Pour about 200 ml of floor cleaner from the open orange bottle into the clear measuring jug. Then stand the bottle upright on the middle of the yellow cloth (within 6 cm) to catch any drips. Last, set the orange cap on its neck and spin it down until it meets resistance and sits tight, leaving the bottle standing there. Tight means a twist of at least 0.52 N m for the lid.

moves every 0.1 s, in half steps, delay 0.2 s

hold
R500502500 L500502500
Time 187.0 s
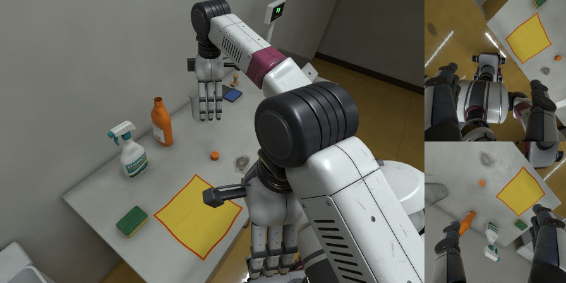C548 R503608390500600500515500401126t500425645i523574647m500574647r477574647e552572332 L525595289500600500485500599126t500576645i523426647m500426647r477426647e561577230

hold
R497502500e502490499 L497502500e502490496
Re504484499 Le504484492
Re507480500 Le506480491
Re506478498 Le504480489
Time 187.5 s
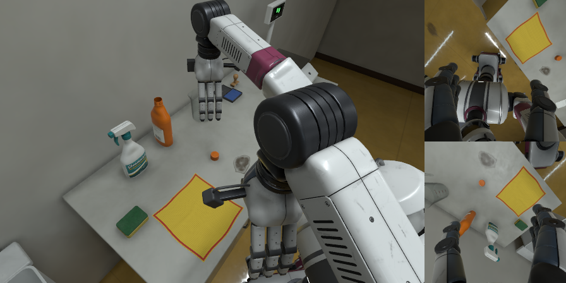C548 R502609390500600500515500401126t500425645i523574647m500574647r477574647e552571332 L525596289500600500485500599126t500576645i523426647m500426647r477426647e561576230

Re506474498 Le506474488
Re507470500 Le508472487
Re509468498 Le508468487
Re507466500 Le508466487
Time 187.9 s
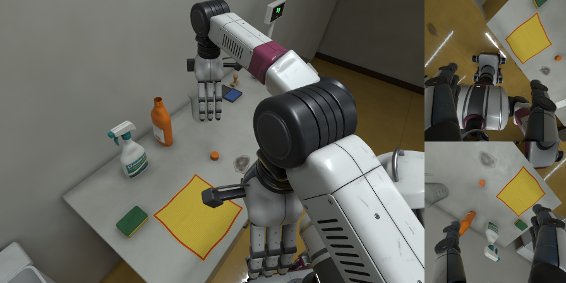C548 R502609390500600500515500401126t500425645i523574647m500574647r477574647e554567332 L525596289500600500486500599126t500576645i523426647m500426647r477426647e562571228

Re506464498 L499502498e508466487
R500502500e506464498 Le505466486
Re504464499 Le504464489
Re504464499 L501500502e504464489
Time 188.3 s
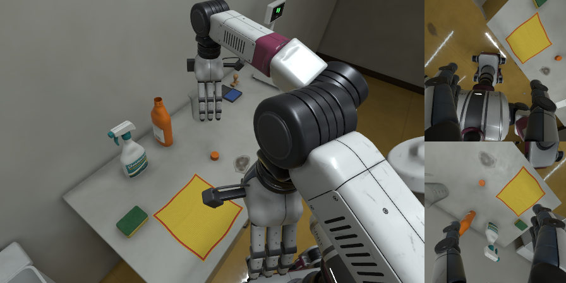C548 R502609390500600500515500401126t500425645i523574647m500574647r477574647e555559332 L525596289500600500485500599126t500576645i523426647m500426647r477426647e564564225

R500500500e502464499 Le502466489
Re500464497 L500500500e500466490
Re499464498 Le500464490
Re499464498 Le498464491
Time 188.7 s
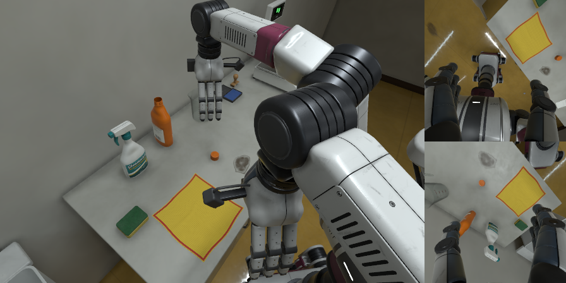C548 R503609390500600500515500401126t500425645i523574647m500574647r477574647e556552331 L525596289500600500485500599126t500576645i523426647m500426647r477426647e565557223

Re496464498 L500498500e498464491
R500498500e496468498 Le497468492
Re496474498 Le497474492
Re497480500 Le496480495
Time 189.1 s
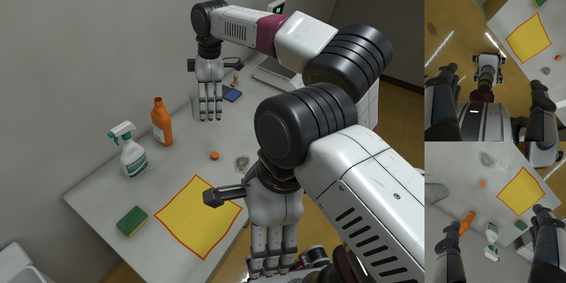C548 R503609390500600500515500401126t500425645i523574647m500574647r477574647e555542331 L525595289500600500486500599126t500576645i523426647m500426647r477426647e564547221

Re499484498 L500498500e498486497
Le498490497
R500498500
hold
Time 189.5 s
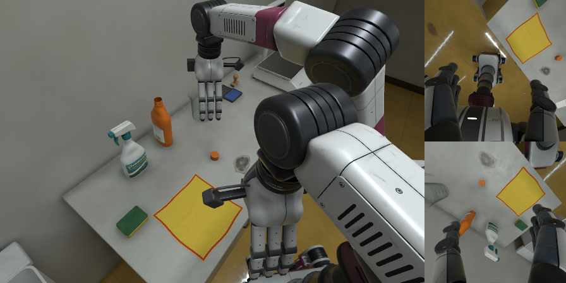C548 R503609390500600500515500401126t500425645i523574647m500574647r477574647e555539331 L525595289500600500485500599126t500576645i523426647m500426647r477426647e564545220

hold
hold
R495510506501502502500t500505500i500495500m500495500r500495500 L497502500502504503500t500499500i500501500m500501500r500501500
R488524514504502505500t500509500i500491500m500491500r500491500 L493506500508510507500t500494502i500503501m500503501r500503501
R478544524509504508500t500511500i500489500m500489500r500489500 L486514498514520515500t500497500i500503500m500503500r500503500
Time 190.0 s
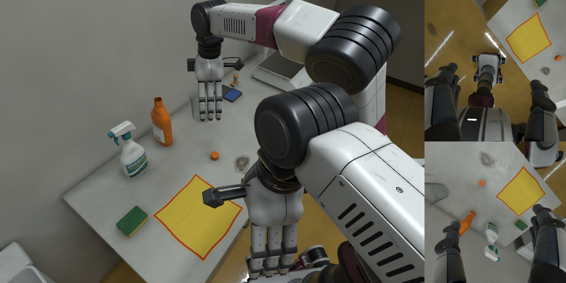C548 R503609390500600500515500401126t500425645i523574647m500574647r477574647e555539331 L525595289500600500485500599126t500576645i523426647m500426647r477426647e564544220

R469562531511508512500t500510499i500489499m500489499r500489499 L479520499520526520500t500493502i500504501m500504501r500504501
R460580540515510516500t500508499i500491499m500491499r500491499e460526507 L473524498524534525500t500483505i500509503m500509503r500509503
R454592545517512519500t500507500i500496500m500496500r500496500 L472528499526538528500t500497499i500504499m500504499r500504499
R452600546518514524500t500499500i500498500m500498500r500498500 L469530499530540530500i500502499m500502499r500502499
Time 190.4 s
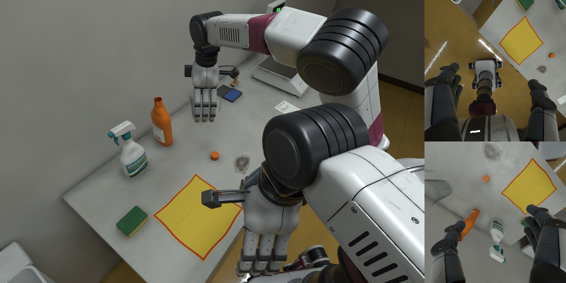C548 R497619396493600506510507401105t500437645i523560647m500560647r477560647e549542333 L521599289489599512502488599122t500570646i523430647m500430647r477430647e563546209

R451602542519516528500t500510502i500492501m500492501r500492501e466528521 L469530499530540530500i500500498m500500498r500500498
R451602535519518535500t500501500i500499500m500499500r500499500e476520531 L469530499530540530500t500501498i500501499m500501499r500501499
R455600529520520543500t500505500i500497500m500497500r500497500e495502569 L469532499530540530500t500496501i500503501m500503501r500503501
R463588523518522547500t500499499i500503500m500503500r500503500e526484626 L469530499529538528500t500483503i500509502m500509502r500509502
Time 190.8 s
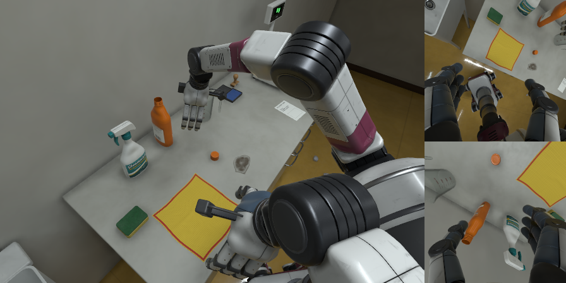C548 R488638404480596518499518402098t500440646i523555647m500555647r477555647e542547336 L515604290477591534531473591115t500567646i523434647m500434647r477434647e560552197

R469576516516524548500e547490681 L470528500525536526500t500498500i500501500m500501500r500501500
R473562508514526552500e549522704 L471530502525538526500t500491501i500504500m500504500r500504500
R472546503513528560500e536558689 L468532501529540528500t500503498i500500499m500500499r500500499
R474534505510530566500 L465534497530540530500i500502499m500502499r500502499
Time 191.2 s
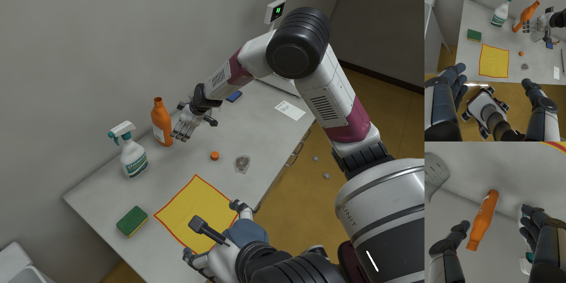C548 R478659410454580537473527408095t500443645i523555647m500555647r477555647e547549370 L508611290473574561564466569102t500559647i523439648m500439648r477439648e555571180

R478530511508530567500 L464534495530540530500i500499499m500499499r500499499
R485526519509528561500 L464534499530540530500t500490500i500505500m500505500r500505500
R490524523507526555500e472596546 L464534502530540530500t500497500i500503500m500503500r500503500
R493518520504520542500e476576528 L466536501530542530500t500490501i500505501m500505501r500505501
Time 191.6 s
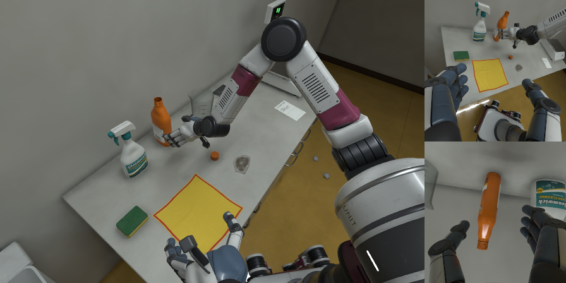C548 R473665412436556553447517417096t500442645i523556647m500556647r477556647e547563391 L502617290479556580585470543102t500560646i523441647m500441647r477441647e551590174

R498514517503514528500e482550513 L470540500530542530500t500504499i500500499m500500499r500500499
R497508510504506515500e488528504 L478542501527538529500t500497500i500502500m500502500r500502500
R500504503502502506500 L486544501525532526500t500505498i500499499m500499499r500499499
L491536502519524518500t500502499
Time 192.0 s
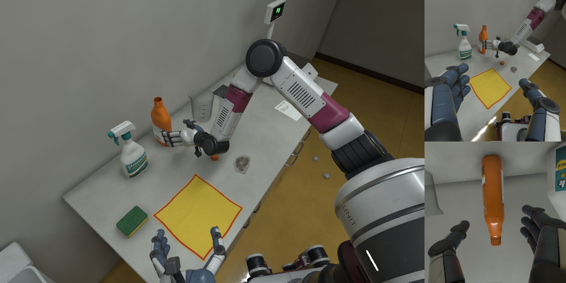C548 R472669417432533565431501427096t500442645i523556647m500556647r477556647e542578397 L495624291496535594598484510092t500554646i523445647m500445647r477445647e547619176

L497528502512516513500i500499500m500499500r500499500
L500514500506510508500
L500506500
L500500500
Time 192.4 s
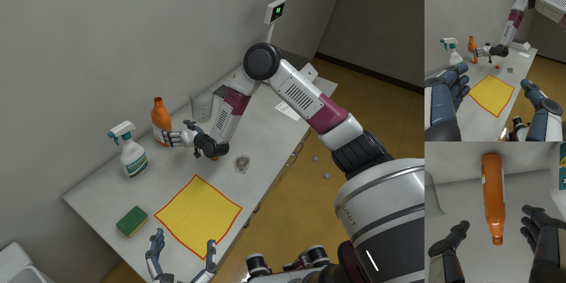C548 R472669417431531566431500428096t500442645i523556647m500556647r477556647e542580397 L493631291510521597600499490095t500557645i523444646m500444646r477444646e546634183

hold
Rt500501500i500499500m500499500r500499500
R495502506
R488508511t500502500
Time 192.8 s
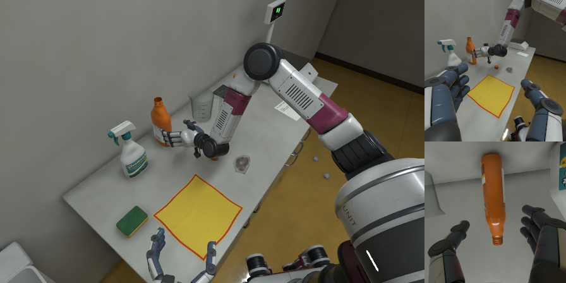C548 R472669417431531566431500428096t500442645i523556647m500556647r477556647e542580397 L493632291511521597599500488096t500557645i523444647m500444647r477444647e546635184

R479518521t500503500
R470526533t500500499
R465530539t500502500
R461530542t500510500i500495500m500495500r500495500
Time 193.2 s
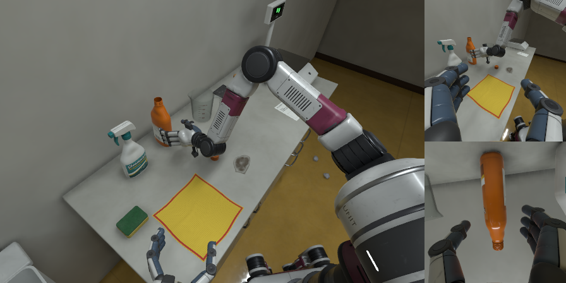C548 R468671421431531566431500428093t500444645i523555647m500555647r477555647e541582397 L493632291511521597599500488096t500557645i523444647m500444647r477444647e546635184

R462528539t500502500i500497500m500497500r500497500e490536503
R465526537t500507500i500496500m500496500r500496500
R471522532t500496500i500500499m500500499r500500499
R474516525t500501500i500498500m500498500r500498500
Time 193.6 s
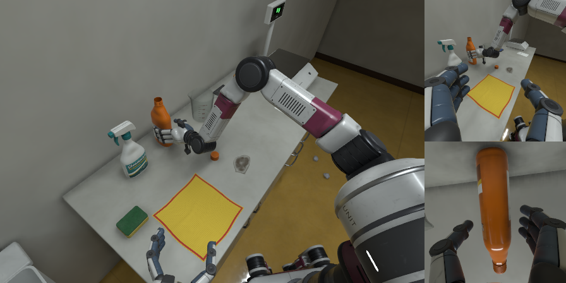C548 R460678429432530566431500428085t500449645i523552647m500552647r477552647e537589397 L493632291511521597599500489096t500557645i523444647m500444647r477444647e546635184

R479510519t500497500i500499500m500499500r500499500
R487506512t500506500i500491500m500491500r500491500
R495504506t500511500i500488500m500488500r500488500
R497502502i500488500m500488500r500488500
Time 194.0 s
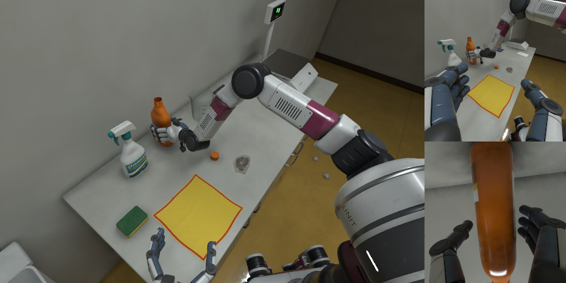C548 R455681434431531566431500428084t500448645i523550647m500550647r477550647e535594396 L493632291511521597599500488096t500557645i523444647m500444647r477444647e546635184

Rt500508500i500488500m500488500r500488500
Rt500498500i500497500m500495500r500495500
Rt500498500i500502500m500502500r500495500
Rt500504500r500501500
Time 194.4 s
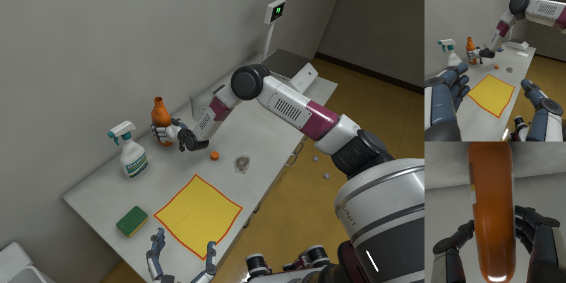C548 R454681435431531566431500428061t500458645i523537647m500536647r477536647e535595396 L493632291511521597599500488096t500557645i523444647m500444647r477444647e546635184

Rt500504500
Rt500504500
Rt500505500
Rt500505500
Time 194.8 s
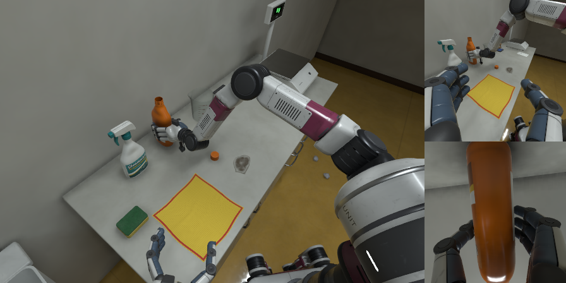C548 R455681435431531566431500428062t500460645i523540647m500540647r477537647e535595396 L493632291511521597599500488096t500557645i523444647m500444647r477444647e546635184

Rt500505500
Rt500509498i500495499m500495499r500494499
Rt500521495i500488499m500488499r500487498
Rt500531489i500483497m500483497r500481496
Rt500530490r500481496
Rt500531489i500483497m500483497r500479496 L500500500
Ri500482497
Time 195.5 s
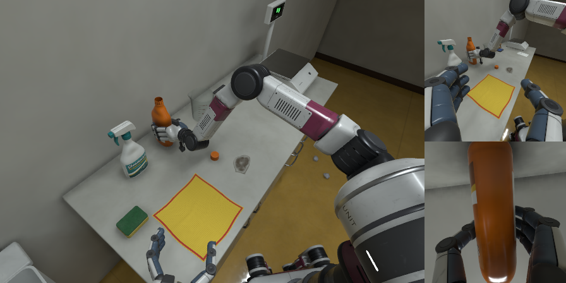C548 R455682435431531566431500428054t500465645i523537646m500537646r477536646e535595396 L493632291511521597599500488096t500557645i523444647m500444647r477444647e546635184

Rt500530490
hold
R500494500
R502488499
R504474499500498500500
R508462501498494501500
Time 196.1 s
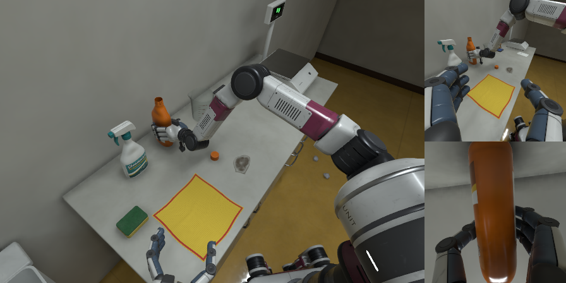C548 R455682435431531566431500428053t500466644i523537646m500536646r477536647e535595396 L493632291511521597599500488096t500557645i523444647m500444647r477444647e546635184

R524456505497488502500
R540456507494480502500e572460558
R561464511491468502500
R580472512487458502500
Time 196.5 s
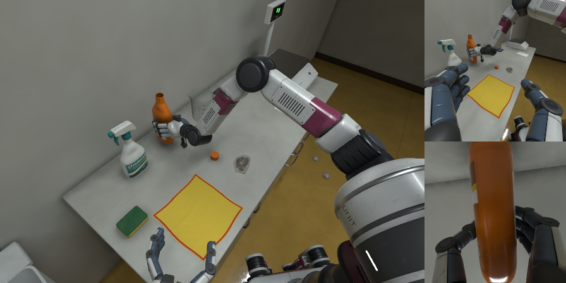C548 R457675435428531562434499425053t500466644i523537646m500536646r477536646e540589400 L493632291511521597599500488096t500557645i523444647m500444647r477444647e546635184

R588482511485454504500e620474565
R590486509484452505500e587466532
R590488512485452504500e553464510
R589492515487452502500e524472499
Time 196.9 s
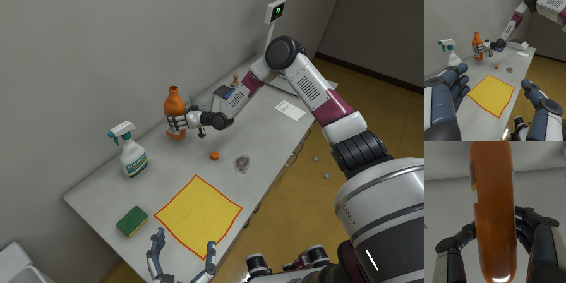C548 R472670437414534537458491410053t500466644i523537646m500536646r477536647e564582415 L493632291511521597599500488096t500557645i523444647m500444647r477444647e546635184

R586494515487452502500e497486492
R582498513486454501500e480506493
R577498509486454501500e484522502
R576498508484454502500
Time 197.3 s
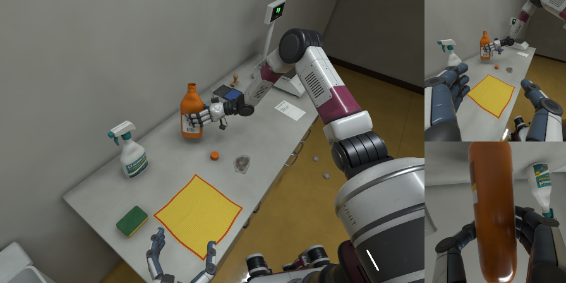C548 R492668439406534497496479402053t500466644i523536646m500536646r477536647e569577416 L493632291511521597599500488096t500557645i523444647m500444647r477444647e546635184

R572500508486458501500
R564500509488462501500
R548498507491472502500
R531498504494482502500
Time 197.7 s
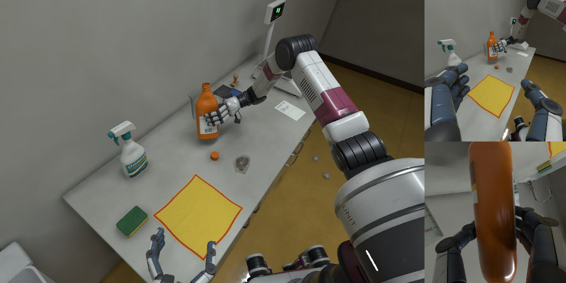C548 R508669440412531464526469409053t500466644i523536646m500536646r477536647e570585419 L493632291511521597599500488096t500557645i523444647m500444647r477444647e546635184

R517496502496490501500
hold
hold
hold
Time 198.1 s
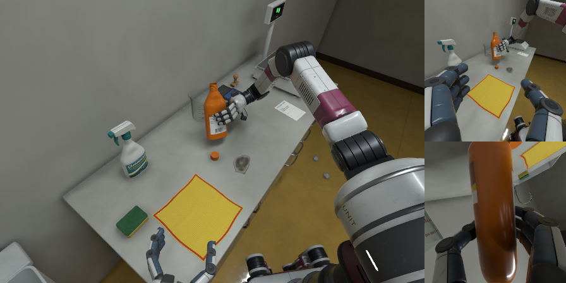C548 R514669441417529453537466414053t500466644i523536646m500536646r477536647e571589421 L493632291511521597599500488096t500557645i523444647m500444647r477444647e546635184

R500498500
hold
R500500500493500498500
R500506500482500493500
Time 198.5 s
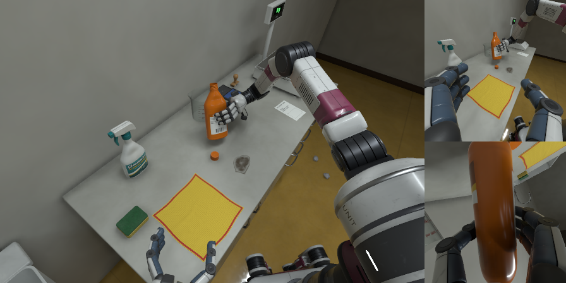C548 R514669441417529453537466414053t500466644i523536646m500536646r477536647e571589421 L493632291511521597599500488096t500557645i523444647m500444647r477444647e546635184

R500510503472500489500
R499512506465500484500
R496516511461500482500
R494522515459500483500
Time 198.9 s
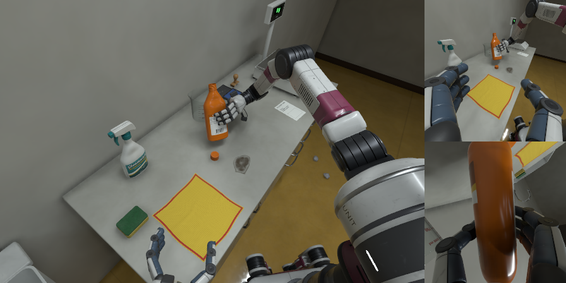C548 R514671441418527449535451420053t500465644i523536646m500536646r477535647e573595423 L493632291511521597599500488096t500557645i523444647m500444647r477444647e546635184

R495516516459500483500
R498502511458500481500
R500490500458500481500
R503484490458502481500
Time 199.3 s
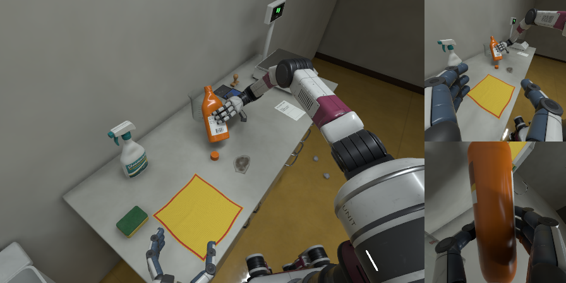C548 R512675444422522442528429435053t500465644i523536646m500536646r477535647e577605426 L493632291511521597599500488096t500557645i523444647m500444647r477444647e546635184

R505478486459502483500
R505474486461500485500
R506472488464500485500e502496499
R506470491468500487500
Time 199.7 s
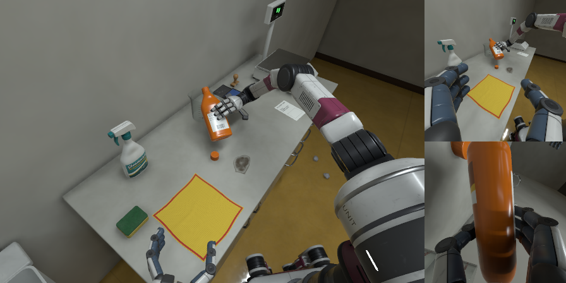C548 R513672443423514437517410460053t500465644i523536646m500535646r477535647e580609426 L493632291511521597599500488096t500557645i523444647m500444647r477444647e546635184

R502474493474500489500
R502480496481500492500
R500486497488500494500
hold
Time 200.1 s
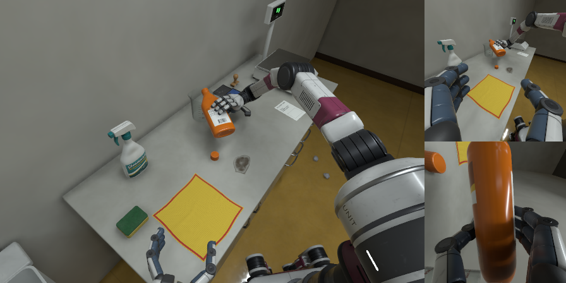C548 R514667441424506435508402481053t500465644i523535646m500535646r477535647e579607426 L493632291511521597599500488096t500557645i523444647m500444647r477444647e546635184

Rt500532490m500484497r500481496
R500498500498500501500
hold
hold
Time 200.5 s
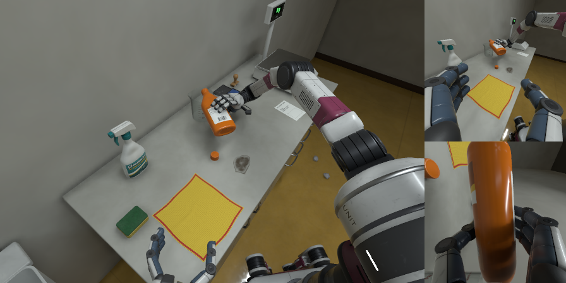C548 R514665440425505434505401486053t500465644i523535646m500535646r477535647e578606426 L493632291511521597599500488096t500557645i523444647m500444647r477444647e546635184

hold
R502494499496500498500
R502492499492500496500
R502490499492500496500
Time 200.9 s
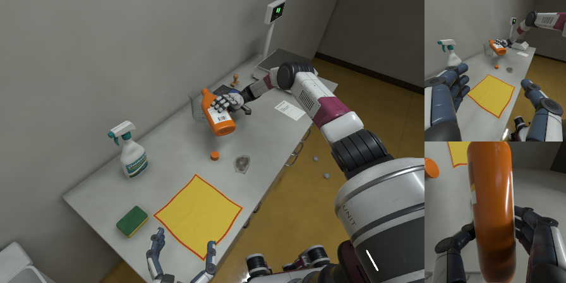C548 R514665441425504434506401487053t500464644i523535646m500535646r477535647e579607426 L493632291511521597599500488096t500557645i523444647m500444647r477444647e546635184

R500488500492500496500
hold
hold
hold
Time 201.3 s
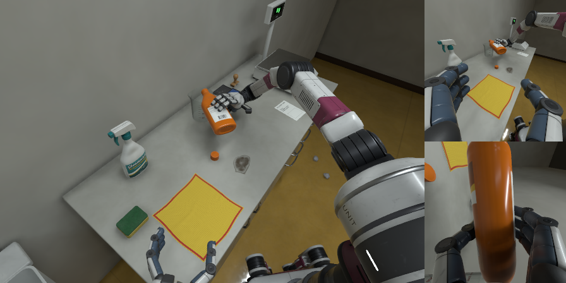C548 R514664441425503434503400492053t500464644i523535646m500535646r477534647e578606426 L493632291511521597599500488096t500557645i523444647m500444647r477444647e546635184

hold
R500492497496500498500
R502488499492500496500
R500484500490500497500
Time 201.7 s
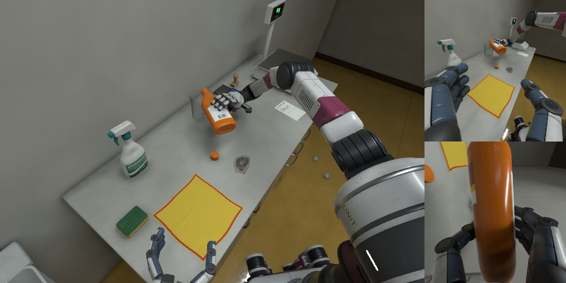C548 R514664441425503434503400493053t500464644i523535646m500535646r477534647e578606426 L493632291511521597599500488096t500557645i523444647m500444647r477444647e546635184

R498486501490500497500
R500490500
hold
hold
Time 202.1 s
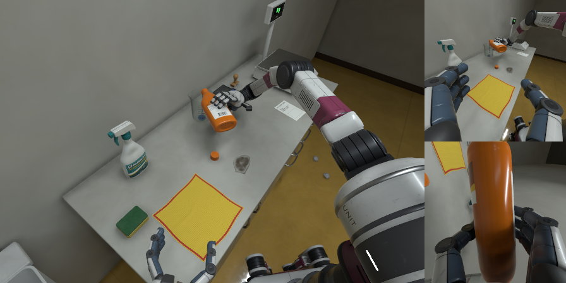C548 R514661441425500434500400500053t500464644i523535646m500535646r477534647e578605426 L493632291511521597599500488096t500557645i523444647m500444647r477444647e546635184

hold
hold
R500496500499500498500
R500492500
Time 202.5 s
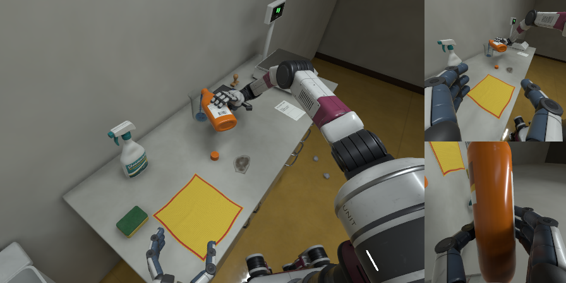C548 R514661441425500434500400500053t500464644i523535646m500535646r477534647e578605426 L493632291511521597599500488096t500557645i523444647m500444647r477444647e546635184

R500490500496500498500
hold
R500494500497500500500
R500496500
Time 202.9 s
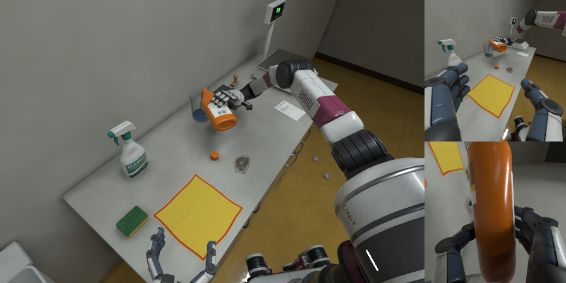C548 R514660441425500434499400501053t500464644i523535646m500535646r477534647e577604425 L493632291511521597599500488096t500557645i523444647m500444647r477444647e546635184

hold
hold
hold
hold
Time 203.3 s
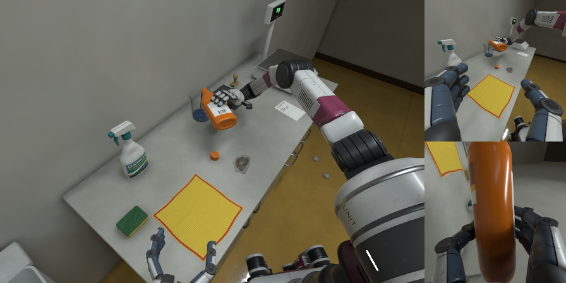C548 R514660441425499434499400502053t500464644i523535646m500535646r477534647e577605426 L493632291511521597599500488096t500557645i523444647m500444647r477444647e546635184

hold
R500496500
R500496500499500498500
hold
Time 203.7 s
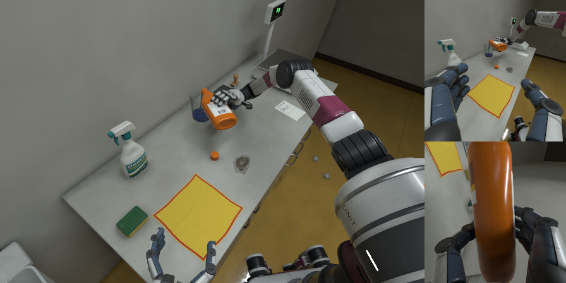C548 R514660441425499434499400502053t500464644i523535646m500535646r477534647e577605426 L493632291511521597599500488096t500557645i523444647m500444647r477444647e546635184

hold
hold
hold
R500496500498500501500
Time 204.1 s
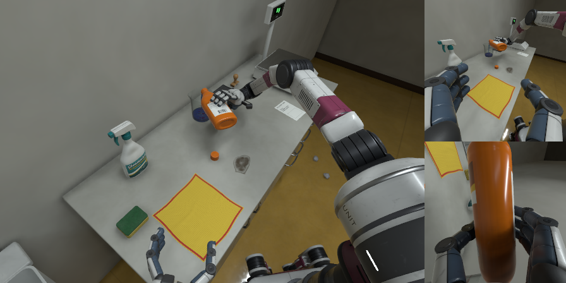C548 R514659441425499434498400503053t500464644i523535646m500535646r477534647e577604425 L493632291511521597599500488096t500557645i523444647m500444647r477444647e546635184

hold
hold
hold
hold
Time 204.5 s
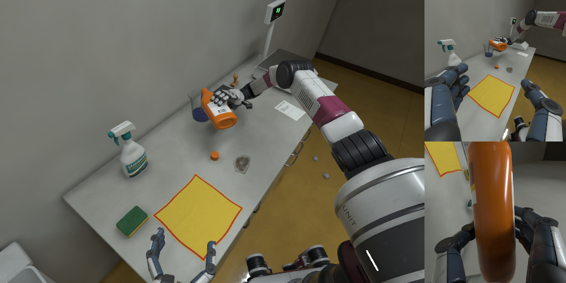C548 R514659441425499434499400504053t500464644i523535646m500535646r477534647e577605426 L493632291511521597599500488096t500557645i523444647m500444647r477444647e546635184

hold
hold
hold
R500496497499500498500
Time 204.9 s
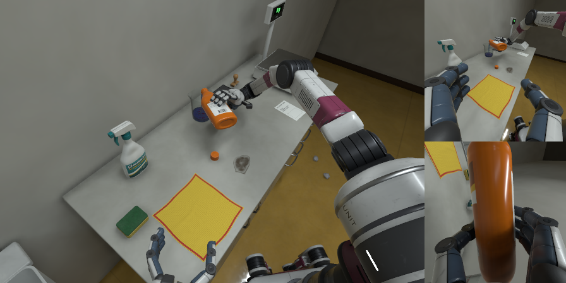C548 R514659441425499434499400504053t500464644i523535646m500535646r477534647e577605426 L493632291511521597599500488096t500557645i523444647m500444647r477444647e546635184

hold
R500498500
R502510499508500504500
R502522499519500508500
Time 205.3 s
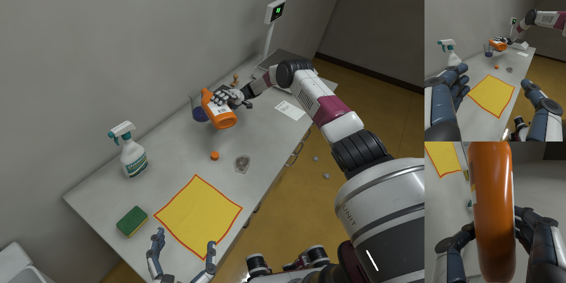C548 R514659441425499434498400504053t500464644i523535646m500535646r477534647e577604425 L493632291511521597599500488096t500557645i523444647m500444647r477444647e546635184

R502530499528500511500
R500534500534500515500
R498536504538500517500
R498534507539500515500
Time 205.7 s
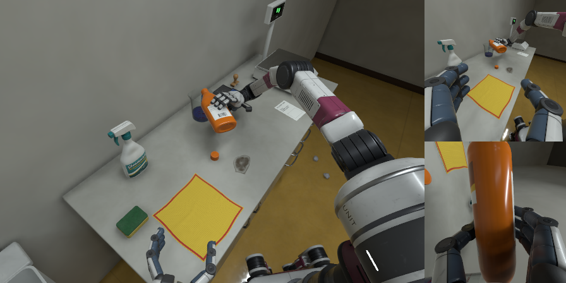C548 R514663441425503434503400492053t500464644i523535646m500535646r477534647e578606426 L493632291511521597599500488096t500557645i523444647m500444647r477444647e546635184

R497530510539500515500
R496524511538500517500
R496518511538500517500
R496512511536500515500
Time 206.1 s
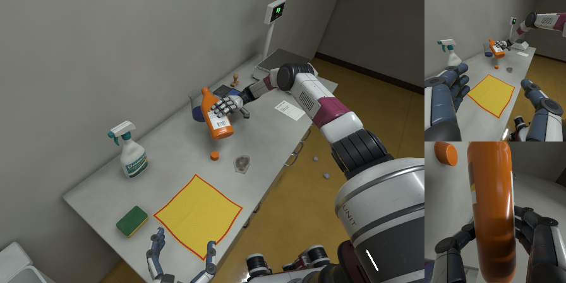C548 R513671442424512436515408465053t500464644i523535646m500535646r477535647e579608426 L493632291511521597599500488096t500557645i523444647m500444647r477444647e546635184

R496508505532500513500e496486498
R500506500528500511500
R502502499518500507500
hold
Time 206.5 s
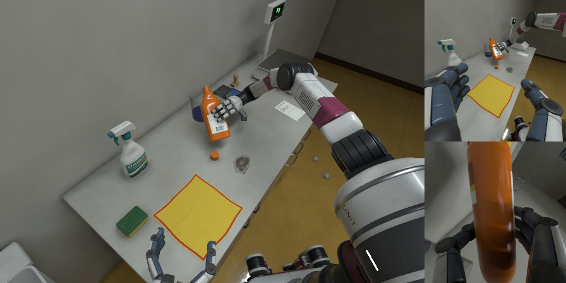C548 R512675444422520440525423442053t500464644i523535646m500535646r477535647e579608426 L493632291511521597599500488096t500557645i523444647m500444647r477444647e546635184

hold
R500498500497500500500
hold
hold
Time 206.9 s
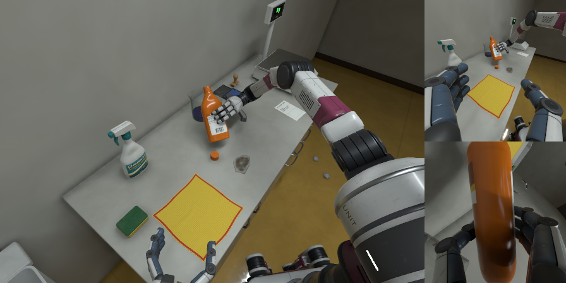C548 R512675444422522442528429436053t500465644i523535646m500535646r477535647e578606426 L493632291511521597599500488096t500557645i523444647m500444647r477444647e546635184

hold
hold
hold
hold
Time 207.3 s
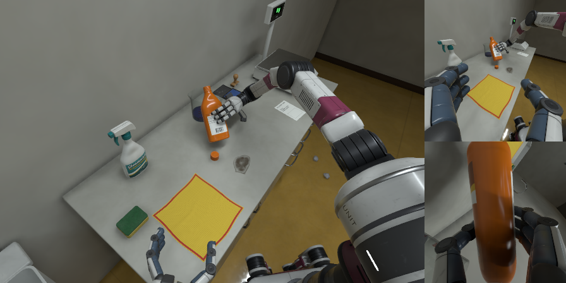C548 R512675444422521442528428436053t500465644i523535646m500535646r477535647e578606426 L493632291511521597599500488096t500557645i523444647m500444647r477444647e546635184

hold
hold
R502494496504500502500
R502490493511500504500
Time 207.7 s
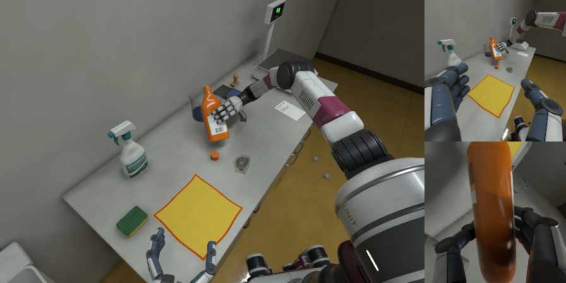C548 R512675444422521442528428436053t500465644i523535646m500535646r477535647e578606426 L493632291511521597599500488096t500557645i523444647m500444647r477444647e546635184

R503484490520500510500
R506480488528500514500
R505476484535498516500
R503478478538496517500
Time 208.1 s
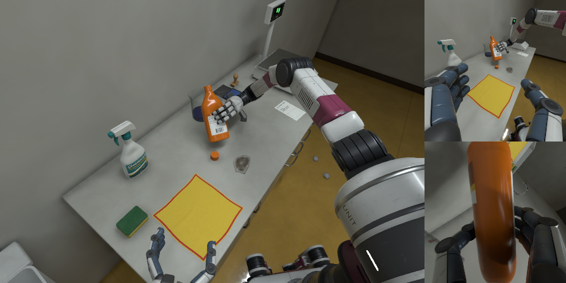C548 R513674443421523444530435430053t500465644i523535646m500535646r477535647e576601425 L493632291511521597599500488096t500557645i523444647m500444647r477444647e546635184

R498482464535492516500
R494486449526486515500e489462486
R488490431517478512500e492472489
R486494415510472510500
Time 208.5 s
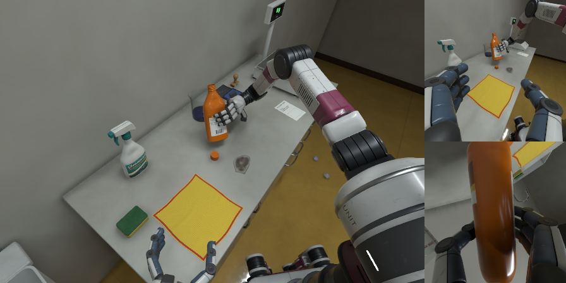C548 R513670438419528448539460417053t500465644i523535646m500535646r477535647e571590421 L493632291511521597599500488096t500557645i523444647m500444647r477444647e546635184

R483494405507470510500
R482496403506470508500
R482496403506468508500
R483496402504468509500e482488486
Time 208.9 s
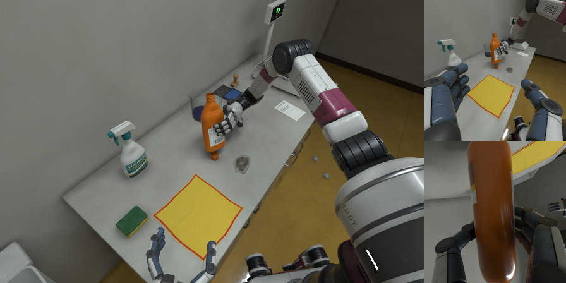C548 R510669418428527436559473424053t500465644i523535646m500535646r477535647e567584418 L493632291511521597599500488096t500557645i523444647m500444647r477444647e546635184

R483498402504470509500e484492489
R482498401506468508500e480492487
R483500402506468508500
R483502402506468508500
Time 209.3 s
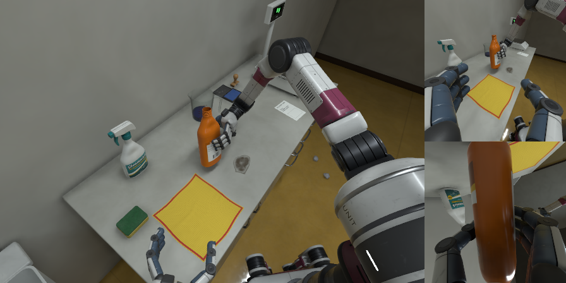C548 R507668400440525424574480436053t500465644i523535646m500535646r477535647e564583416 L493632291511521597599500488096t500557645i523444647m500444647r477444647e546635184

R485506401506470508500
R485506401506470508500
R486506402506468508500e462506476
R486508402506468508500e458504471
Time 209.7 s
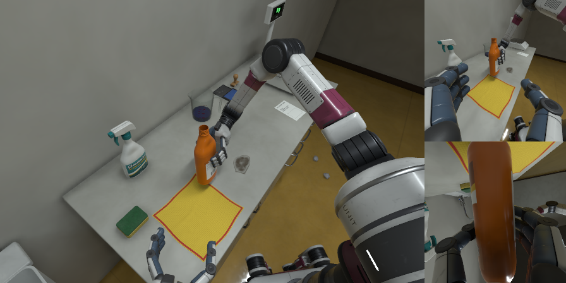C548 R503670376460526412589489456053t500465644i523535646m500535646r477535647e556582411 L493632291511521597599500488096t500557645i523444647m500444647r477444647e546635184

R486510405506470508500e453504465
R485510408505472506500e453502461
R488516424505476506500e455512464
R490522444504482505500e463516471
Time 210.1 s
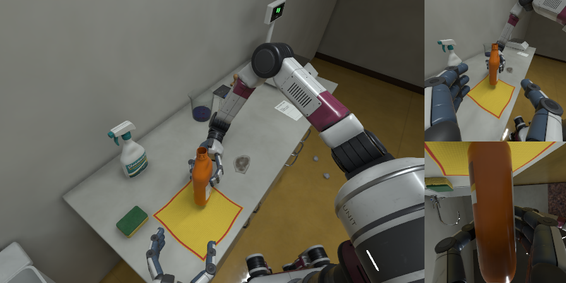C548 R501671357477528407597496474053t500465644i523535646m500535646r477535647e549583406 L493632291511521597599500488096t500557645i523444647m500444647r477444647e546635184

R493530468504490502500e473522481
R498532484503496500500
R501528494
R500520500500500500500
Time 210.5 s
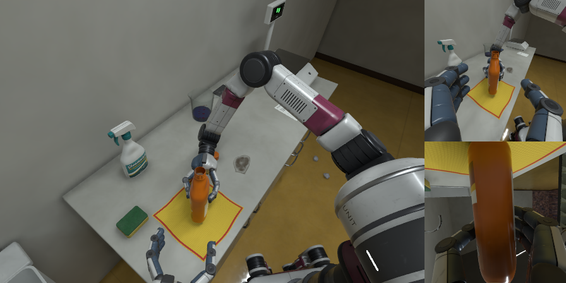C548 R499676345489530405599499488053t500465644i523535646m500535646r477535647e540587399 L493632291511521597599500488096t500557645i523444647m500444647r477444647e546635184

R501512502
R500506500
hold
hold
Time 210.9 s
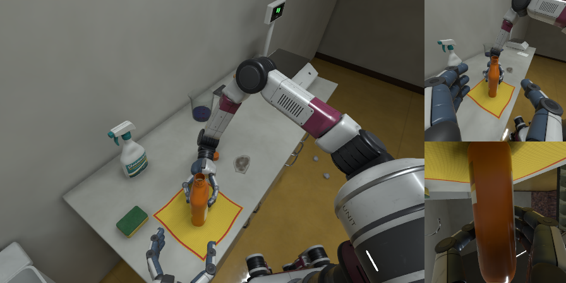C548 R499681344489530405599500489053t500465644i523535646m500535646r477535647e538591399 L493632291511521597599500488096t500557645i523444647m500444647r477444647e546635184

hold
Rt500527492i500486497m500486497r500488498
R500502500501500502500t500523496i500491500m500491500r500494501
Rt500500505i500509504m500509504r500523503
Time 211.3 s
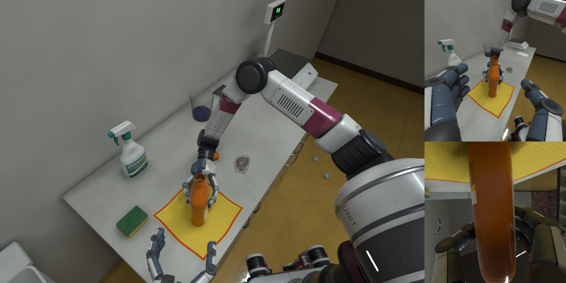C548 R499681344489531405599500489053t500465644i523535646m500535646r477535647e538591399 L493632291511521597599500488096t500557645i523444647m500444647r477444647e546635184

Rt500476506i500527503m500527503r500546496
Rt500460500i500532499m500532499r500555487
R500500500t500463496i500524497m500524497r500546481
Rt500478496i500515497m500515497
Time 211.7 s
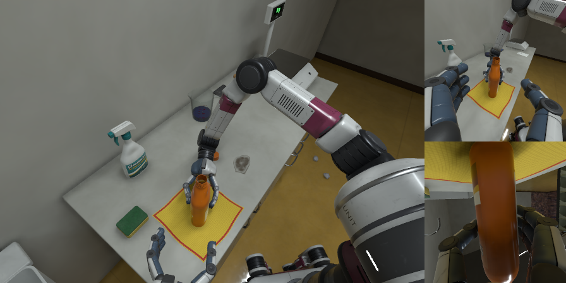C548 R499682344489531406599500489066t500462648i523546650m500546650r477555650e538591399 L493632291511521597599500488096t500557645i523444647m500444647r477444647e546635184

Rt500489497i500508498m500508498r500512491
Rr500505495
Rt500496498
Rt500498499
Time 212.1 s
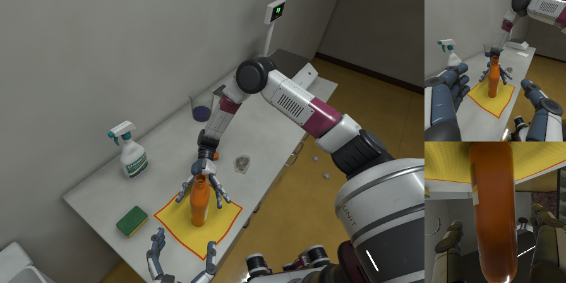C548 R499682344489531406599500489126t500427646i523573647m500573647r477601631e538591399 L493632291511521597599500488096t500557645i523444647m500444647r477444647e546635184

Rr500504496
Rr500504496
R500500503t500504500i500496500m500496500r500504496
R500496510t500512500i500488500m500488500
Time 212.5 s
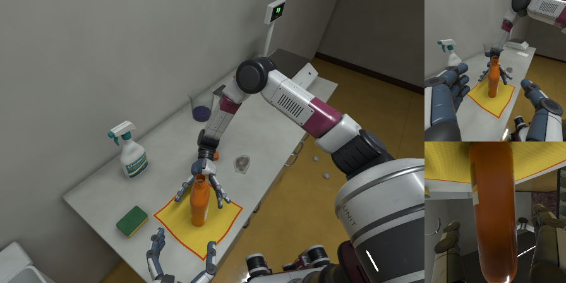C548 R499682344489531406599500489126t500424645i523574647m500574647r477598633e538591399 L493632291511521597599500488096t500557645i523444647m500444647r477444647e546635184

R503492520t500512500i500488500m500488500
R505486539t500510499i500489499m500489499
R507480555t500508499i500489499m500489499
R510476573504500499500t500506500i500489500m500489500
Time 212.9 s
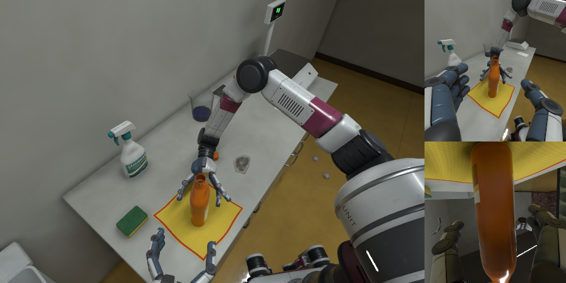C548 R499681346489531406599500489112t500434646i523564647m500563647r477598633e539591399 L493632291511521597599500488096t500557645i523444647m500444647r477444647e546635184

R511476584510498500500t500506500i500488500m500488500 L501502502
R516480591526494501500t500506500i500489500m500489500 L501508504
R520486595540492500500t500508500i500495500m500495500e516440488 L501518512
R524492597556490500500t500509499i500496500m500496500 L501534522
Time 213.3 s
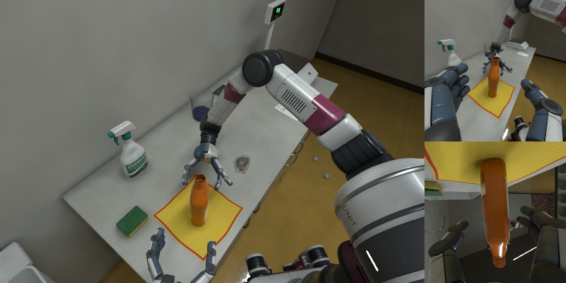C548 R501676361489534407599501489092t500441645i523551647m500551647r477598633e543586402 L493632291511521597599500488096t500557645i523444647m500444647r477444647e546635184

R528500599568486501500t500510499e485418431 L504550532497500500500
R529502601576484500500t500501500i500496500m500496500r500504496e474420409 L506568541496500501500
R526502601580486500500t500510500i500488499m500488499r500502498e468432399 L505578546496500501500
R528510597578486501500t500503500i500499500m500499500r500505496e464450397 L506584554
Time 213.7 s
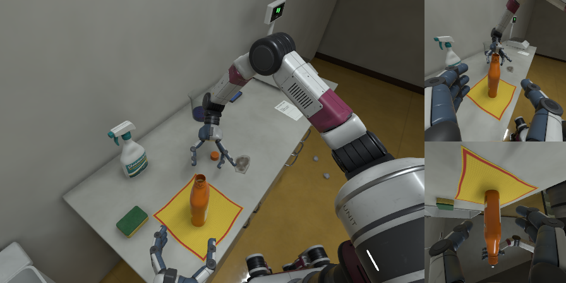C548 R507675382495566425600504497076t500450645i523544646m500544646r477598633e545572395 L494639295511521597599500488096t500557645i523444647m500444647r477444647e546638187

R527518588576486500500t500504500i500499500m500499500r500505496 L508586557496500501500
R521526567566488500500i500506501m500506501r500504496 L506582554496498501500
R515530546553490500500m500504500r500503497 L506576551
R508530524537492499500i500503500 L507560542
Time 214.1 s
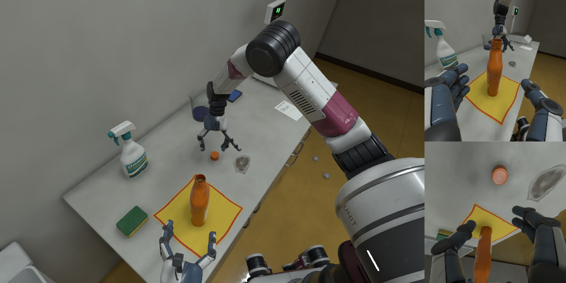C548 R512678403499596471600504508067t500455645i523539646m500539646r477600632e538561376 L495656306512524596599500488096t500557645i523444647m500444647r477444647e546646195

R504526509522496499500 L505548534497500500500
R501514502510498500500 L501532522
R500506500 L501520514
hold
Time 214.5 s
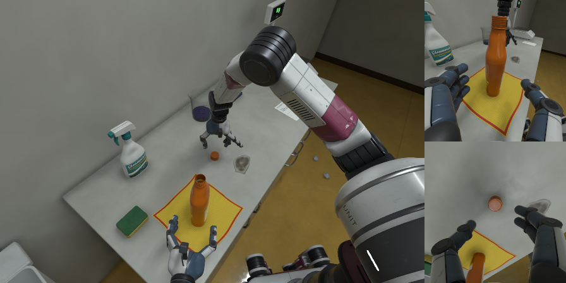C548 R514684410500600498599500514070t500455645i523543647m500543646r477602629e534562368 L496670315511525596599500488096t500557645i523444647m500444647r477444647e546652204

L501502502
L500500500
hold
Rt500504500i500496500m500496500 L498500501t500499500
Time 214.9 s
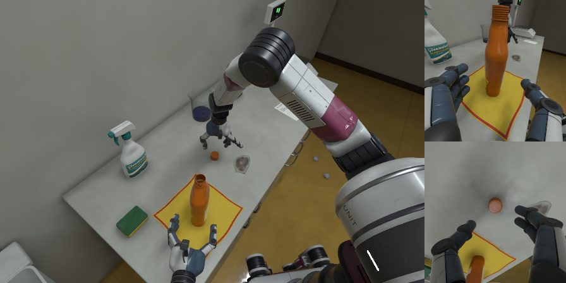C548 R514684410500600500599500515070t500455645i523543647m500543646r477602629e534562368 L496672317511526596599500488096t500557645i523444647m500444647r477444647e546653206

R500510500t500505500i500495500m500495500 L500502510i500501500m500501500r500501500
R500524500t500505500i500495500m500495500 L503506520t500498500i500502500m500502500r500502500
R500546503t500505500i500495500m500495500 L506514538t500495500
R499558506t500505500i500495500m500495500 L507518552500502500500t500498500i500503500m500503500r500503500
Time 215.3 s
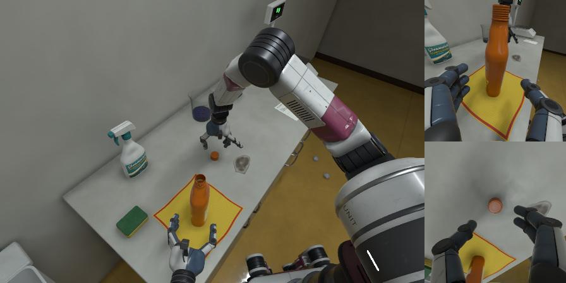C548 R514686410500600500599500515064t500458645i523540647m500540646r477602629e533563369 L496673319511526596599500488095t500557645i523444647m500444647r477444647e546653207

R499560506t500505500m500495500 L509518561t500494500i500504500m500504500r500504500e492502552
R500552503i500497500m500497500 L507518562500502500500t500499500i500503500m500503500r500503500e493500553
R500536500t500514497i500489498m500490498r500496504 L508518557t500497500i500502500m500502500r500502500
R500520500t500507500i500493500m500493500r500501500 L506518551t500491500i500506500m500506500r500506500
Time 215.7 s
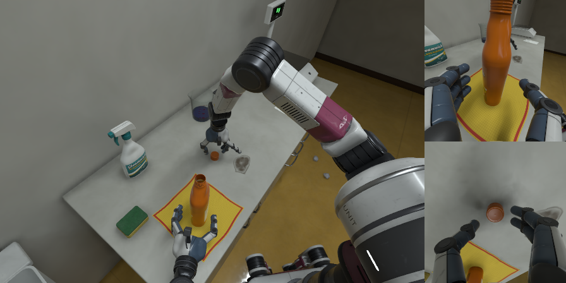C548 R514696411500600499599500515055t500462645i523535647m500535646r477602629e531570373 L498676328512526596599500487089t500554645i523447647m500447647r477447647e545654215

R500510500t500512500i500488500m500489500 L507516542t500501500i500501500m500501500r500501500
Rt500510501i500490501m500490501 L505514536t500495500i500504500m500504500r500504500
Rt500511500i500489500m500489500r500501499 L504510525i500506500m500506500r500506500
Rt500507497i500496498m500494498r500500499 L502506516t500491500i500512500m500512500r500512500
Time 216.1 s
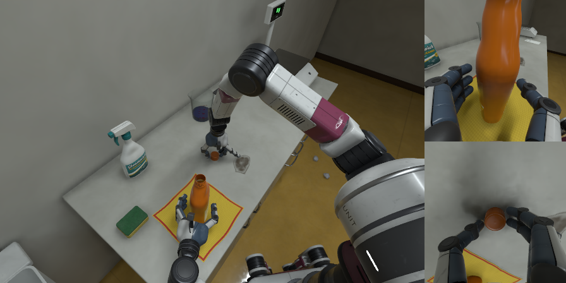C548 R514702411500600500599500515038t500471644i523527646m500527646r477602630e530574375 L499680339513525596599500487080t500549645i523451647m500451647r477451647e545655225

Rt500518492i500490495m500484494r500497502 Lt500491500i500512500m500512500r500512500
Rt500528486i500482492m500476490r500495504 L500502503t500492500i500512500m500512500r500512500
Rt500525489i500485494m500478492r500494505 Lt500494500i500512500m500512500r500512500
Rt500517493i500490496m500482494r500495504 Li500505500m500505500r500499500
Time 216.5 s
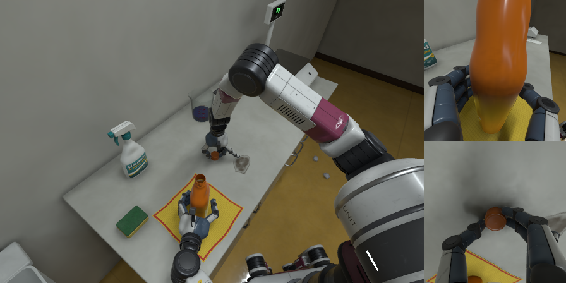C548 R514702411500600500599500515032t500475645i523520646m500525647r477599633e530574375 L500681343513526596599500487065t500543645i523460647m500460647r477460647e546655229

Rt500516494i500490497r500496503 Lt500498500i500501500m500501500r500501500
Lt500485498i500505499m500505499r500506499
Lt500473493i500512497m500512497r500514497
Lt500467490i500517496m500517496r500517496
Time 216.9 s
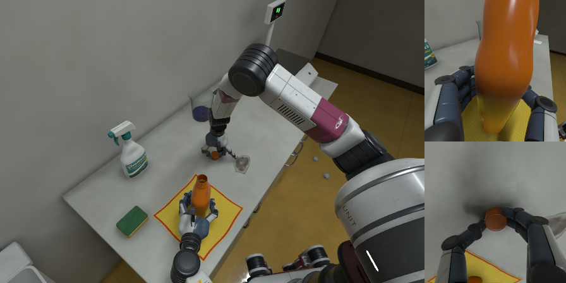C548 R514702411500600500599500515031t500476644i523520645m500526647r477591639e530574376 L500681343513526596599500487057t500541645i523467647m500466647r477465647e546655229

Lt500469491m500517496r500517496
Lt500469491i500519496m500519496r500519496
hold
hold
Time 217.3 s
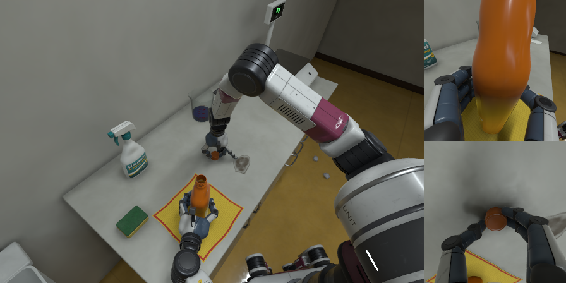C548 R514702411500600500599500515031t500476644i523520645m500526647r477590640e530574376 L500681343513526596599500487053t500537644i523468647m500467647r477466646e546655229

R500490500502498499500
R500478500502492499500
R499460496500484500500
R500442493500476500500
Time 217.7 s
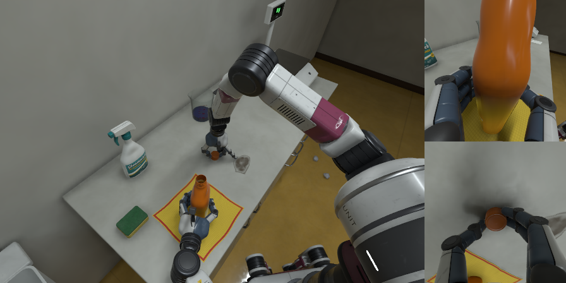C548 R514701411500600500599500515031t500476644i523520645m500526647r477590640e530573375 L500681343513526596599500487052t500537644i523468647m500467647r477467646e546655229

R498422484500462500500
R497406472499446498500e527432449
R495396461499432498500t500519492i500488496m500479492r500499500e527430427
R494392452500424500500t500522491i500486495m500477491e527436409
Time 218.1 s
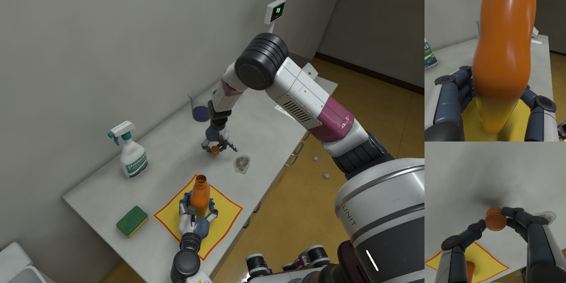C548 R514689409500600500594500533031t500476644i523520645m500526647r477590640e533564370 L500681343513526596599500487052t500537645i523468647m500467647r477467646e546655229

R492390446500418500500t500525489i500483494m500475490e532442403
R490390444499414498500i500484494r500496502e537448404
R491394442499410498500m500475490r500494503e541456409
R490400437499406498500r500493504e553456427
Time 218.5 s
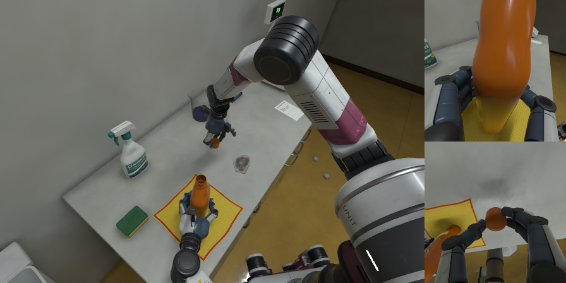C548 R512666400499600501564500577031t500477644i523519645m500525646r477588640e540550353 L500681343513526596599500487052t500537644i523468647m500467647r477467646e546655229

R492408436499402498500e563454447
R492414436499402498500r500495502e559462452
R490426434499406498500e557468459
R488438431499414498500e555472473
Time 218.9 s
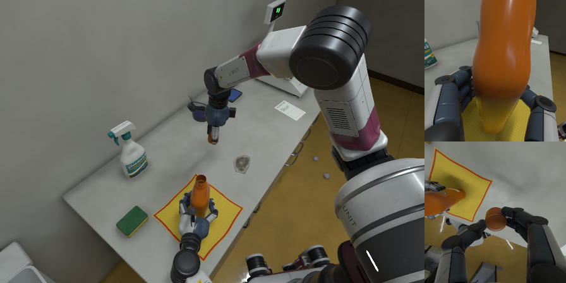C548 R511642385500600501491499600031t500477644i523519645m500525646r477581644e555538333 L500681343513526596599500487052t500537644i523468647m500467647r477467647e546655229

R490460430497430500500e545478483
R491482432497444500500
R490502430497458500500
R490514430500470500500e514496489
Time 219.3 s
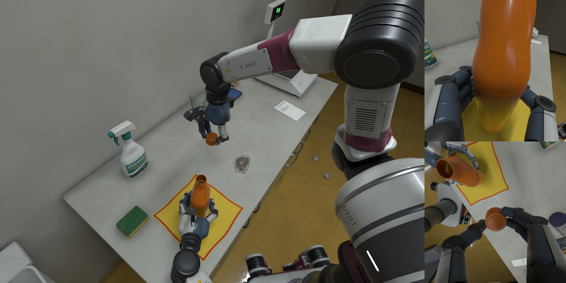C548 R509631372500600501442499581031t500477644i523519645m500525646r477578645e563534329 L500681343513526596599500487052t500537645i523468647m500467647r477467647e546655229

R490516437500478500500t500522491i500487496m500476491r500499501e510500490
R492514446498480501500t500518493i500490497m500480492r500498501e503502488
R494510462497486500500t500517494i500491497m500481493
R496508475498492501500t500516494r500499500
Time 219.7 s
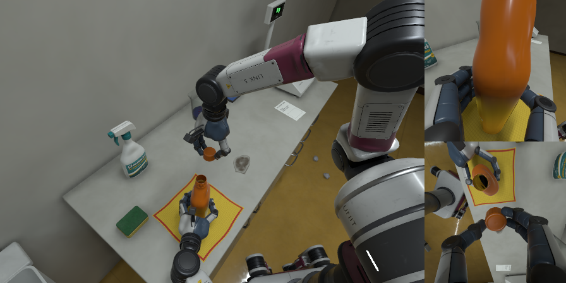C548 R507633358500600501423500564031t500477644i523519645m500525646r477578645e566533326 L500681343513526596599500487052t500537645i523468647m500467647r477467646e546655229

R499504488500496500500i500491497
Rr500501500
R500500500
hold
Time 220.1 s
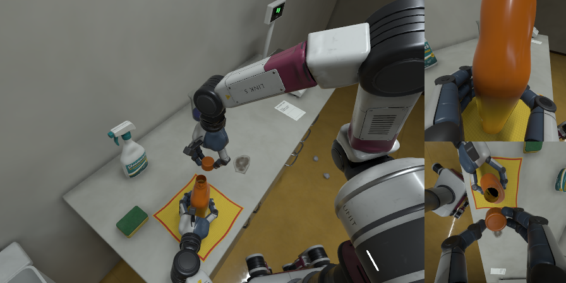C548 R506635352500600501418500558031t500476644i523520645m500526646r477576646e566533323 L500681343513526596599500487052t500537645i523468647m500467647r477467647e546655229

hold
hold
hold
R494504489498500501500
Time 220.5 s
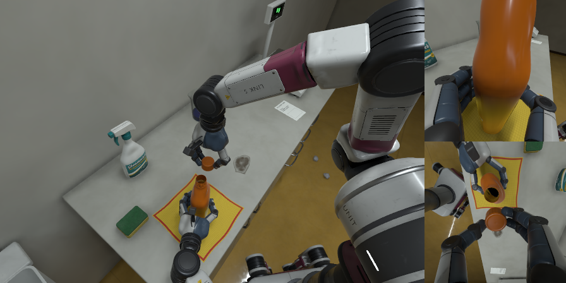C548 R506635352500600500418500558031t500476644i523520645m500526646r477577646e566533323 L500681343513526596599500487052t500537645i523468647m500467647r477467646e546655229

R487506477500500503500
R483508468501500504500
R481510462502500506500
R484510469
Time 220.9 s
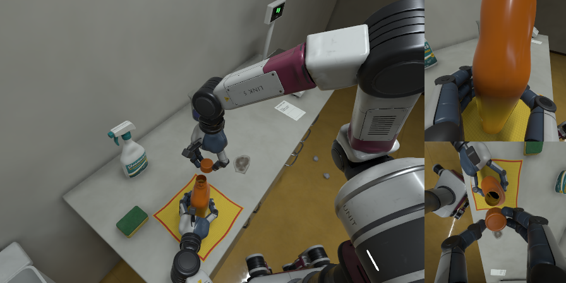C548 R505635350499600500418499558031t500476644i523520645m500526646r477577646e566534323 L500681343513526596599500487052t500537645i523468647m500467647r477467646e546655229

R491510482
R497508492
R498508497
R499510498
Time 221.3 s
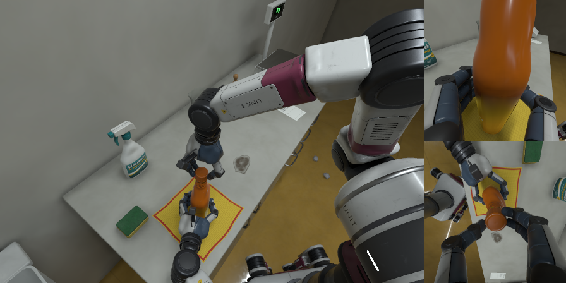C548 R501638344497600501418497558031t500476644i523520645m500526646r477577646e565535319 L500681343513526596599500487052t500537645i523468647m500467647r477467646e546655229

R500512500
R501512502
R500510500
R500506500
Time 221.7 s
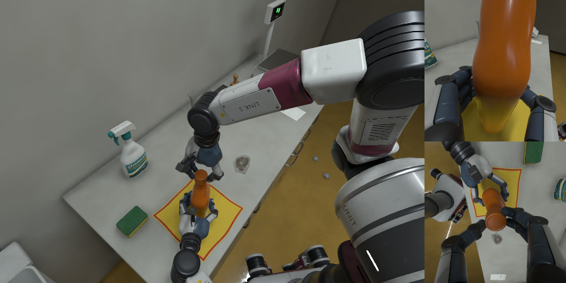C548 R501640343497600501418497558031t500476644i523520645m500525646r477577646e563536319 L500681343513526596599500487052t500537645i523468647m500467647r477467646e546655229

hold
hold
R500506500
R500512500501502502500
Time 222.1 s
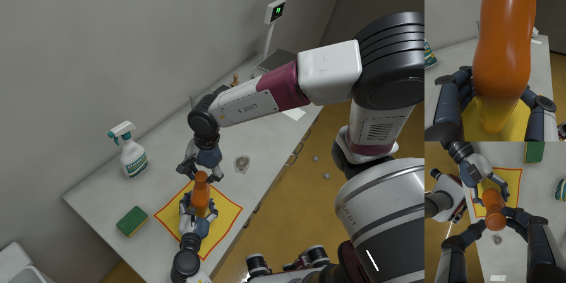C548 R501641343497600501418497558031t500476644i523520645m500525646r477577646e563536319 L500681343513526596599500487052t500537645i523468647m500467647r477467646e546655229

R502516499501514502500
R502516496500532500500i500492498e492506493
R502510496500562500500e494510485
R501504494500590500500t500518493i500491497m500479492e497510480
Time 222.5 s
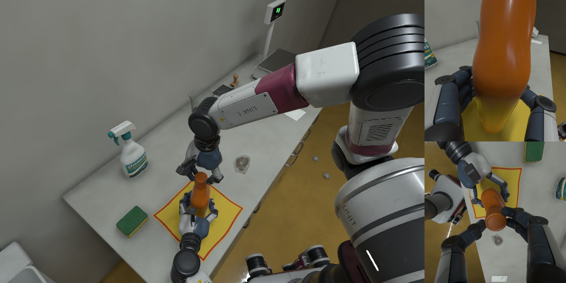C548 R501643343496600502421496561031t500476644i523520645m500525646r477577646e562537318 L500681343513526596599500487052t500537645i523468647m500467647r477467646e546655229

R500502493500606500500t500521492i500488496m500477491e497506490
R500502493500610500500t500523490i500486495m500475490e495504496
R499502496500610500500t500525489i500485495m500474489e494502502
R498502494500610500500e493504500
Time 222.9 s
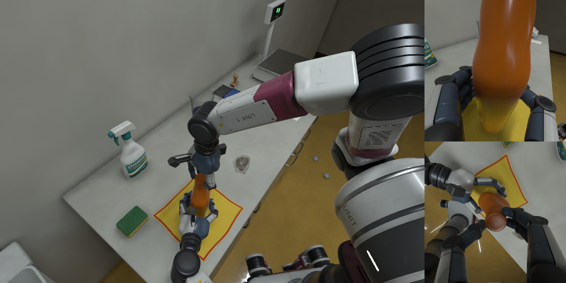C548 R501644342498600503478496597031t500476644i523520645m500525646r477577646e561538315 L500681343513526596599500487052t500537644i523468647m500467647r477467647e546655229

R495502494500610500500e492506499
R494502495500608500500e490508497
R495502496500608500500e489508498
R493502498500610500500e488506501
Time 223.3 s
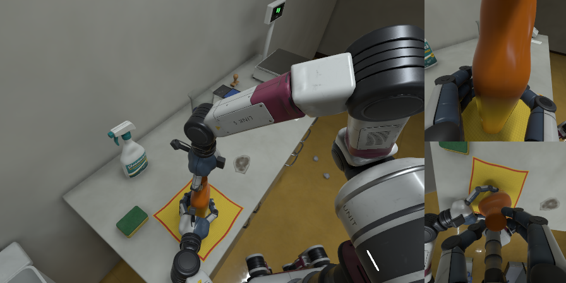C548 R501645341500600504546496589031t500477643i523519645m500525645r477577646e560539315 L500681343513526596599500487052t500537644i523468647m500467647r477467647e546655229

R494502499500610500500e488506501
R493502500500610500500e489508498
R493502500500610500500e490508500
R494502502500610500500e490504507
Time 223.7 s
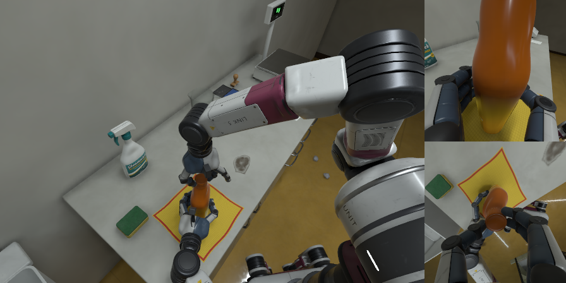C548 R500645341503600502596497529031t500477643i523519645m500525645r477577646e558540315 L500681343513526596599500487052t500537644i523468647m500467647r477467647e546655229

R495502504500608500500e492504506
R496502505500608500500e493504500
R496502505500610500500e494504499
R496502505500610500500e496502501
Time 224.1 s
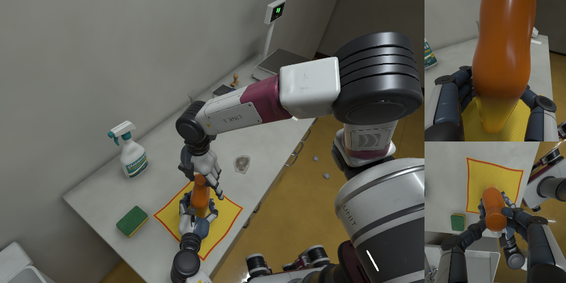C548 R499645341504600499588497452031t500477643i523519645m500525645r477577646e557541316 L500681343513526596599500487052t500537644i523468647m500467647r477467647e546655229

R499504506500610500500e499500506
R500504507500608500500e500500500
R502502506500606500500e501498502
R502502503500602500500e503498500
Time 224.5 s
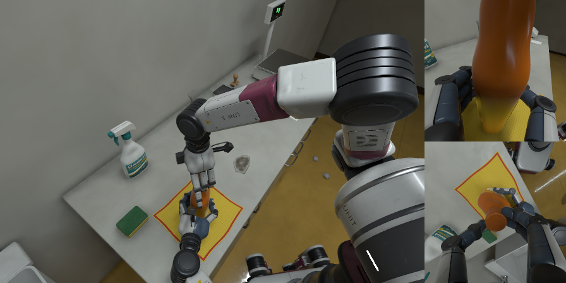C548 R498645342501600497517497401031t500477643i523519645m500525645r477577646e556542316 L500681343513526596599499487052t500537644i523468647m500467647r477467647e546655229

R502502503500590500500e503498500
R502502503500576500500e503498500
R502502503498560501500e504496505
R501502502498546501500e502498503
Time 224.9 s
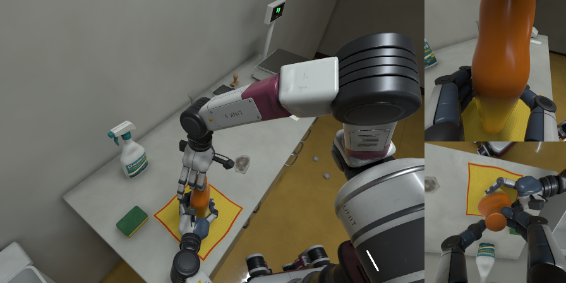C548 R499645343499600497456497410031t500477643i523519645m500525645r477577646e557541315 L500681343513526596599499486052t500537644i523468647m500467647r477467647e546655229

R501502502500528500500
R500502500500514500500 Li500520495m500520495
hold
hold
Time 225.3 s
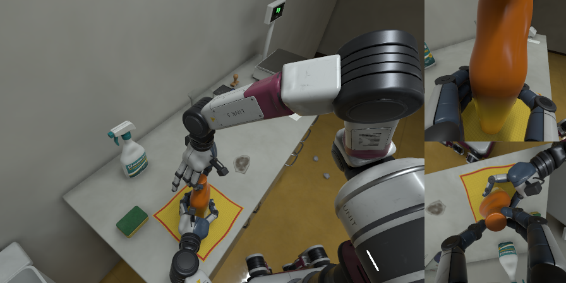C548 R499645344498600497430496429031t500477643i523519645m500525645r477577646e558541316 L500681343515526596599500485052t500536644i523467647m500466647r477466647e545655230

R501502502500514500500
R501502502500524500500e501498502
R502502499500530500500e502494509
R503502500500530500500
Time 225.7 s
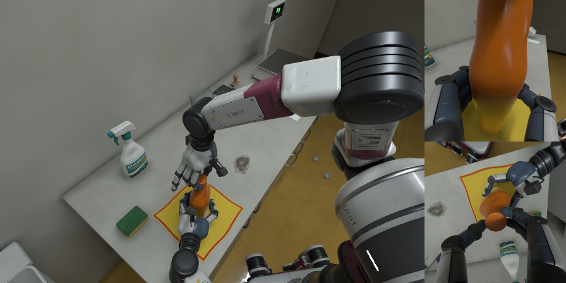C548 R499645344498600497427496431031t500477643i523519645m500525645r477577646e558541315 L500681343515526595599500484052t500536644i523467647m500467647r477466647e545655230

R501502502500522500500
Rt500524490i500488496m500473489
hold
hold
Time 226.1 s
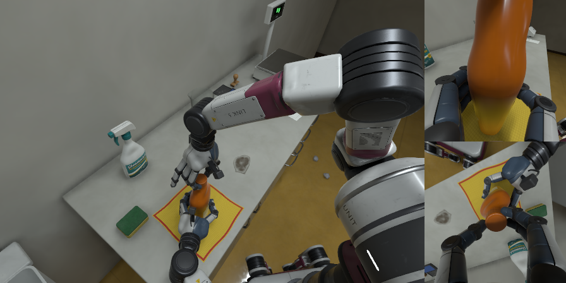C548 R499645344498600497418496443031t500477643i523518645m500526645r477577646e558540316 L500681343515526595599500484052t500536644i523468647m500467647r477465647e545655231

Rt500512496i500494498m500485496 Lt500485497i500510498m500511498r500511498
Rt500501500i500499500m500499500 Lt500501500i500501500m500501500r500501500
Rt500498500i500501500m500501500 Lt500501500i500499500m500499500r500499500
Rt500497500i500503500m500502500 Lt500502500i500497500m500497500r500497500
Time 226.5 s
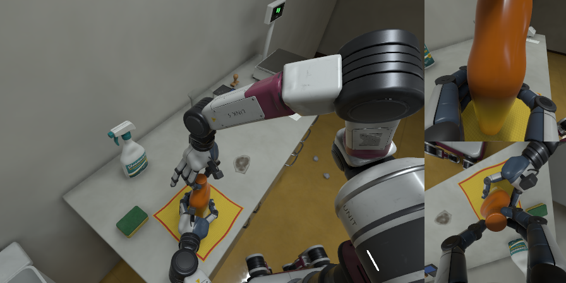C548 R499645344498600497417496444031t500477643i523518645m500526646r477577646e558540316 L500681343516526595599500484052t500536644i523467647m500466647r477465647e545655231

Rt500497500i500504500m500503500 Lt500502500i500496500m500496500r500496500
R500502500t500492500i500513500m500507500r500507496 Lt500507500i500490499m500491499r500492499
Rt500490501i500515501m500510501r500514492 Lt500512500i500488499m500489499r500490499
Ri500511501m500507501r500517490 Lt500512500
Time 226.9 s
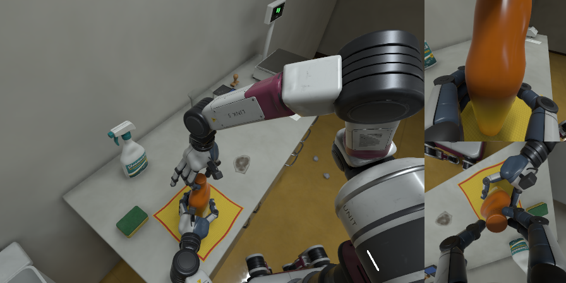C548 R499645344498600497416496446038t500474644i523521645m500529646r477577646e558541315 L500681343513526596599500486059t500540644i523465647m500463647r477462647e546655230

Rm500501501r500513491 Lt500505501r500496500
Rm500498500r500512492 Li500498500
R500496500r500509493 L500498493t500500501i500497500m500498500r500498500
R501488502 L498494484i500498500
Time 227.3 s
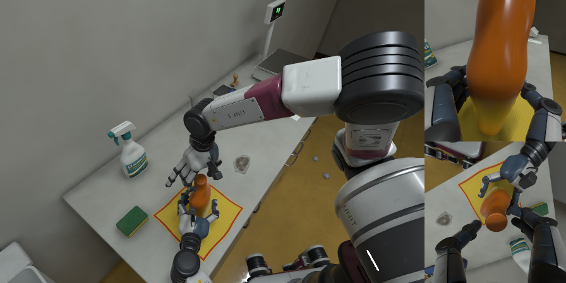C548 R499645344498600497416496446054t500465644i523534647m500537647r477594636e558541315 L500681343513526596599500487080t500551645i523453646m500453646r477453647e546655229

R500472503 L496488468t500503500i500496500m500496500r500496500
R501458504e523484510 L494480449m500497500r500497500
R501446512r500501499e527478519 L490476434t500504500i500496500m500496500r500496500
R500436523e526480518 L490474430
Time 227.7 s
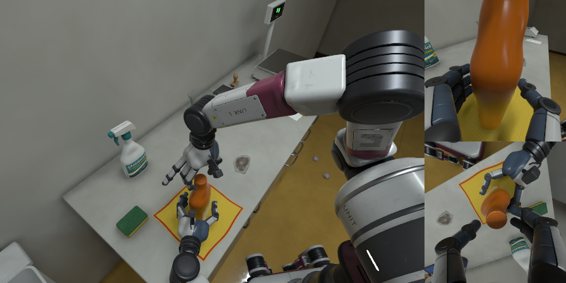C548 R499643344497600497416496446054t500464645i523535647m500535647r477601630e559540315 L499680340513526596599500487082t500551645i523451647m500451647r477451647e545655226

R500432533e522484516 L490474430t500503500i500497500m500497500r500497500
R499434536e519486518 L491476432
R501444532 L492480443
R501460524 L494484459
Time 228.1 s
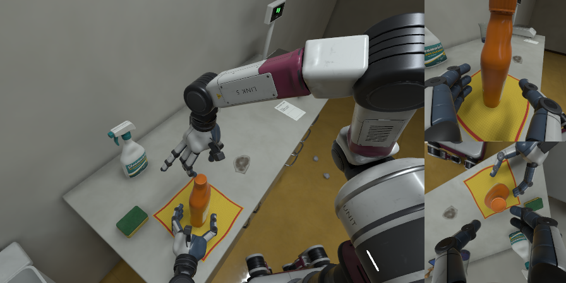C548 R499628349497600497416496446054t500464645i523535647m500535647r477602629e566535320 L497674323512526596599500487089t500554645i523447647m500447647r477447647e545653209

R501478514 L497490477
R499492506 L498496491
hold
hold
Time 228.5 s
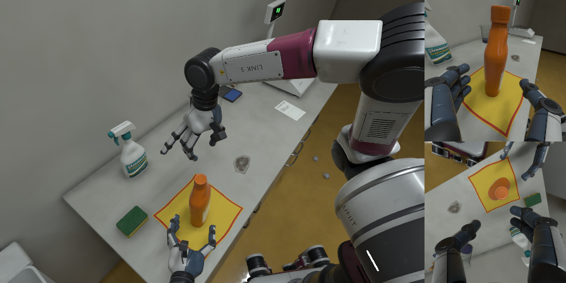C548 R500621354497600497416496446054t500464645i523535647m500535647r477602629e567534321 L496671316513526596599500487091t500555645i523446647m500447647r477447647e546652205

hold
hold
hold
hold
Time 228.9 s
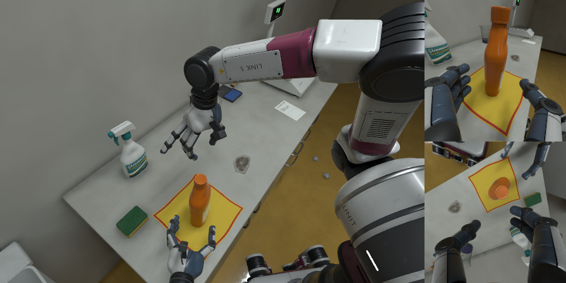C548 R500620354497600497416496446054t500464645i523535647m500535647r477602629e567534321 L496671316513526596599500487091t500555645i523446647m500447647r477447647e546652205

hold
hold
hold
hold
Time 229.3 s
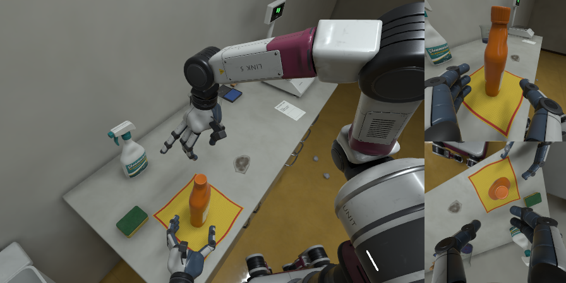C548 R500621354498600497416496446054t500464645i523535647m500535647r477602629e567534321 L496671316513526596599500487091t500555645i523446647m500447647r477447647e546652205

hold
hold
hold
hold
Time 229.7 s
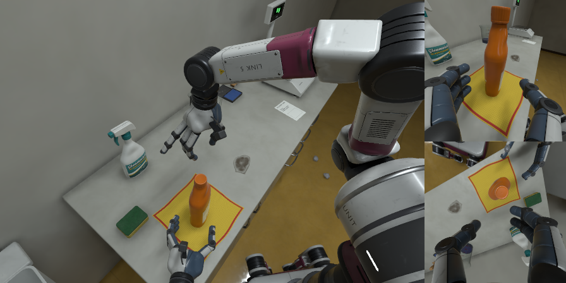C548 R500621354498600497416496446054t500464645i523535647m500535647r477602629e567534321 L496671316513526596599500487091t500555645i523446647m500447647r477447647e546652205

hold
hold
hold
hold
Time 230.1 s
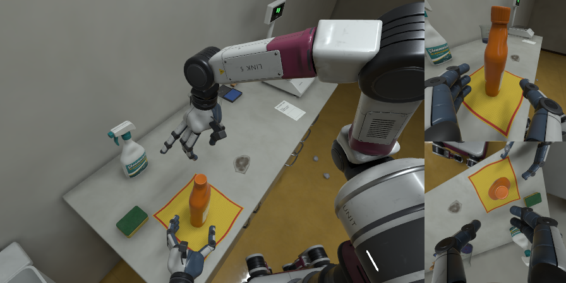C548 R500621354498600497416496446054t500464645i523535647m500535647r477602629e567534321 L496671316513526596599500487091t500555645i523446647m500447647r477447647e546652205

done
